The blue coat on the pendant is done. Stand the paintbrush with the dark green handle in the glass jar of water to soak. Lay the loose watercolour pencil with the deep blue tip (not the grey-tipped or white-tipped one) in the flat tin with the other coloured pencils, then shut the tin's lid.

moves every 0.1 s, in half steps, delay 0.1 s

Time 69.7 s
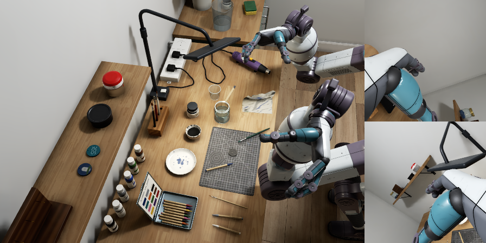C553 R558722477482505402402496518119t521486652i530630654m506630655e635824560 L545690352406503466466481592119t521514652i530370654m506370654e563796394

hold
L500498500
R500502500 L500494500e502496514
L502490499e502490525
Re516496497 L503484501e504486524
Re520494496 L502480499e504482520
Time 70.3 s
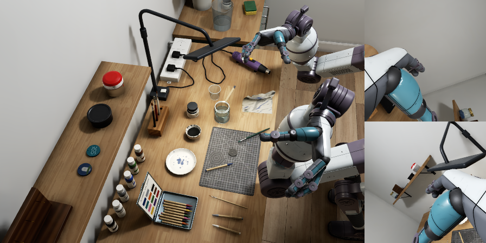C553 R558722477482505402402496518119t521486652i530630654m506630655e636823560 L545689352406503466466481592119t521514652i530370654m506370654e563795396

Re524492496 L500476500e507478521
Re528490495 L500474500e507476521
Re532488493 L500470500e508472518
Re534486494 L500466500e508468518
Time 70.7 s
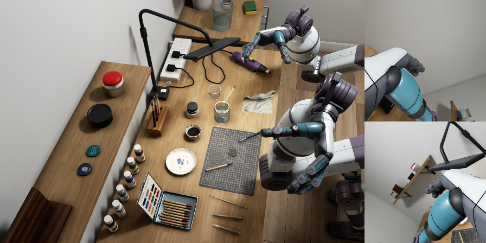C553 R558722477482505402402496517119t521486652i530630654m506630655e641821559 L545683352406503466466481592119t521514652i530370654m506370654e564789401

Re536484493 L500462500e508464518
R498504501e540484492 L500460500e508462518
Re540482492 L500458500e508460518
Re539480494 L500458500e507458517
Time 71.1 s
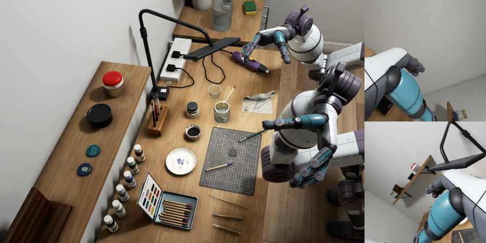C553 R558722477482505402402496517119t521486652i530630654m506630655e649818557 L545675352406503466466481592119t521514652i530370654m506370654e565781405

Re537478495 L500458500e504458516
Re536478493 L500456500e504456516
Re536476493 L500456500e505456517
Re536474493 L500456500e507458517
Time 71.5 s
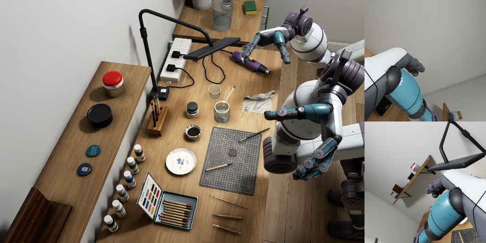C553 R558722477482505402402496517119t521486652i530630654m506630655e657813556 L545665352406503466466481592119t521514652i530370654m506370654e566771409

Re536474493 L501460502e508460514
Re536472493 L500462500e510464513
R500500500e536470493 L500464500e513466514
Re533470495 L500468500e514468513
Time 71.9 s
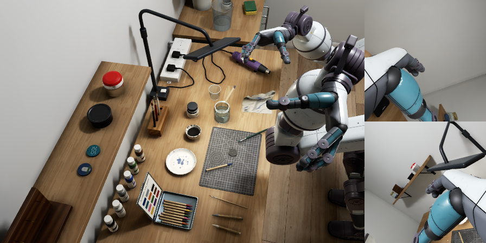C553 R558722477482505402402496517119t521486652i530630654m506630655e665808554 L545656352406503466466481592119t521514652i530370654m506370654e568762412

R500500500e528474495 L500472500e512474512
Re522480495 L500476500e510476513
Re516482497 L498480501e508480514
R500498500e513486499 L498486501e507484512
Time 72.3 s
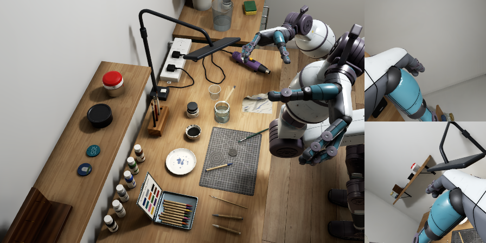C553 R558722477483505402402496517119t521486652i530630654m506630655e672802553 L545650352406503466466481592119t521514652i530370654m506370654e571756415

R500496500e508488499 L498488501e505488511
Re503492501 Le505492511
hold
hold
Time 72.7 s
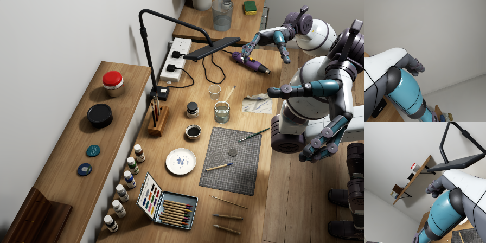C553 R558722477482505402402496517119t521486652i530630654m506630655e674800553 L545647352406503466466481592119t521514652i530370654m506370654e572753418

hold
hold
Ri499500500m500495500
Ri496500500m500471496
Ri494500499m501438475
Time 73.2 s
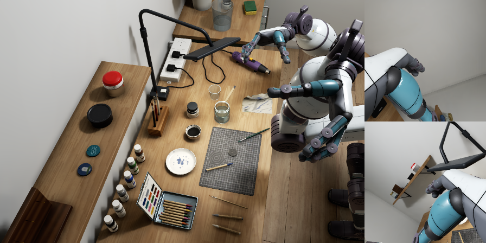C553 R558722477482505402402496517119t521486652i530630654m506629654e674800553 L545647352406503466466481592119t521514652i530370654m506370654e572753418

Ri493500499m502438452
Rm502461449
Rm502485469 L500500500
Rm501496489
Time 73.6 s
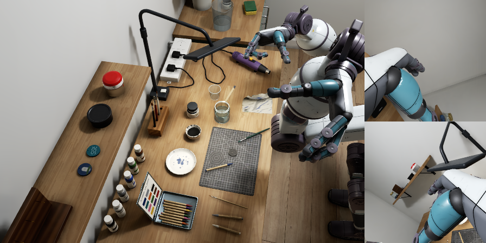C553 R558722477482505402402496517087t521486652i522629653m508559609e674800553 L545647352406503466466481592119t521514652i530370654m506370654e572753418

Rm500498493
hold
Li499500500m500503500
Li497500500m500524497
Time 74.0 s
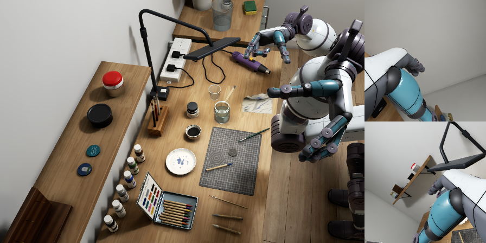C553 R558722477482505402402496517085t521486652i522629653m508554594e674800553 L545647352406503466466481592119t521514652i530370654m506370654e572753418

Li494500500m501557479
R500500500 Li493500499m502567451
Lm502546446
Lm502517463
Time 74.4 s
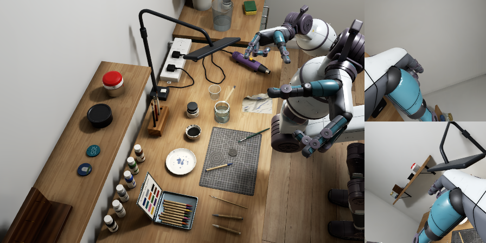C553 R558722477482505402402496517085t521486652i522629653m508554593e674800553 L545647352406503466466481592093t521514652i524372653m507428631e572753418

hold
Lm500501495
hold
R500500500497500499500t500503501i500490502 L500506500t500497501i500504501m500500499
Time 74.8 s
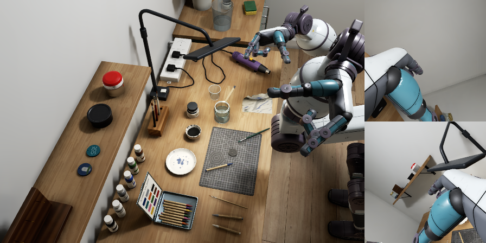C553 R558722477482505402402496517085t521486652i522629653m508554593e674800553 L545647352406503466466481592084t522514652i522374654m509445594e572753418

R500500500495498498500t500507501i500486502 L500518500501500497500t500494501i500507500
R501502502489496494500t500509501i500485501 L498536501501502493500t500491501i500509500
R499504503483496490500t500510500i500488500 L496556502501502491500t500490500i500509499
R499506503476494489500t500510500i500490500 L496574502502502490500t499489500i499509499
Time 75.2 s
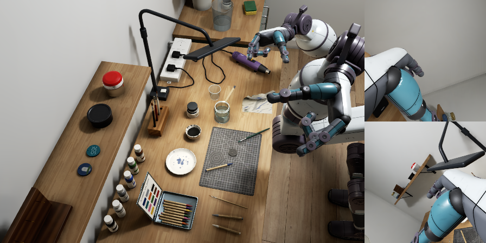C553 R559722477484501401401499516071t522493653i522615655m508554593e675800552 L545652352406505466466481592073t522507653i522383655m508446593e574757418

R499506503470492486500t500511500i500490496 L494590500503502488500t499489500i499509500e550572496
R501506502469492483500t500511500i501490490 L494598500503504486500t500489500i500510495e554584458
R500508500469492483500t500510499i502490485 L496600500502504484500t500491499i501510490e560584453
R499506498467490484500t500510493i502491485 L496600500502504484500t501490493i502510485e566574481
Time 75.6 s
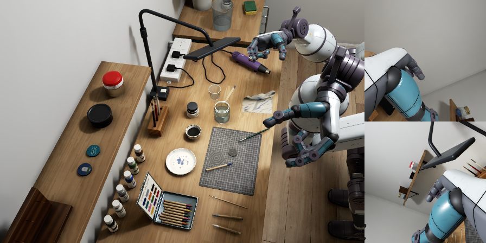C553 R559722478488482402401513510050t522506653i522600650m508554593e678804547 L544671353406514468466483593053t521494653i521396653m509446593e585773415

R501506502467490484500t502511486i502491491 L494598502502504484500t502489486i503509486e570568501
R502510504467492484500t502510482i501491497 L493600505504504483500t502490483i502509491e574564506
R501506502468492485500t502509487 L494598502504502483500t502493487i502509496e576560496
R501506497470492485500t501508494i501495500 L496600500503504486500t501493493i501506499e579562456
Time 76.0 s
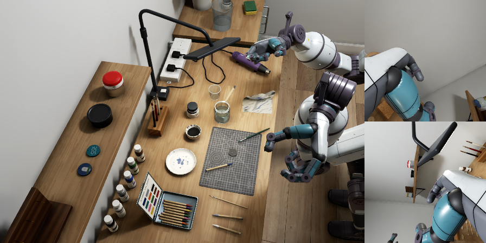C553 R559723478491460409403526498029t524521640i525588635m508554593e681808539 L542694353408525471467485593031t524479640i525410636m509446593e600789413

R501506497469492483500t500509498i501497499 L494602500503504486500t500492498i501505500e580562453
R502506499467490484500t499508499 L494600500504504483500t500491499e578550480
R501506502467490484500t499498500i500496499 L494598502504504483500t500502501i500502499m500500499e578540500
R501506502467492484500t501503498i501491497m501500497e520508474 L493598505502504484500t501495498i502510497m500500497
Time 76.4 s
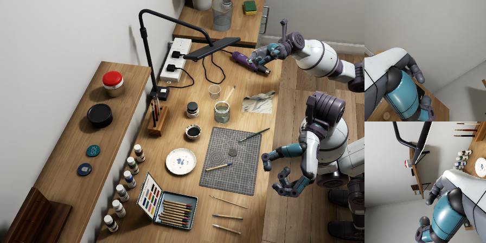C553 R559723478491440420408536484016t524532633i526583635m508554593e685811530 L541716353410536474468487594018t524470634i526417635m509446593e619802406

R504506498469492483500t501500500i500500501m501500500e523504499 L493600503502504484500t500500499i500500501m500500501e580538473
R503504497470492485500t500504500m500500501e521504493 L494594500503504486500t500496499m500500501e572532450
R503506497468490485500i499505502e519506483 L496582500503502488500i499495502e561524465
R503506497467490484500e522502500 L496564500502502490500t500498501
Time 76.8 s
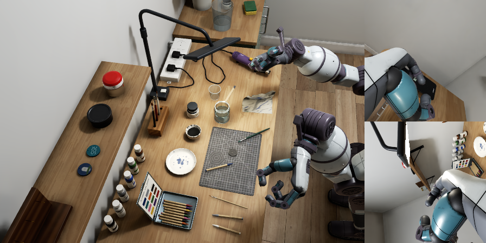C553 R559724479487424436414541469014t524533633i526581635m509554592e689812527 L540738354414546477469489594015t524468633i526419635m509446593e636810401

R502504499467492484500e520502500 L497542503501502493500
R503504501469492483500 L499524503500502496500
R504504498469492483500
R504502494467490484500e517502495
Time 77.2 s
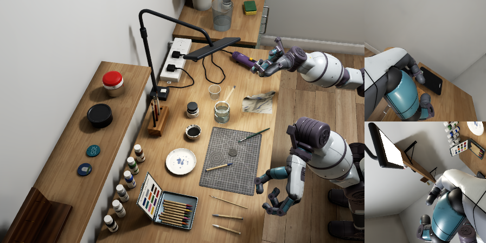C553 R560724480480413455422542453013t524535633i526582636m508554593e693813525 L540749354416551479470490595014t524466634i526418636m509446593e644812399

R502502495467490484500e517500504
R503504501469492483500
R504504498470492485500e518504481
R505502496468492485500e515500500
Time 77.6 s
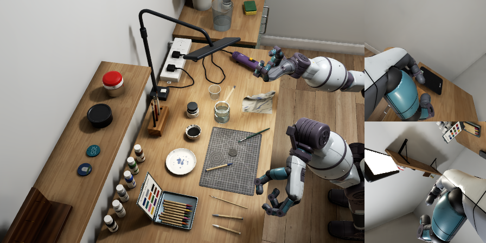C553 R560724480470408476431538438013t524535633i526582636m508554593e697814523 L540749354417551479470490595014t524466634i526418636m509446593e644812399

R505500496467492484500
R504502498469490483500
R504500498469490483500
R504500498467492484500
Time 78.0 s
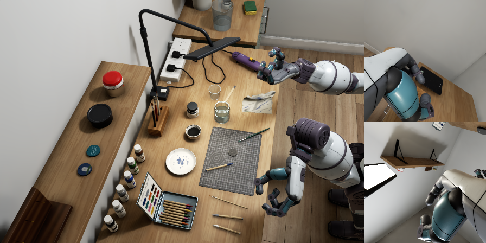C553 R560725480460408496440529426013t524535633i526582636m508554593e700814522 L540749354417551479470490595014t524466634i526418636m509446593e644812399

R506500498468492485500
R506498498468492485500
R504498498469492483500
R504500498469490483500
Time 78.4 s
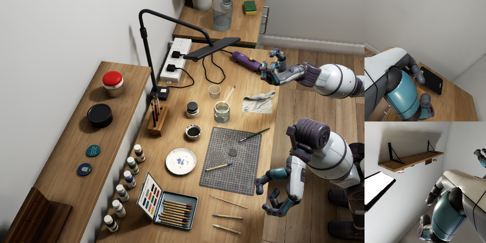C553 R561725481449415515448516416013t524535633i526582636m508554593e703815518 L540749354417551479470490595014t524466634i526418636m509446593e644812399

R504498500467490484500
R504498498470492485500
R504498498475494487500
R502498499480494489500
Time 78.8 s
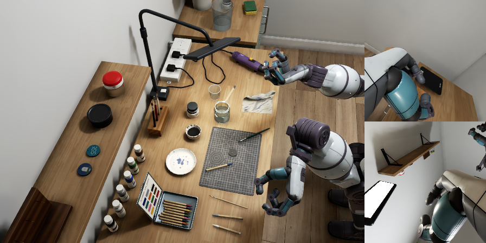C553 R561725481437428530455502411013t524535633i526582636m508554593e704814520 L540749354417551479470490595014t524466634i526418636m509446593e644812399

R502498499486496493500
R502498499492498497500
hold
R500500500
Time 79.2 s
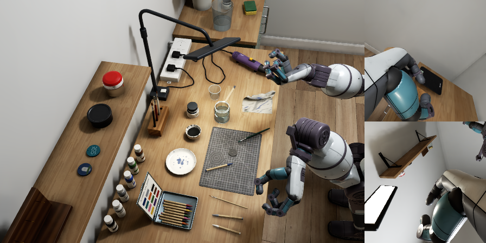C553 R561725481432436536457494410013t524535633i526582636m508554593e703814520 L540749354417551479470490595014t524466634i526418636m509446593e644812399

hold
hold
hold
R498502501497498499500
R496506500494498496500
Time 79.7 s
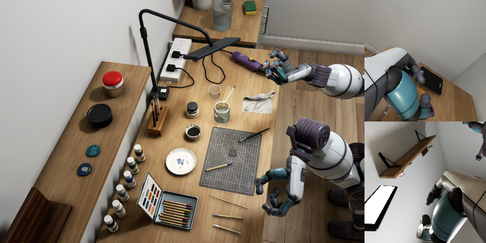C553 R561725481432436536458494410013t524535633i526582636m508554593e703814520 L540749354417551479470490595014t524466634i526418636m509446593e644812399

R494510500491496493500
R492512501485496491500
R490516502480494489500e495500504
R489522500477492486500
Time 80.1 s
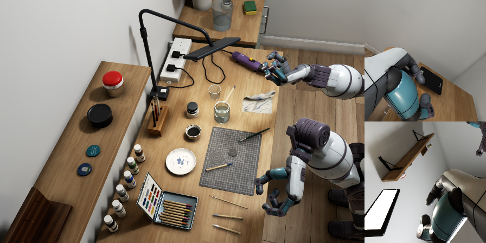C553 R560728482428444540460488409013t524535633i526582636m508554593e703814520 L540749354417551479470490595014t524466634i526418636m509446593e644812399

R487526501473492483500
R487528499470490480500e492498512
R486532497465490478500e491496519
R487538499460490478500e490496517
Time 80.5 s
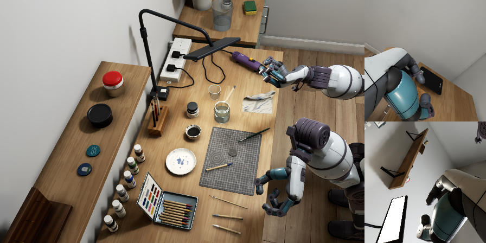C553 R556734482418463544464473411013t524535633i526582636m508554593e702814522 L540749354417551479470490595014t524466634i526418636m509446593e644812399

R488542497458490477500e491498515
R489546494454492474500e489496515
R491548493452492473500e489496515
R494552492447494472500e490496517
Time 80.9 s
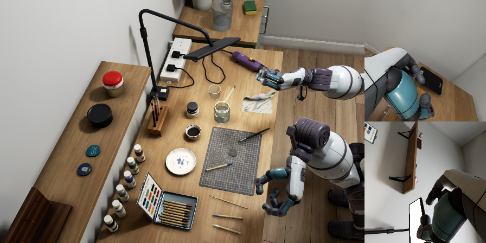C553 R554744481412490546463454419013t524535633i526582636m508554593e700814525 L540749354417551479470490595014t524466634i526418636m509446593e644812399

R497556488445496473500e488496518
R499556487445496471500e487496516
R501558487442498470500e487496516
R505556487440502471500e487494516
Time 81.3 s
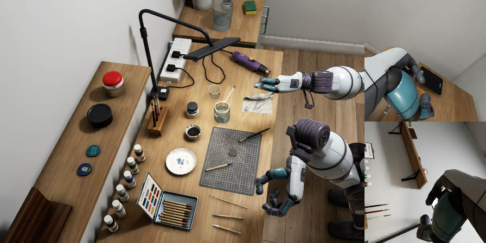C553 R553758479412527539454434441013t524535633i526582636m508554593e698813528 L540749354417551479470490595014t524466634i526418636m509446593e644812399

R509558485441506473500e488494518
R513558486443508472500e488494518
R516556487443512472500e485494517
R519552488443516472500e485494515
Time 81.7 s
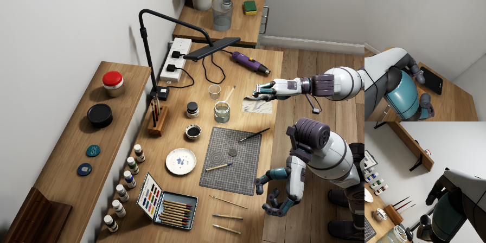C553 R556773474424562520435426480013t524535633i526582636m508554593e696812531 L540749354417551479470490595014t524466634i526418636m509446593e644812399

R521552489443518474500e487494514
R522550491446520475500e487494516
R524548494449524476500e487494514
R524544496451526477500e487494514
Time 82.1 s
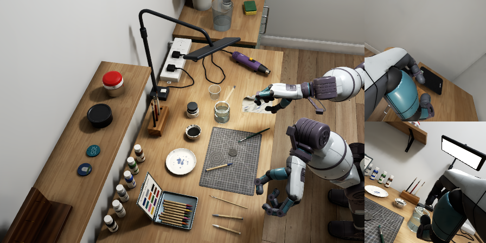C553 R561786471439579499422440519013t524535633i526582636m508554593e693810535 L540749354417551479470490595014t524466634i526418636m509446593e644812399

R527544497456528477500e487496514
R526540500461528480500e486496513
R527536502464530481500e488494512
R526534506467530484500e489494511
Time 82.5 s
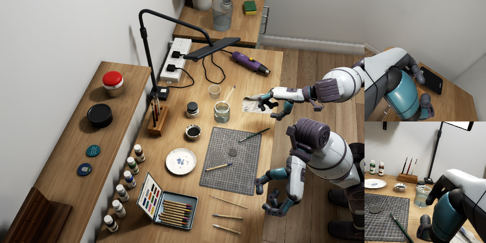C553 R567795470450585483422464552013t524535633i526582636m508554593e691809538 L540749354417551479470490595014t524466634i526418636m509446593e644812399

R526532506470530485500e489496511
R525530509475530487500e489496509
R524524510477528488500e488496507
R524522510480526489500e490496506
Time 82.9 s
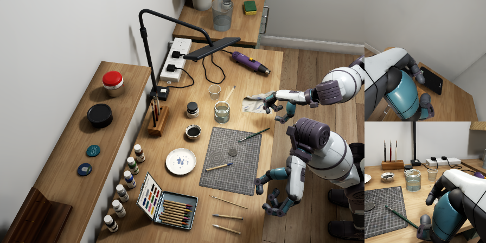C553 R573802472454585475434486574013t524535633i526582636m508554593e690808541 L540749354417551479470490595014t524466634i526418636m509446593e644812399

R521520509485524491500e490496506
R518518507488522492500e492496506
R516516508489520494500e493498503
R514510507491516495500e493498503
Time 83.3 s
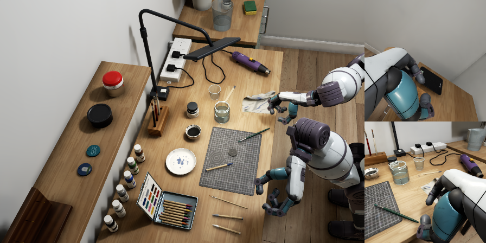C553 R577806473454585473447498585013t524535633i526582636m508554593e689807543 L540749354417551479470490595014t524466634i526418636m509446593e644812399

R511508506494512496500e493498503
R506506504496508495500e494498502
R503504503498506496500
hold
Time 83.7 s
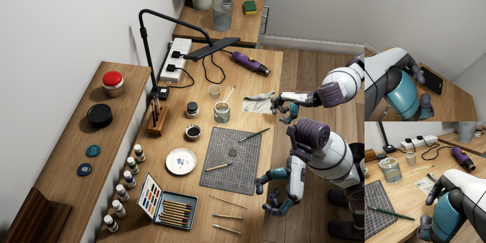C553 R580808475454585473456505590013t524535633i526582636m508554593e688807544 L540749354417551479470490595014t524466634i526418636m509446593e644812399

R502500499500500500500
hold
hold
R491506495
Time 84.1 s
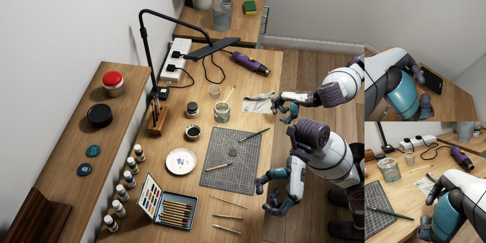C553 R580808475454585473457505590013t524535633i526582636m508554593e688807543 L540749354417551479470490595014t524466634i526418636m509446593e644812399

R480510489
R466518482e473504483
R455524476500502500500e466504475
R452528474e468506470
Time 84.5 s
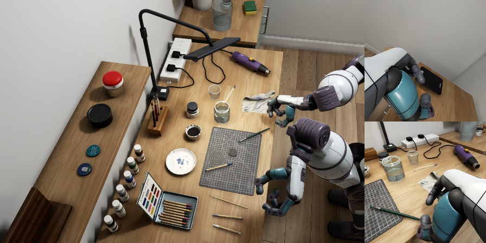C553 R575811472454585474457505590013t524535633i526582636m508554593e685807541 L540749354417551479470490595014t524466634i526418636m509446593e644812399

R456528473e473506472
R467532479e483504479
R477528488
R487522495
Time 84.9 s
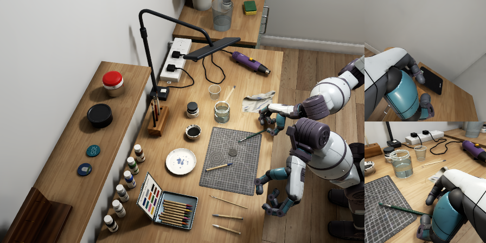C553 R566818467454585474457505590013t524535633i526582636m508554593e679809535 L540749354417551479470490595014t524466634i526418636m509446593e644812399

R494514496
R497508497
hold
hold
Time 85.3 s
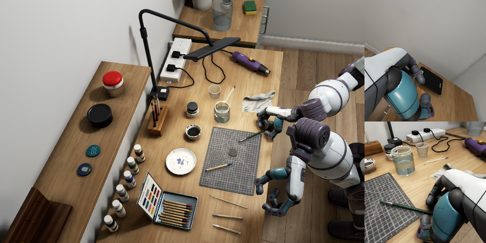C553 R565821466454585474457505590013t524535633i526582636m508554593e678809533 L540749354417551479470490595014t524466634i526418636m509446593e644812399

hold
R501502502
R501506502
R500510500
R500512500
R500512500
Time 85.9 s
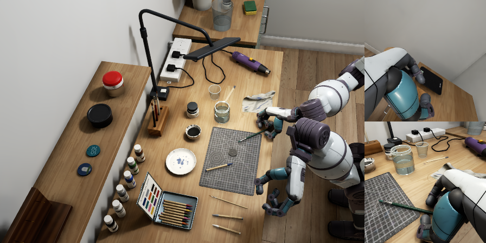C553 R565822466454585474457505590013t524535633i526582636m508554593e679809534 L540749354417551479470490595014t524466634i526418636m509446593e644812399

R500500500
R501498497
hold
R500500500
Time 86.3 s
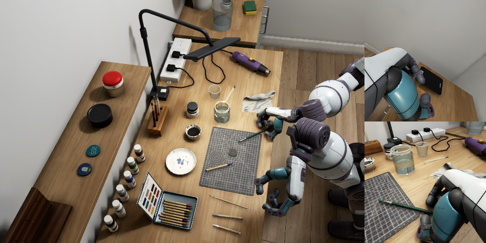C553 R565822466454585474457504590013t524535633i526582635m508554593e679809533 L540749354417551479470490595014t524466634i526418636m509446593e644812399

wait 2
Rt500503500i500497500
Rt500505500i501495500
Ri501495500
Ri501495500
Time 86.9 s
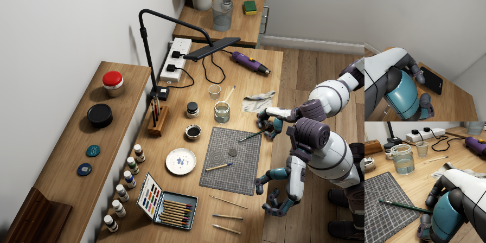C553 R565822466454585474457505590009t524537633i526580636m508554593e679809533 L540749354417551479470490595014t524466634i526418636m509446593e644812399

Ri500495500
Rt500501500i500495500
Rt500502500i500495500
Rt500504500i501495500
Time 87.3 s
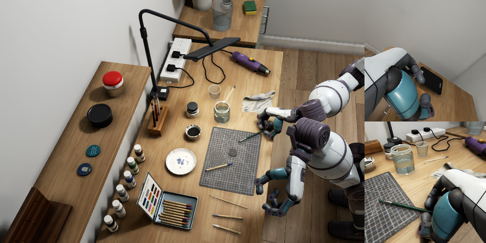C553 R565822466454585474457505590004t524540633i527574636m508554593e679809533 L540749354417551479470490595014t524466634i526418636m509446593e644812399

Rt500504500i501495500
Rt500504500i501495500
Rt500504500i500496500
Rt500504500
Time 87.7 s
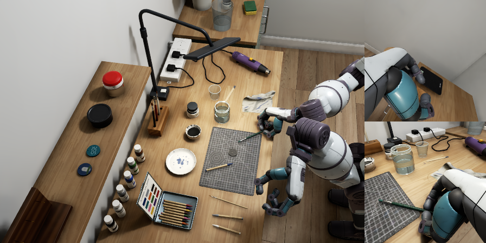C553 R565822466454585474457505590000t524544633i528568636m508554593e679809533 L540749354417551479470490595014t524466634i526418636m509446593e644812399

R500502500t500504500
Rt500501499i500498498m500500499
Ri501497498m500500497
Rm500499496
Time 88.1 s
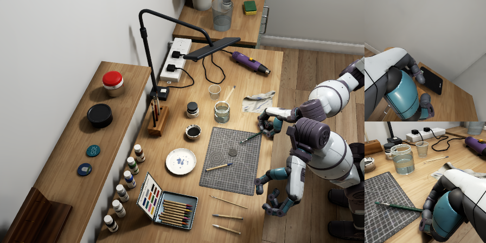C553 R565822466454585474457505590000t524547634i527566636m508554593e679809533 L540749354417551479470490595014t524466634i526418636m509446593e644812399

Rm500500496
R500498500m500500496
R500494500
R500484500
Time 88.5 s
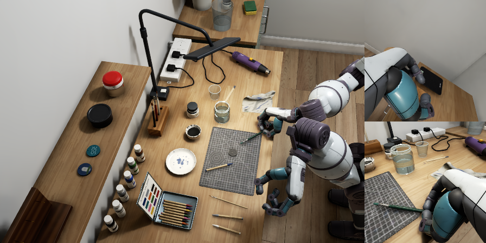C553 R565822466454585474457505590000t524546633i528566636m508554588e679809533 L540749354417551479470490595014t524466634i526418636m509446593e644812399

R500472500
R500466500
R500468500e484498498
R500474500e485496500
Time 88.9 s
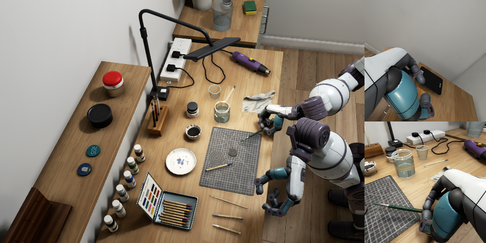C553 R565817466454585474457505590000t524546633i528566636m508554586e678809532 L540749354417551479470490595014t524466634i526418636m509446593e644812399

hold
hold
hold
hold
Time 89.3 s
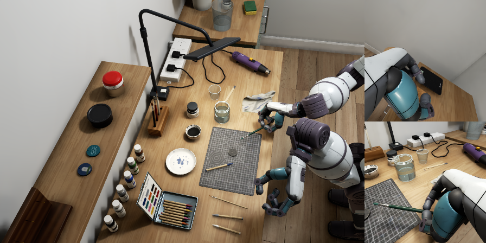C553 R565813466454585474457505590000t524546633i528566636m508554586e676809532 L540749354417551479470490595014t524466634i526418636m509446593e644812399

R496494502502498499500
R493486503506494498500
R487476505512488497500
R482468510517484495500
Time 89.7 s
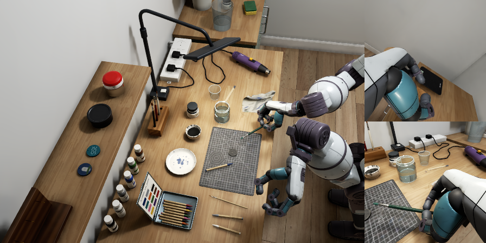C553 R564811467456586475454502589000t524546633i528566636m508554586e674808533 L540749354417551479470490595014t524466634i526418636m509446593e644812399

R475456513521480493500e441474529
R471452512523476493500e434468534
R471450512525474492500e435464532
R473452513525474492500e439462530
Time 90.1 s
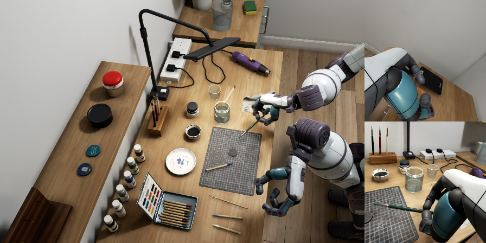C553 R559802470463591483441491580000t524546633i528566636m508554586e663803539 L540749354417551479470490595014t524466634i526418636m509446593e644812399

R473454513526474494500e441462531
R472460512526476494500e445462530
R471464512523476493500
R471466512523474493500
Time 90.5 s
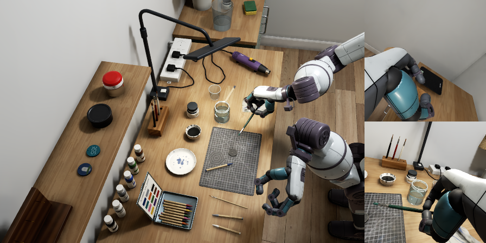C553 R553793473470595496426480564000t524546633i528565636m508554586e650795545 L540749354417551479470490595014t524466634i526418636m509446593e644812399

R473468513526474494500
R473468513526476494500
R472470512523476493500
R472470512523474493500e460452530
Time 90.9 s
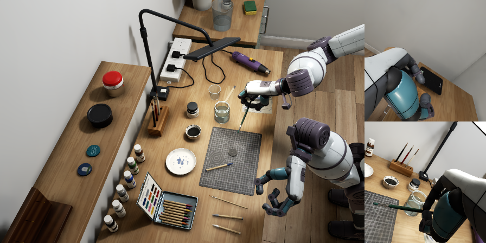C553 R547786476475596509414473544000t524546633i528565636m508554586e640786551 L540749354417551479470490595014t524466634i526418636m509446593e644812399

R472468512526474494500e460450530
R473466513526476494500e463452526
R475466513523476493500e467452525
R474468511523474493500
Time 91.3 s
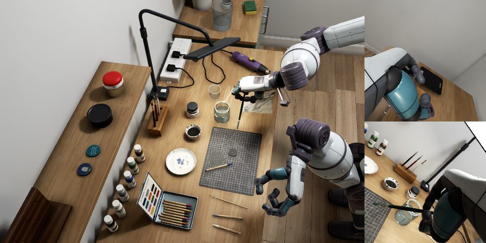C553 R541779480477595523407472522000t524546633i528565636m508554586e632775557 L540749354417551479470490595014t524466634i526418636m509446593e644812399

R472468512524474494500
R473470513526476494500
R475472513525476492500
R475476513523476493500
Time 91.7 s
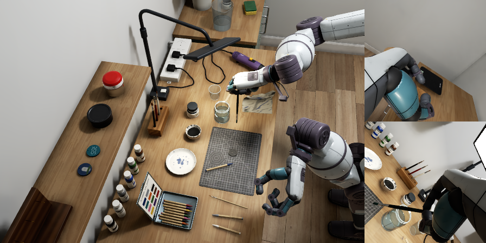C553 R536773483476591535403474501000t524546633i528565636m508554586e625765561 L540749354417551479470490595014t524466634i526418636m509446593e644812399

R475480513524474494500
R475482513524474494500
R475484513523476493500e485454521
R475486513525476492500
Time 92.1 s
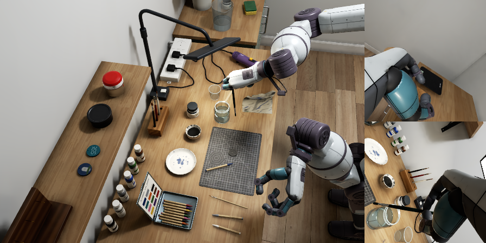C553 R529768486472583548405482476000t524546633i528565636m508554586e621756565 L540749354417551479470490595014t524466634i526418636m509446593e644812399

R475490513526474494500t501502499m500501499
R474494515523476493500t501503499i500497499m500501498
R471496519519480494500m500500497
R468498518516482496500i501496498m500500497
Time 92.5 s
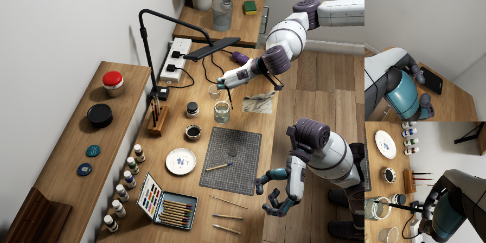C553 R523766490467575558410494457000t524546633i528565636m508555585e618747569 L540749354417551479470490595014t524466634i526418636m509446593e644812399

R470502517512486497500t501503499i501496498m500500497
R472502516507492497500i500497498m500500499
R478500514t500502499m500500501
R484500509m500500502
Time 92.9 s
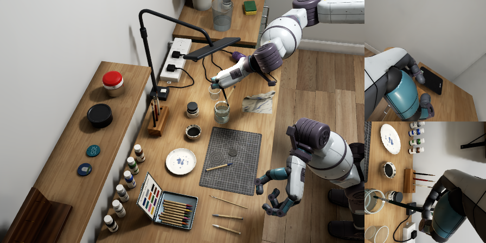C553 R517766494464571561414500449000t525546633i528565636m508555582e617743571 L540749354417551479470490595014t524466634i526418636m509446593e644812399

R492500506m500500502
Rm500500502e500494504
hold
hold
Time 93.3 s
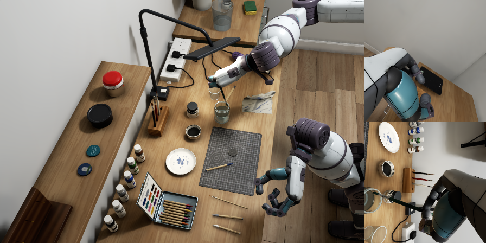C553 R515766495464571561414500449000t525546633i528565636m508555584e617742571 L540749354417551479470490595014t524466634i526418636m509446593e644812399

R501502502504500505500
R499504503508500510500
R498512505514502512500
R497520508517502515500
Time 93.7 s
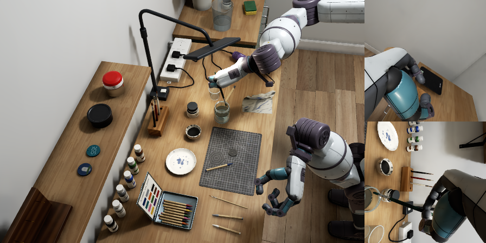C553 R515766495461567563414498449000t525546633i528565636m508555585e617742571 L540749354417551479470490595014t524466634i526418636m509446593e644812399

R497534503514502513500
R500548500510502509500
R503558497e508522492
R506562493e508522494
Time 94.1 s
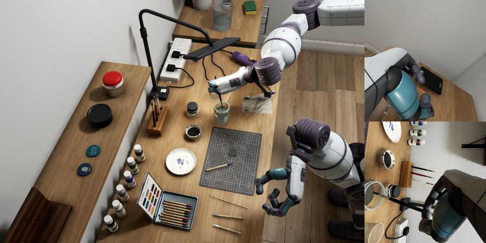C553 R515775496457557570413496450000t525546633i528565636m508555585e619747570 L540749354417551479470490595014t524466634i526418636m509446593e644812399

R505554491e508522492
R503550492
R502540495
R504536494
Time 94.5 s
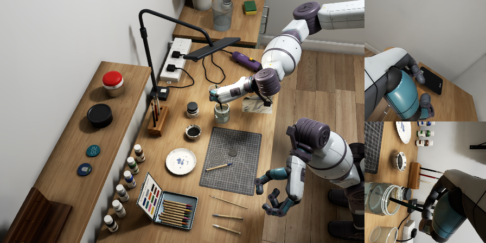C553 R515785495457557570413496450000t525546633i528565636m508555585e620751568 L540749354417551479470490595014t524466634i526418636m509446593e644812399

R503526497
R501516497
R500508500
hold
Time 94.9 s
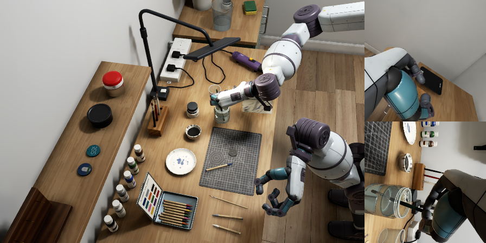C553 R516791494457557570413496450000t525546633i528565636m508555585e621755567 L540749354417551479470490595014t524466634i526418636m509446593e644812399

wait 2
Rt500501499i500499499
R500498500t500501500i500499500
Rt500499500i500501500
hold
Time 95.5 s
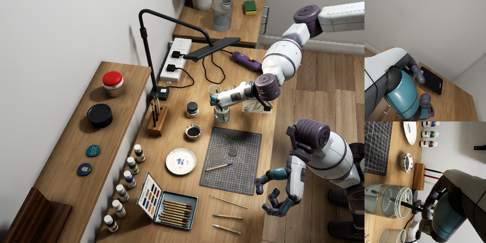C553 R516791494457557570414496450000t525546633i528565636m508555585e622755567 L540749354417551479470490595014t524466634i526418636m509446593e644812399

Rt500498500i500502500
Rt500498500i500503500m500500501
Rt500494500i499508500m500500503
Rt500492500i499510499m500499504
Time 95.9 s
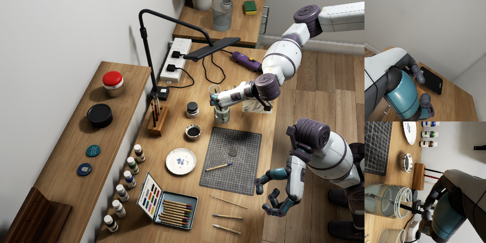C553 R516791494457557570414496450000t524544633i528567636m508555585e622755567 L540749354417551479470490595014t524466634i526418636m509446593e644812399

Rt500490500i498512499m500500506
Rt500489500i499511500
Rt500489500i499511500
Rt499489503i498511500m500500501
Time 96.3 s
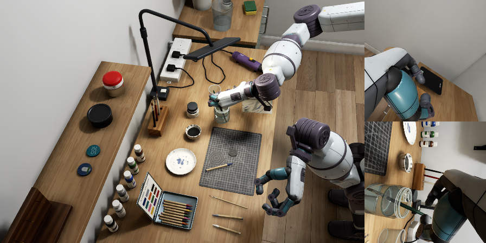C553 R516791494457557570414496450014t524533633i526581635m508554591e622755567 L540749354417551479470490595014t524466634i526418636m509446593e644812399

Rt497489509i498511503m500500501
Rt496489514i497510509
Rt498491515i497507513
Rt502491511i498505514
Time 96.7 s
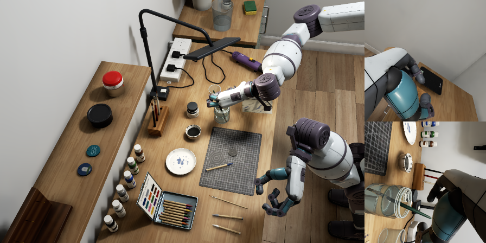C553 R516791494457557570414496450032t522521640i524593637m508554593e622755567 L540749354417551479470490595014t524466634i526418636m509446593e644812399

Rt502491505i499509509
Rt501488502i500512505
Rt501491501i500510502
hold
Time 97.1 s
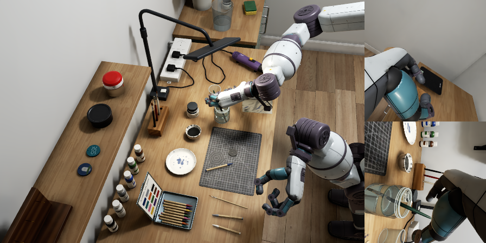C553 R516791494457557570414496450054t523506653i521607654m508555593e622755567 L540749354417551479470490595014t524466634i526418636m509446593e644812399

Rt499499500i500502500
Rt498501500
hold
R500498500
R504494494 L499504507
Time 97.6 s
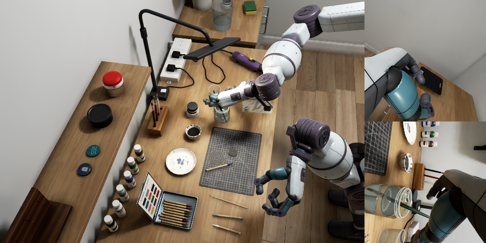C553 R516791494457557570414496450061t522502654i521613655m508555593e622755567 L540749354417551479470490595014t524466634i526418636m509446593e644812399

R509488485 L497512519501500497500
R518482475 L494526537501502493500
R527474471500498500500e490492496 L491542560502504488500e514504503
R542470480500492500500 L489552576501502487500e516506487
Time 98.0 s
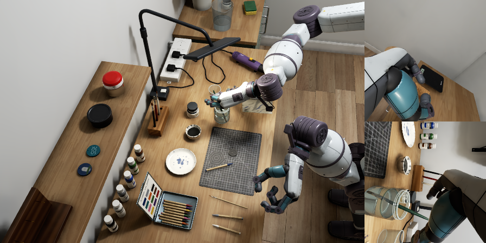C553 R518788491457557570414496450061t522502654i521613655m508555593e621755566 L539752358418553480470490595014t524466634i526418636m509446593e645812402

R558466499502484499500 L489558583503502486500e516504506
R570468527500476500500 L489558587505504485500e509502507
R575474553500470500500 L488558590505506485500e501500497
R569482571500466500500 L487558588503504486500e501500513
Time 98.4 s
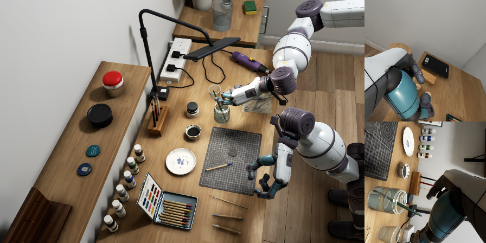C553 R529781490449557565420496440061t522502654i521613655m508555593e626750575 L537765376423561482471492595014t524466634i526417636m509446593e648813402

R561488578500464500500 L486560586503504486500e498498520
R558492586499462498500 L485560589504504483500e492496516
R559494588499462498500 L486560586504504483500e487496516
R555492585499462498500 L486558586505506485500e484496513
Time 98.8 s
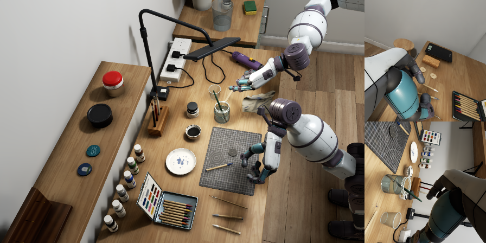C553 R543778506433556549439496421061t522502654i521613655m508555593e651738599 L534778396430570484472493596014t524466634i526417636m509446593e648813404

R552492582499464498500 L486560586505506485500e479494507
R542492569500470500500 L487560582505504485500e480492515
R530496550500478500500 L487562577503504486500e488494529
R515500531499488498500 L489560567503504488500e496496528
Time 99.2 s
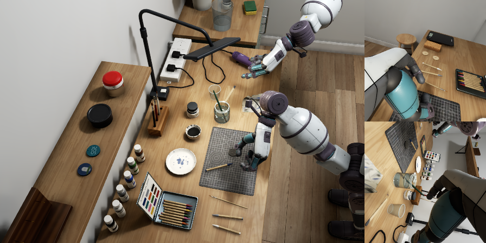C553 R554776522423556530461496408061t522502654i521613655m508555593e679722613 L532792414438577488474494596014t524466634i526417636m509446593e644812407

R504500514 L492558553503502492500e497496514
L494550537502502495500e498498501
L496538521e498500494
R500500500 L498520512e498500496
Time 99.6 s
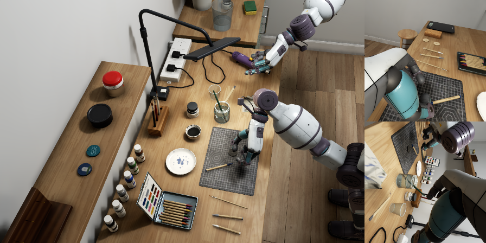C553 R556776525422557526466496406061t522502654i521613655m508555593e684718615 L530805427443581489475495597014t524466634i526417636m509446593e643811411

L500506504502502499500
hold
hold
hold
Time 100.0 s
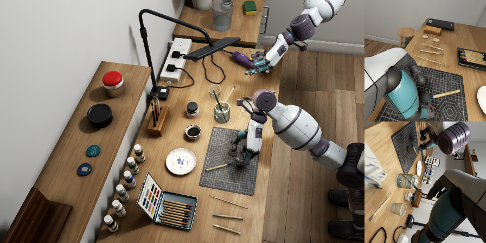C553 R556776525422557526466496406061t522502654i521613655m508555593e684717615 L530807428443581490476495597014t524466634i526417636m509446593e643811410

L490506498e489498494
L480510493e480496489
L464518487499498498500e475494491
L452524483e472492496
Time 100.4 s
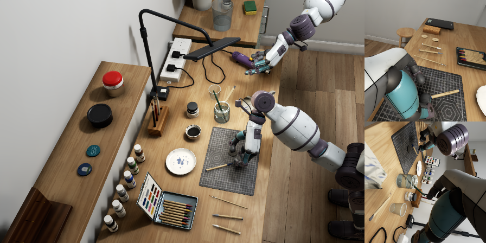C553 R556776525422557526466496406061t522502654i521613655m508555593e684718615 L528808428443582490476495597014t524466634i526417636m509446593e641811409

L449528482e472492496
L453528485e477492497
L465530489e486494497
L476528490e492496497
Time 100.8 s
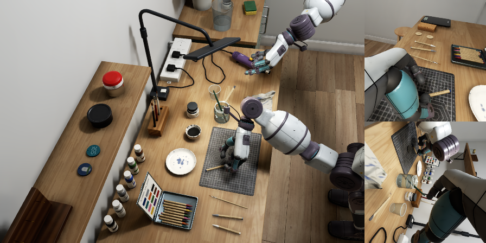C553 R556776525422557526466496406061t522502654i521613655m508555593e684718615 L518814424444582489475495597014t524466634i526417636m509446593e635809408

L487522495503500501500e497500497
L493514499
L498506501500500500500
hold
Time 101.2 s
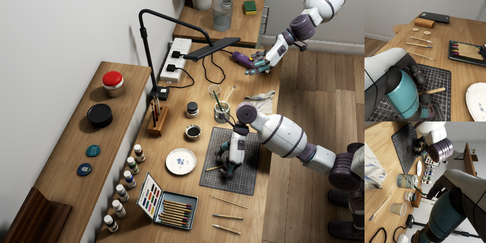C553 R556776525422557526466496406061t522502654i521613655m508555593e684718615 L514819423444582490474494597014t524466634i526417636m509446593e634809408

L500500500
hold
hold
L500504500
L500508500
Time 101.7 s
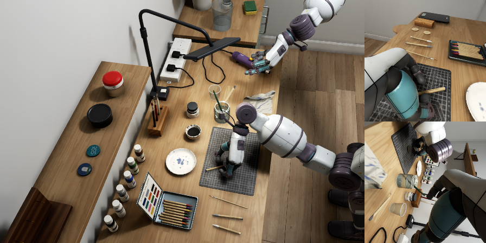C553 R556776525422557526466496406061t522502654i521613655m508555593e684718615 L514820423444582490474495597014t524466634i526417636m509446593e634809408

L500512500
L500512500
L500512500
L500500500
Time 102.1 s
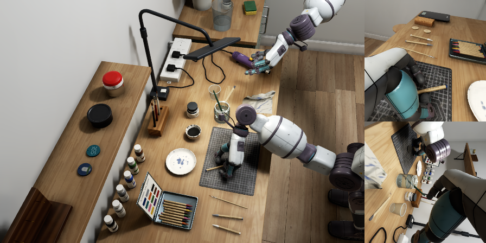C553 R556776525422557526466496406061t522502654i521613655m508555593e684718615 L514822423444582490474495597014t524466634i526418635m509446593e635809408

Li499500500
hold
hold
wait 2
Lt500499500i500501500
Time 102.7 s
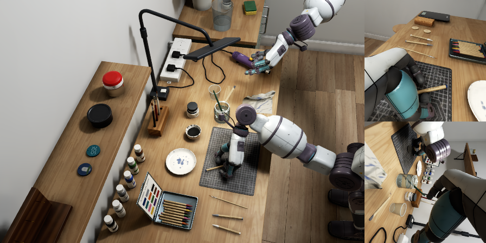C553 R556776525422557526466496406061t522502654i521613655m508555593e684718615 L514822423444582490475495597014t524466634i526418635m509446593e635809408

Lt500496500i501504500
Lt500495500i501505500
Li501505500
Li500505500
Li500505500
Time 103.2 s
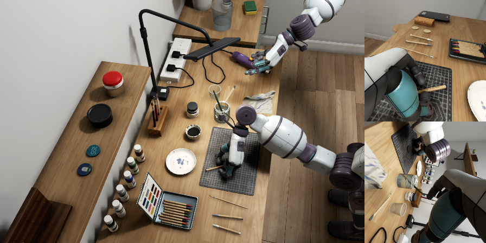C553 R556776525422557526466496406061t522502654i521613655m508555593e684718615 L514822423444582490474495597006t525461634i527423635m509446593e635809408

Lt499499500i500505500
Lt500497500i501505500
Lt500496500i501505500
Lt500495499i501505500
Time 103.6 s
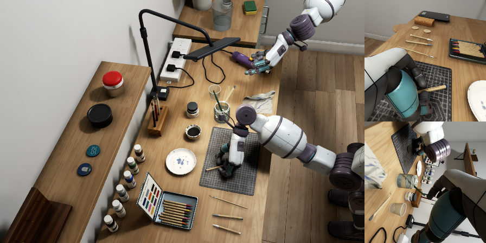C553 R556776525422557526466496406061t522502654i521613655m508555593e684718615 L514822423444582490474495597001t524459634i527429635m509446593e635809408

Lt500495499i500505500
Lt500496500
Lt500500499i500501499
L500502500t500498498i501503497m500500498
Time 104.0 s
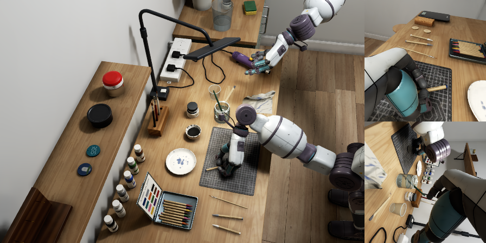C553 R556776525422557526466496406061t522502654i521613655m508555593e684718615 L514822423444582490474495597000t524455634i527433636m509446593e635809408

L500504500i501504497m500501496
Lt501497499
L500502500m500500496
Lm500500496
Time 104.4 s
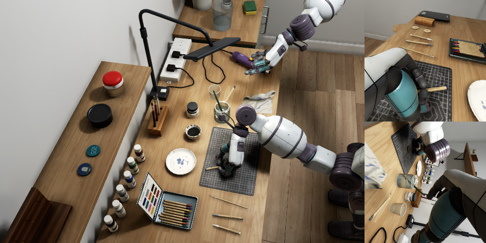C553 R556776525422557526466496406061t522502654i521613655m508555593e684718615 L514822423444582490474495597000t524456633i528433635m509446589e635809408

Lt500497499m500500496
Li500503499m500500496
hold
L500504500m500499498
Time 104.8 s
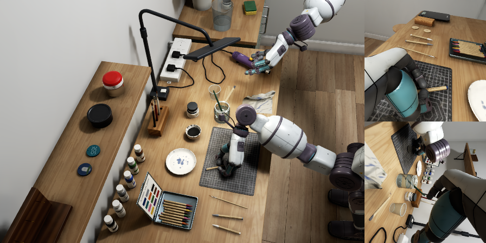C553 R556776525422557526466496406061t522502654i521613655m508555593e684718615 L514822423444582490474495597000t524456633i528433635m509446584e635809408

hold
Li501504498m500499499
Lm500500499
L500500500m500500499
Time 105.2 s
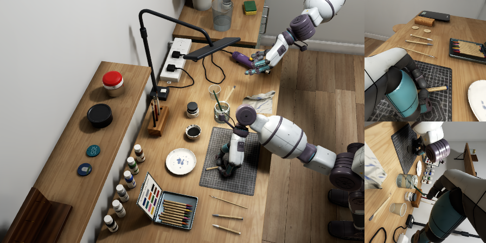C553 R556776525422557526466496406061t522502654i521613655m508555593e684718615 L514822423444582490474495597000t524456633i528433636m509445582e635809408

L500498500m500500499
L498494501i500503498
L500480500
L500466500
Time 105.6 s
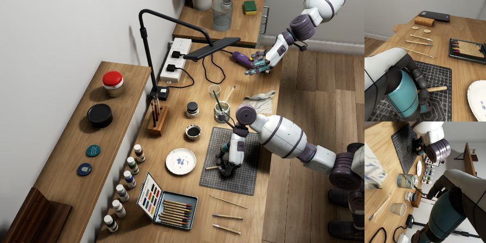C553 R556776525422557526466496406061t522502654i521613655m508555593e684718615 L514821423444582490475495597000t524456633i528433636m509445581e635809408

L500464500m500500501
L500470500
L500482500
hold
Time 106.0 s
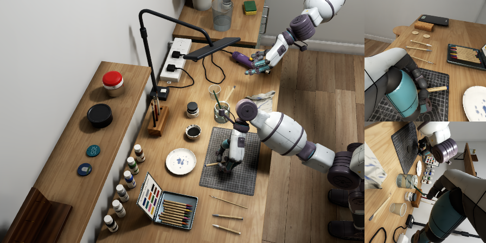C553 R556776525422557526466496406061t522502654i521613655m508555593e684718615 L514814423444582490475495597000t524456633i528433636m509445582e633808409

Li501504498m500500499
hold
L499500498
L492498492500502500500
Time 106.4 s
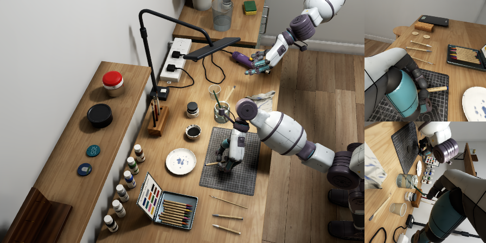C553 R556776525422557526466496406061t522502654i521613655m508555593e684718615 L514814423444582490475495597000t524456633i528434636m509445581e633808409

L485494485501506502500
L471490473503514501500e489500463
L455486460503522503500e485498448
L441484447503526503500e482496436
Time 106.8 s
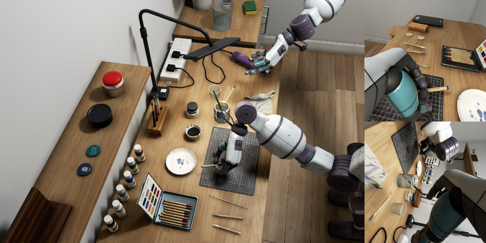C553 R556776525422557526466496406061t522502654i521613655m508555593e684718615 L509812419443582495482494598000t524456633i528434636m509445581e632808405

L432484437504530505500
L426488432506534504500
L426492432506534504500
L429498434505532507500e483486425
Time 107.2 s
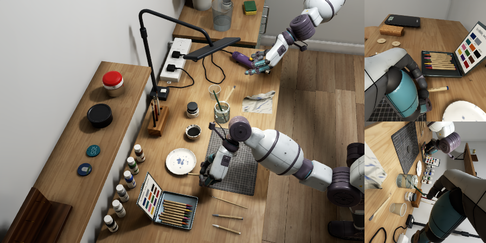C553 R556776525422557526466496406061t522502654i521613655m508555593e684718615 L494810406442581511505490599000t524456633i528434636m509445581e627806391

L433502439505528507500e487488443
L440508445504520505500e489492483
L448512454502514504500e487492495
L459514465501508502500e485492491
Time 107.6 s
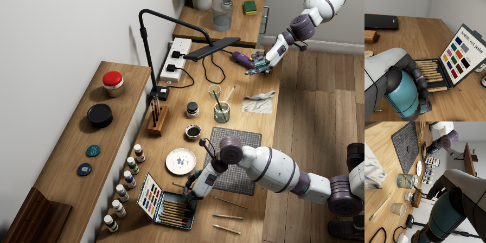C553 R556776525422557526466496406061t522502654i521613655m508555593e684718615 L480811394443579524522487597000t524456633i528434636m509445581e623804381

L467514473e487494505
L476512480e493498514
L486508488
L494506496
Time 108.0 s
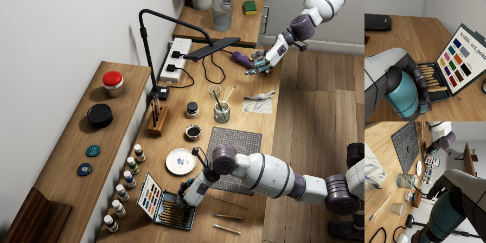C553 R556776525422557526466496406061t522502654i521613655m508555593e684717615 L473813388443578525525487596000t524456633i528434636m509445581e620802381

hold
L500500500
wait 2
L500504500501496502500
L498510501501490502500
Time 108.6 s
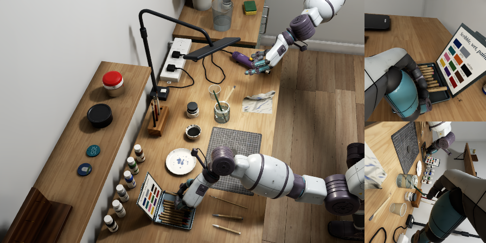C553 R556776525422557526466496406061t522502654i521613655m508555593e684718615 L473814388443578525525487596000t524456633i528434636m509445581e619802381

L498516501501488502500
L498520501501488502500
L498518501501492502500
L498512501
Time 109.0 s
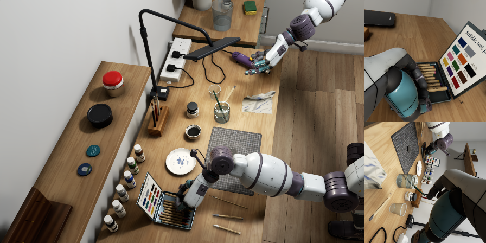C553 R556776525422557526466496406061t522502654i521613655m508555593e684718615 L472817388440577521517487598000t524456633i528434636m509445581e620802385

L500508500
hold
hold
hold
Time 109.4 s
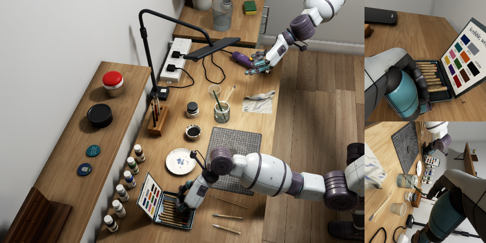C553 R556776525422557526466496406061t522502654i521613655m508555593e684718615 L472819388439577520516487598000t524456633i528434636m509445581e620803385

hold
L500506500
L500510500
L500512500
L500508500
L500500500
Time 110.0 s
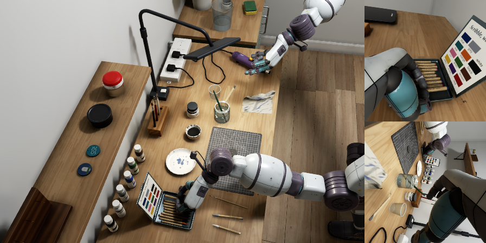C553 R556776525422557526466496406061t522502654i521613655m508555593e684718615 L472820388439577520516487598000t524456633i528434636m509445581e620803385

hold
hold
hold
hold
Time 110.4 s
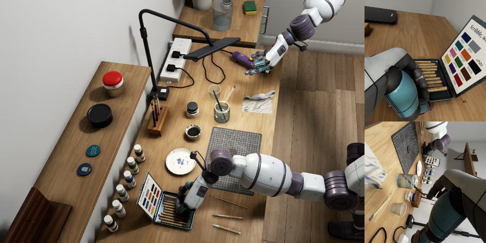C553 R556776525422557526466496406061t522502654i521613655m508555593e684718615 L472820388439577520516487598000t524456633i528434636m509445581e620803385

hold
Lt500498499i500503498
L500500500t500499500i500501499
Lt500501500i500499500
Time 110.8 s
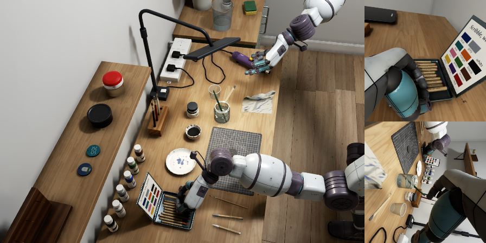C553 R556776525422557526466496406061t522502654i521613655m508555593e684718615 L472820388439577520516487598000t524456633i528434636m509445581e620803385

hold
Li500499500
Lt500502500i500498500
Lt500503500i500497500
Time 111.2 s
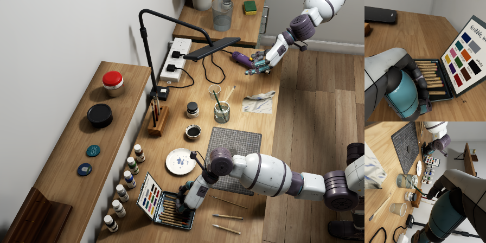C553 R556776525422557526466496406061t522502654i521613655m508555593e684718615 L472820388439577520516487598000t524457633i528433636m509445581e620803385

Lt500506500i499492500m500500502
L500500500t500504500i498490500m500501507
Lt500501500i498491500m500500508
Lt500499500i499494500m500499506
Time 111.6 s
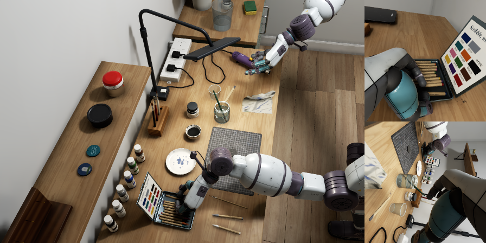C553 R556776525422557526466496406061t522502654i521613655m508555593e684718615 L472820388439577520516487598006t524462633i527426635m509446584e620803385

L500500500t500498500m500500505
L500498500m500499506
L500490500m500500506
L500480500i500502500m500500504
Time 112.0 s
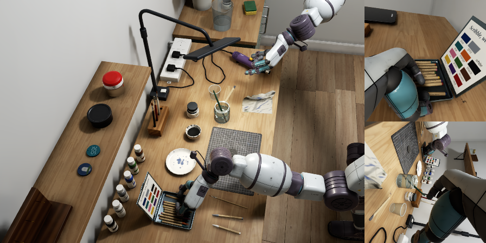C553 R556776525422557526466496406061t522502654i521613655m508555593e684718615 L472820388439577520516487598007t524460633i526420635m509446592e620803385

L504458498502500504500i500504500m500501500
L508440499502500506500m500500498
L510440498501500508500i500502500
L510450498501500508500
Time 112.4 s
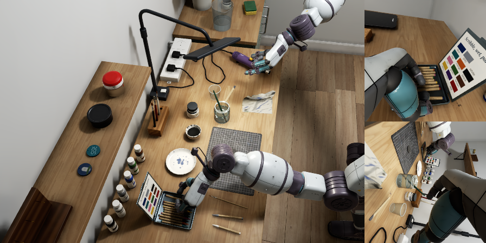C553 R556776525422557526466496406061t522502654i521613655m508555593e684718615 L473811388438575521516486598005t524460633i526423635m509446594e620803385

L507472497502500506500m500500499
L502490499
hold
hold
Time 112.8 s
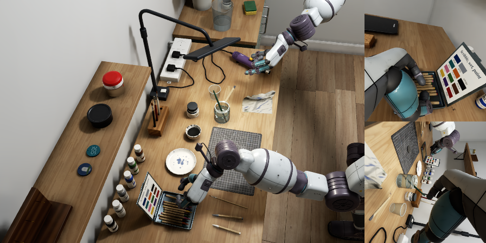C553 R556776525422557526466496406061t522502654i521613655m508555593e684718615 L474804387435572522517486598005t524460633i526424635m509445593e621803385

hold
Lt500503504i499496506m500500503
Lt500515514i497482516m499497521
Lt500532520i499464519m497475548
Lt498542515i502459511m497447553
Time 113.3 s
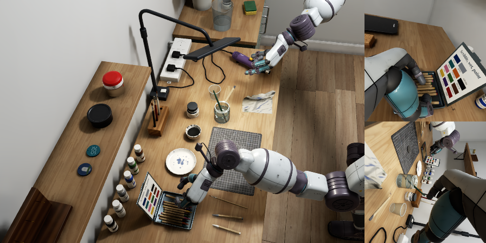C553 R556776525422557526466496406061t522502654i521613655m508555593e684718615 L474804388435572522517486598013t524465639i525416644m509446600e621803385

Lt500535505i505468501m498436537
Lt498521498i505485498m500450513
Lt499510497i503493498m501473501
Li502498500
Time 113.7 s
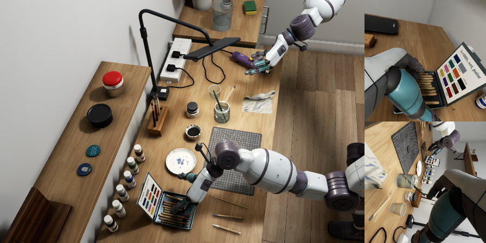C553 R556776525422557526466496406061t522502654i521613655m508555593e684718615 L474804388435572522517486598116t522510653i529372654m506376655e621803385

Lt499500500i501500500m500499499
L497494499497500503500t500492501i500509501m500505500
L494484500495500509500t500488501i500512501m500509500
L488470503494502516500t500487501i500512501m500510501
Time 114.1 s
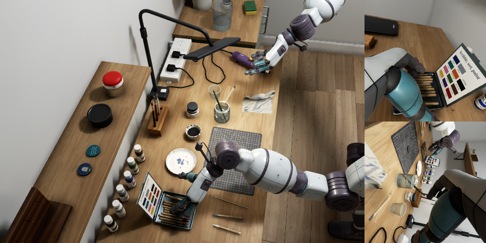C553 R556776525422557526466496406061t522502654i521613655m508555593e684718615 L474803387433571521517488598112t522508653i530377654m506374654e621803385

L482458503488502523500t500489500i500510500m500511500
L476448504484502529500t500489500i500510500m500511500
L474442505484504533500t500489500i500510500m500511500
L474440505484504533500t500489500i500510500m500511500
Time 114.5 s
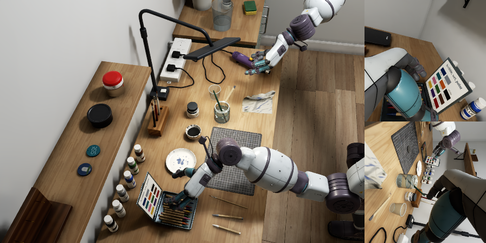C553 R556776525422557526466496406061t522502654i521613655m508555593e684718615 L469793388422560516520500598083t522493653i530391655m506388654e621803383

L474440505484504533500t500489500i500511500m500511500
L471440503484504535500t500490500i500511500m500511500
L471442503484504535500t500491500i500511500m500511500
L473442503484502535500t500491500i500506500m500511500e489492483
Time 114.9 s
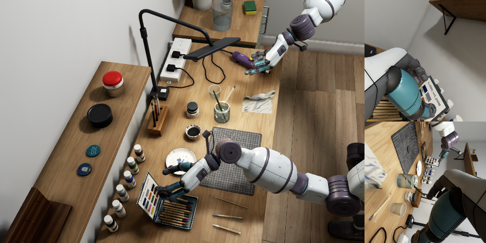C553 R556776525422557526466496406061t522502654i521613655m508555593e684718615 L463780389411544512521516597059t522481653i530403655m506401655e621802380

L472442501482502536500t500493500i500505500m500505500e485490485
L470442502482504534500t500498500i500504500m500505500
L471442503484504533500t500498500
L474448500483506531500t500493499i500506499m500504499
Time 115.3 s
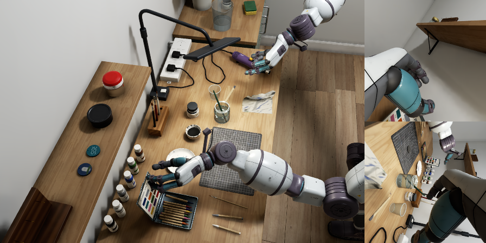C553 R556776525422557526466496406061t522502654i521613655m508555593e684718615 L456767389403522510517533593042t522473653i530411655m506410655e617800377

L478460500480512526500t499500500i500501500m500501500
L484472498477518518500t500501500
L491482495476520510500t500502500
L496492495474524506500
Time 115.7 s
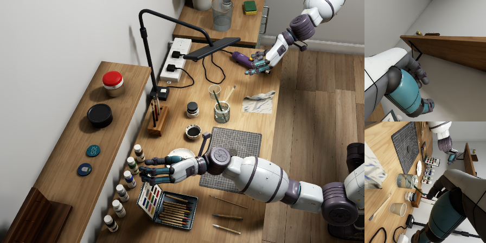C553 R556776525422557526466496406061t522502654i521613655m508555593e684718615 L451756390402505518518552584038t521471653i530414655m506413654e614797371

L497494497474526506500
L496494495474526505500
L496494495472526505500
L495494493472524505500
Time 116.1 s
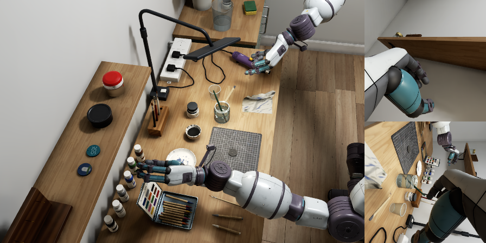C553 R556776525422557526466496406061t522502654i521613655m508555593e684718615 L451755390406506532528566570037t521471653i530413655m506413655e614792355

L496494495472526505500e487442412
L497492497474526505500
L496492495473526503500
L494494496473524503500
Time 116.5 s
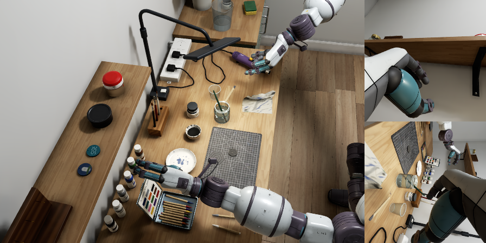C553 R556776525422557526466496406061t522502654i521613655m508555593e684718615 L450754390414512549537581546037t521471653i530413655m506413655e611780338

L493494494472522501500
L494500496474520494500
L492506492475512487500
L492512492474506480500
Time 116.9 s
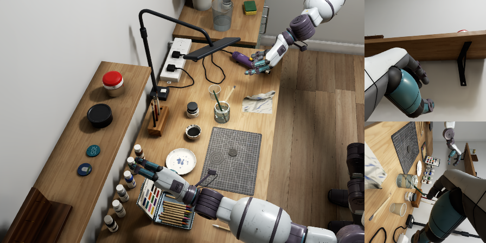C553 R556776525422557526466496406061t522502654i521613655m508555593e684718615 L448754389422524558544587523037t521471653i530413655m506413655e606762322

L491516495474502474500
L490518498473500472500
L490520498474498474500
L490520496476498473500
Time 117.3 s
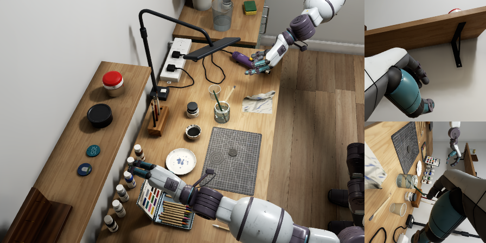C553 R556776525422557526466496406061t522502654i521613655m508555593e684718615 L447759388429549552559580505037t521471653i530413655m506413655e605759320

L491524493475498471500
L488520492473496472500
L489522494474496474500
L488522497476496473500
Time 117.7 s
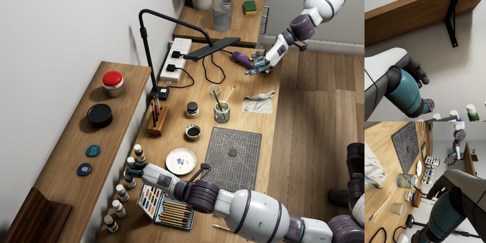C553 R556776525422557526466496406061t522502654i521613655m508555593e684718615 L445765386441571539575566493038t521471653i530413655m506413655e603768330

L488520497476498473500
L488522498473498472500
L488524497473498472500
L487522499476498473500
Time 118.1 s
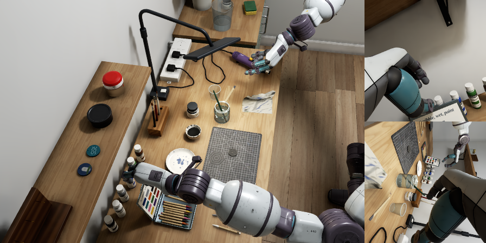C553 R556776525422557526466496406061t522502654i521613655m508555593e684718615 L443770385455585526585550484038t521471653i530413655m506413655e596762333

L488522498477498475500
L491518499481498480500
L493512499485498485500
L496504500
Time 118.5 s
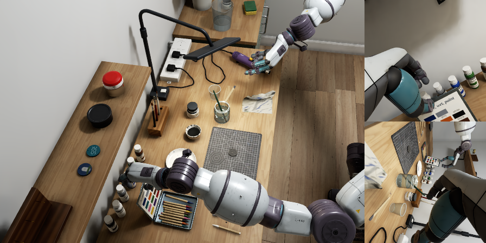C553 R556776525422557526466496406061t522502654i521613655m508555593e684718615 L441776384472596509593529478038t521471653i530413655m506413655e587755338

L498502501497500497500
L500500500
hold
hold
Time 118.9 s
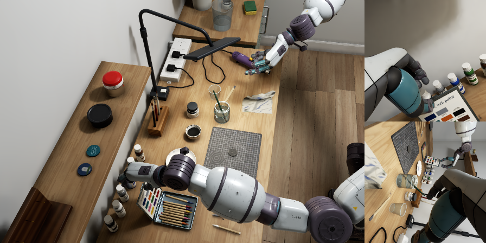C553 R556776525422557526466496406061t522502654i521613655m508555593e684718615 L441776384475597506594526478038t521471653i530413655m506413655e585753340

L502504499
L504512498
L507526497499500498500
L509538496500500496500
L512542497
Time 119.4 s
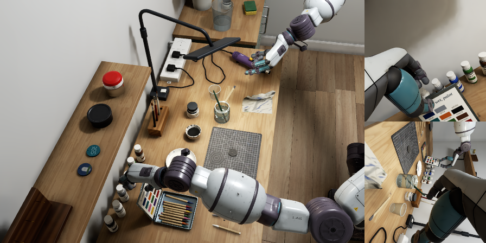C553 R556776525422557526466496406061t522502654i521613655m508555593e684718615 L442779384475597506594525478038t521471653i530413655m506413655e586755339

L512542497499500498500
L516534496
L520518496501500502500
L530508494502500506500
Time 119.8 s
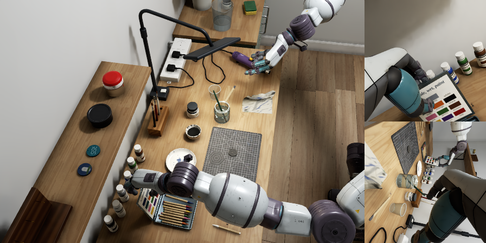C553 R556776525422557526466496406061t522502654i521613655m508555593e684718615 L445787383477597505595524478038t521471653i530413655m506413655e589758338

L542502491503500512500
L552502489504500516500
L557504485506500519500
L561512485506500524500
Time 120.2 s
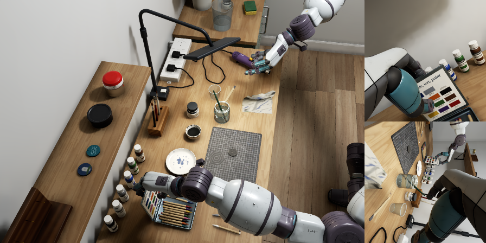C553 R556776525422557526466496406061t522502654i521613655m508555593e684718615 L452788382471595507593530478038t521471653i530413655m506413655e599763330

L565520485506500526500
L567528485506500526500
L565536485507502527500
L560546488506502524500
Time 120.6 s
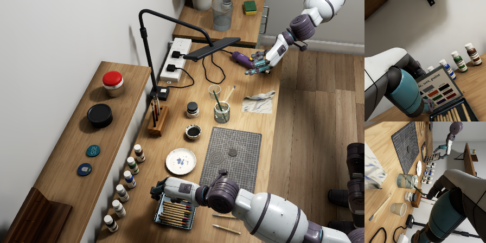C553 R556776525422557526466496406061t522502654i521613655m508555593e684718615 L466791378452587511585549480038t521471653i530413655m506413655e618772321

L549552488506500519500
L539554490504500514500
L530556494
L524546494
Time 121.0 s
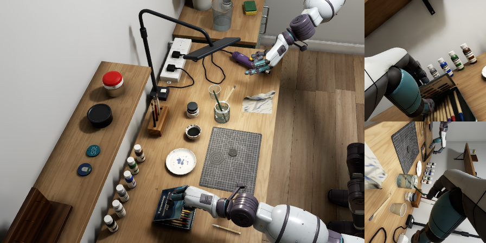C553 R556776525422557526466496406061t522502654i521613655m508555593e684718615 L477801376440578515576562482038t521471653i530413655m506413655e636782321

L524534494498498496500
L526522494497498493500
L526512494498500490500
L524506494498500486500
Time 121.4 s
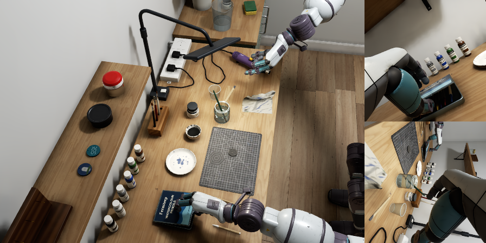C553 R556776525422557526466496406061t522502654i521613655m508555593e684718615 L483809374441580514578560482038t521471653i530413655m506413655e641785321

L519504494496500480500
L513504499494500474500
L506498500493500468500
L504498498492500464500
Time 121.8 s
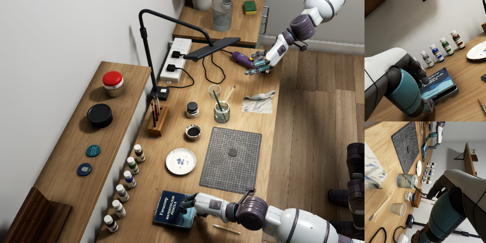C553 R556776525422557526466496406061t522502654i521613655m508555593e684718615 L487810373453587511585549480038t521471653i530413655m506413655e640779315

L503496497492502464500
L504498498492502464500
L502498499492500464500
L502498499494500470500
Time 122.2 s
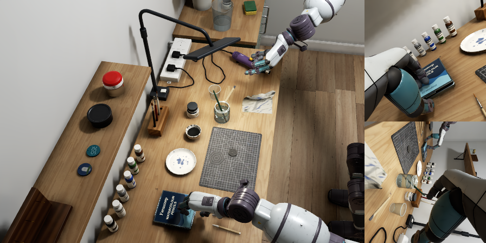C553 R556776525422557526466496406061t522502654i521613655m508555593e684718615 L489810373477597505594524477038t521471653i530413655m506413655e628768311

L500498500496500480500
L501498502498500490500
L500498500
hold
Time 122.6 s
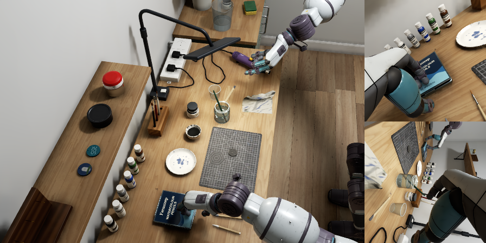C553 R556776525422557526466496406061t522502654i521613655m508555593e684718615 L490810372493600502597508477038t521471653i530413655m506413655e621765312

hold
hold
L500504500
L500508500
L500510500
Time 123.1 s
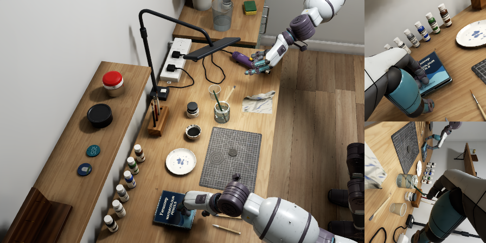C553 R556776525422557526466496406061t522502654i521613655m508555593e684718615 L490811372493600502597507477038t521471653i530413655m506413655e621765312

L500512500
L500512500
L500512500
L500516500i500499500
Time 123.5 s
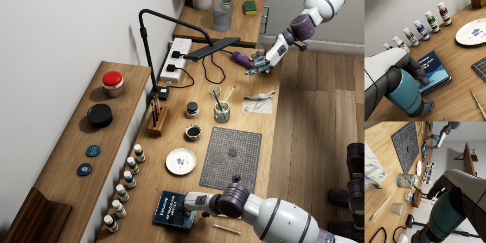C553 R556776525422557526466496406061t522502654i521613655m508555593e684718615 L490812372492600502597508477037t521471653i530414655m506413654e621765313

L500520500499500498500m499499500
L501522502
L500524500
L502524499
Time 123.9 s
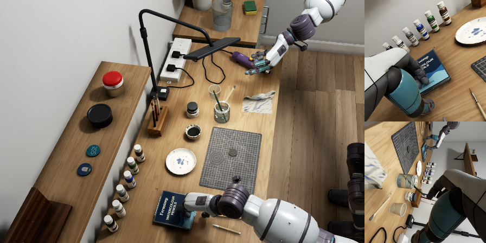C553 R556776525422557526466496406061t522502654i521613655m508555593e684718615 L490814372492600502597509477037t521471653i529414654m505414654e622766313

L500502500500500500500i501497501m500498501
L500502500498500496500
L498502501498500496500
hold
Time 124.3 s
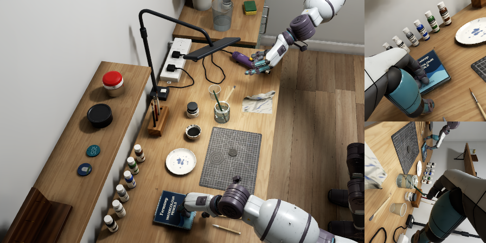C553 R556776525422557526466496406061t522502654i521613655m508555593e684718615 L490814372492600502597508477038t521471653i530413654m505413654e622766313

hold
hold
L502496499499500498500t500502500i499497500m501498500
L506486500t500506500i499493500m501494500
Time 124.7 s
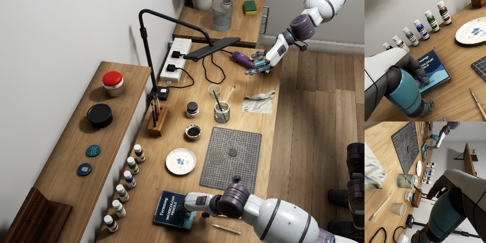C553 R556776525422557526466496406061t522502654i521613655m508555593e684718615 L490814372492600502597508477039t521471653i530412655m505412655e622766313

L512470497502500504500t500509501i500491500m500491500
L522458495501500508500t500511501i500491500m500490500
L533450490504500516500t500511500i500491500m500490500
L541448489506500524500t500511500i500490500m500490500
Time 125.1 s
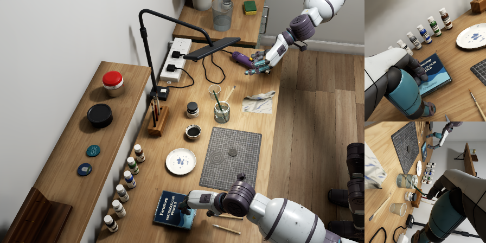C553 R556776525422557526466496406061t522502654i521613655m508555593e684718615 L494806372488599503597512477060t521481654i530402655m506401655e624764310

L545450490508500529500t500511500i500490500m500490500
L548452491507502532500t500511500i500489500m500490500
L550454490508502534500t500511500i500489500m500489500
L552454489508500536500t500511500i500489500m500489500
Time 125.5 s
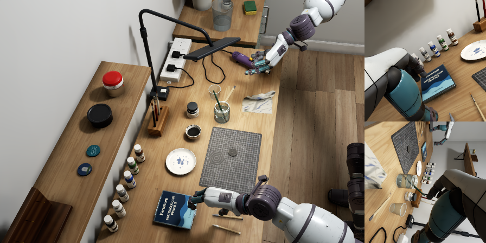C553 R556776525422557526466496406061t522502654i521613655m508555593e684718615 L501796370469595507592532478083t521493654i530390655m506390655e640761300

L547460489509500531500t500512500i500490500m500489500
L539466490507500527500t500511499m500489499
L527476493504500520500t501509498i500492498m500490499
L517486495502500514500i500494499m500494500
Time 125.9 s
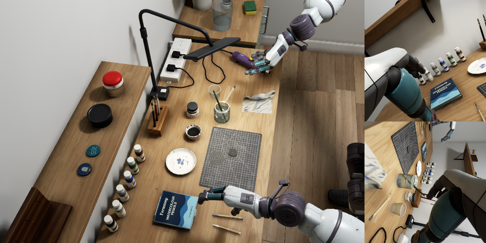C553 R556776525422557526466496406061t522502654i521613655m508555593e684718615 L511786368446583513581555481115t521510653i530376655m506374654e659767299

L507492497
Lt500501500
L499500498
hold
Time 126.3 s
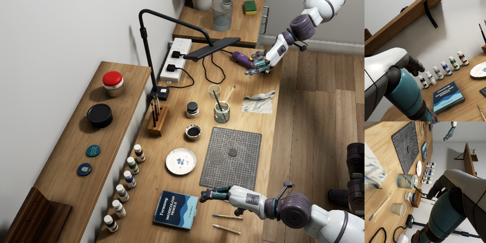C553 R556776525422557526466496406061t522502654i521613655m508555593e684718615 L513784367443581514578559481119t522514652i530370653m506370655e665770300

hold
hold
hold
hold
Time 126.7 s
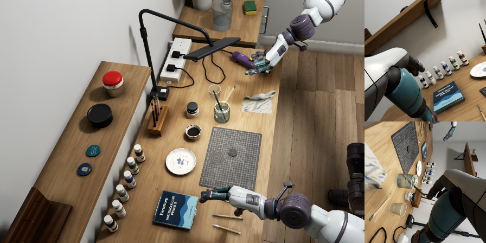C553 R556776525422557526466496406061t522502654i521613655m508555593e684718615 L513784367443581514578559481119t521514652i530370654m506370655e665769300

hold
hold
hold
hold
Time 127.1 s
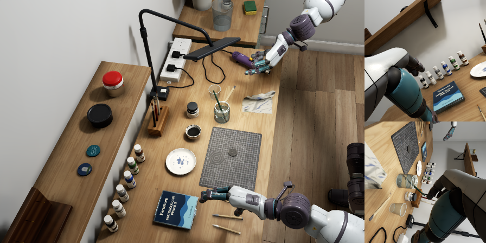C553 R556776525422557526466496406061t522502654i521613655m508555593e684718615 L513784367443581514578559481119t521514652i530370654m506370655e665769300

done
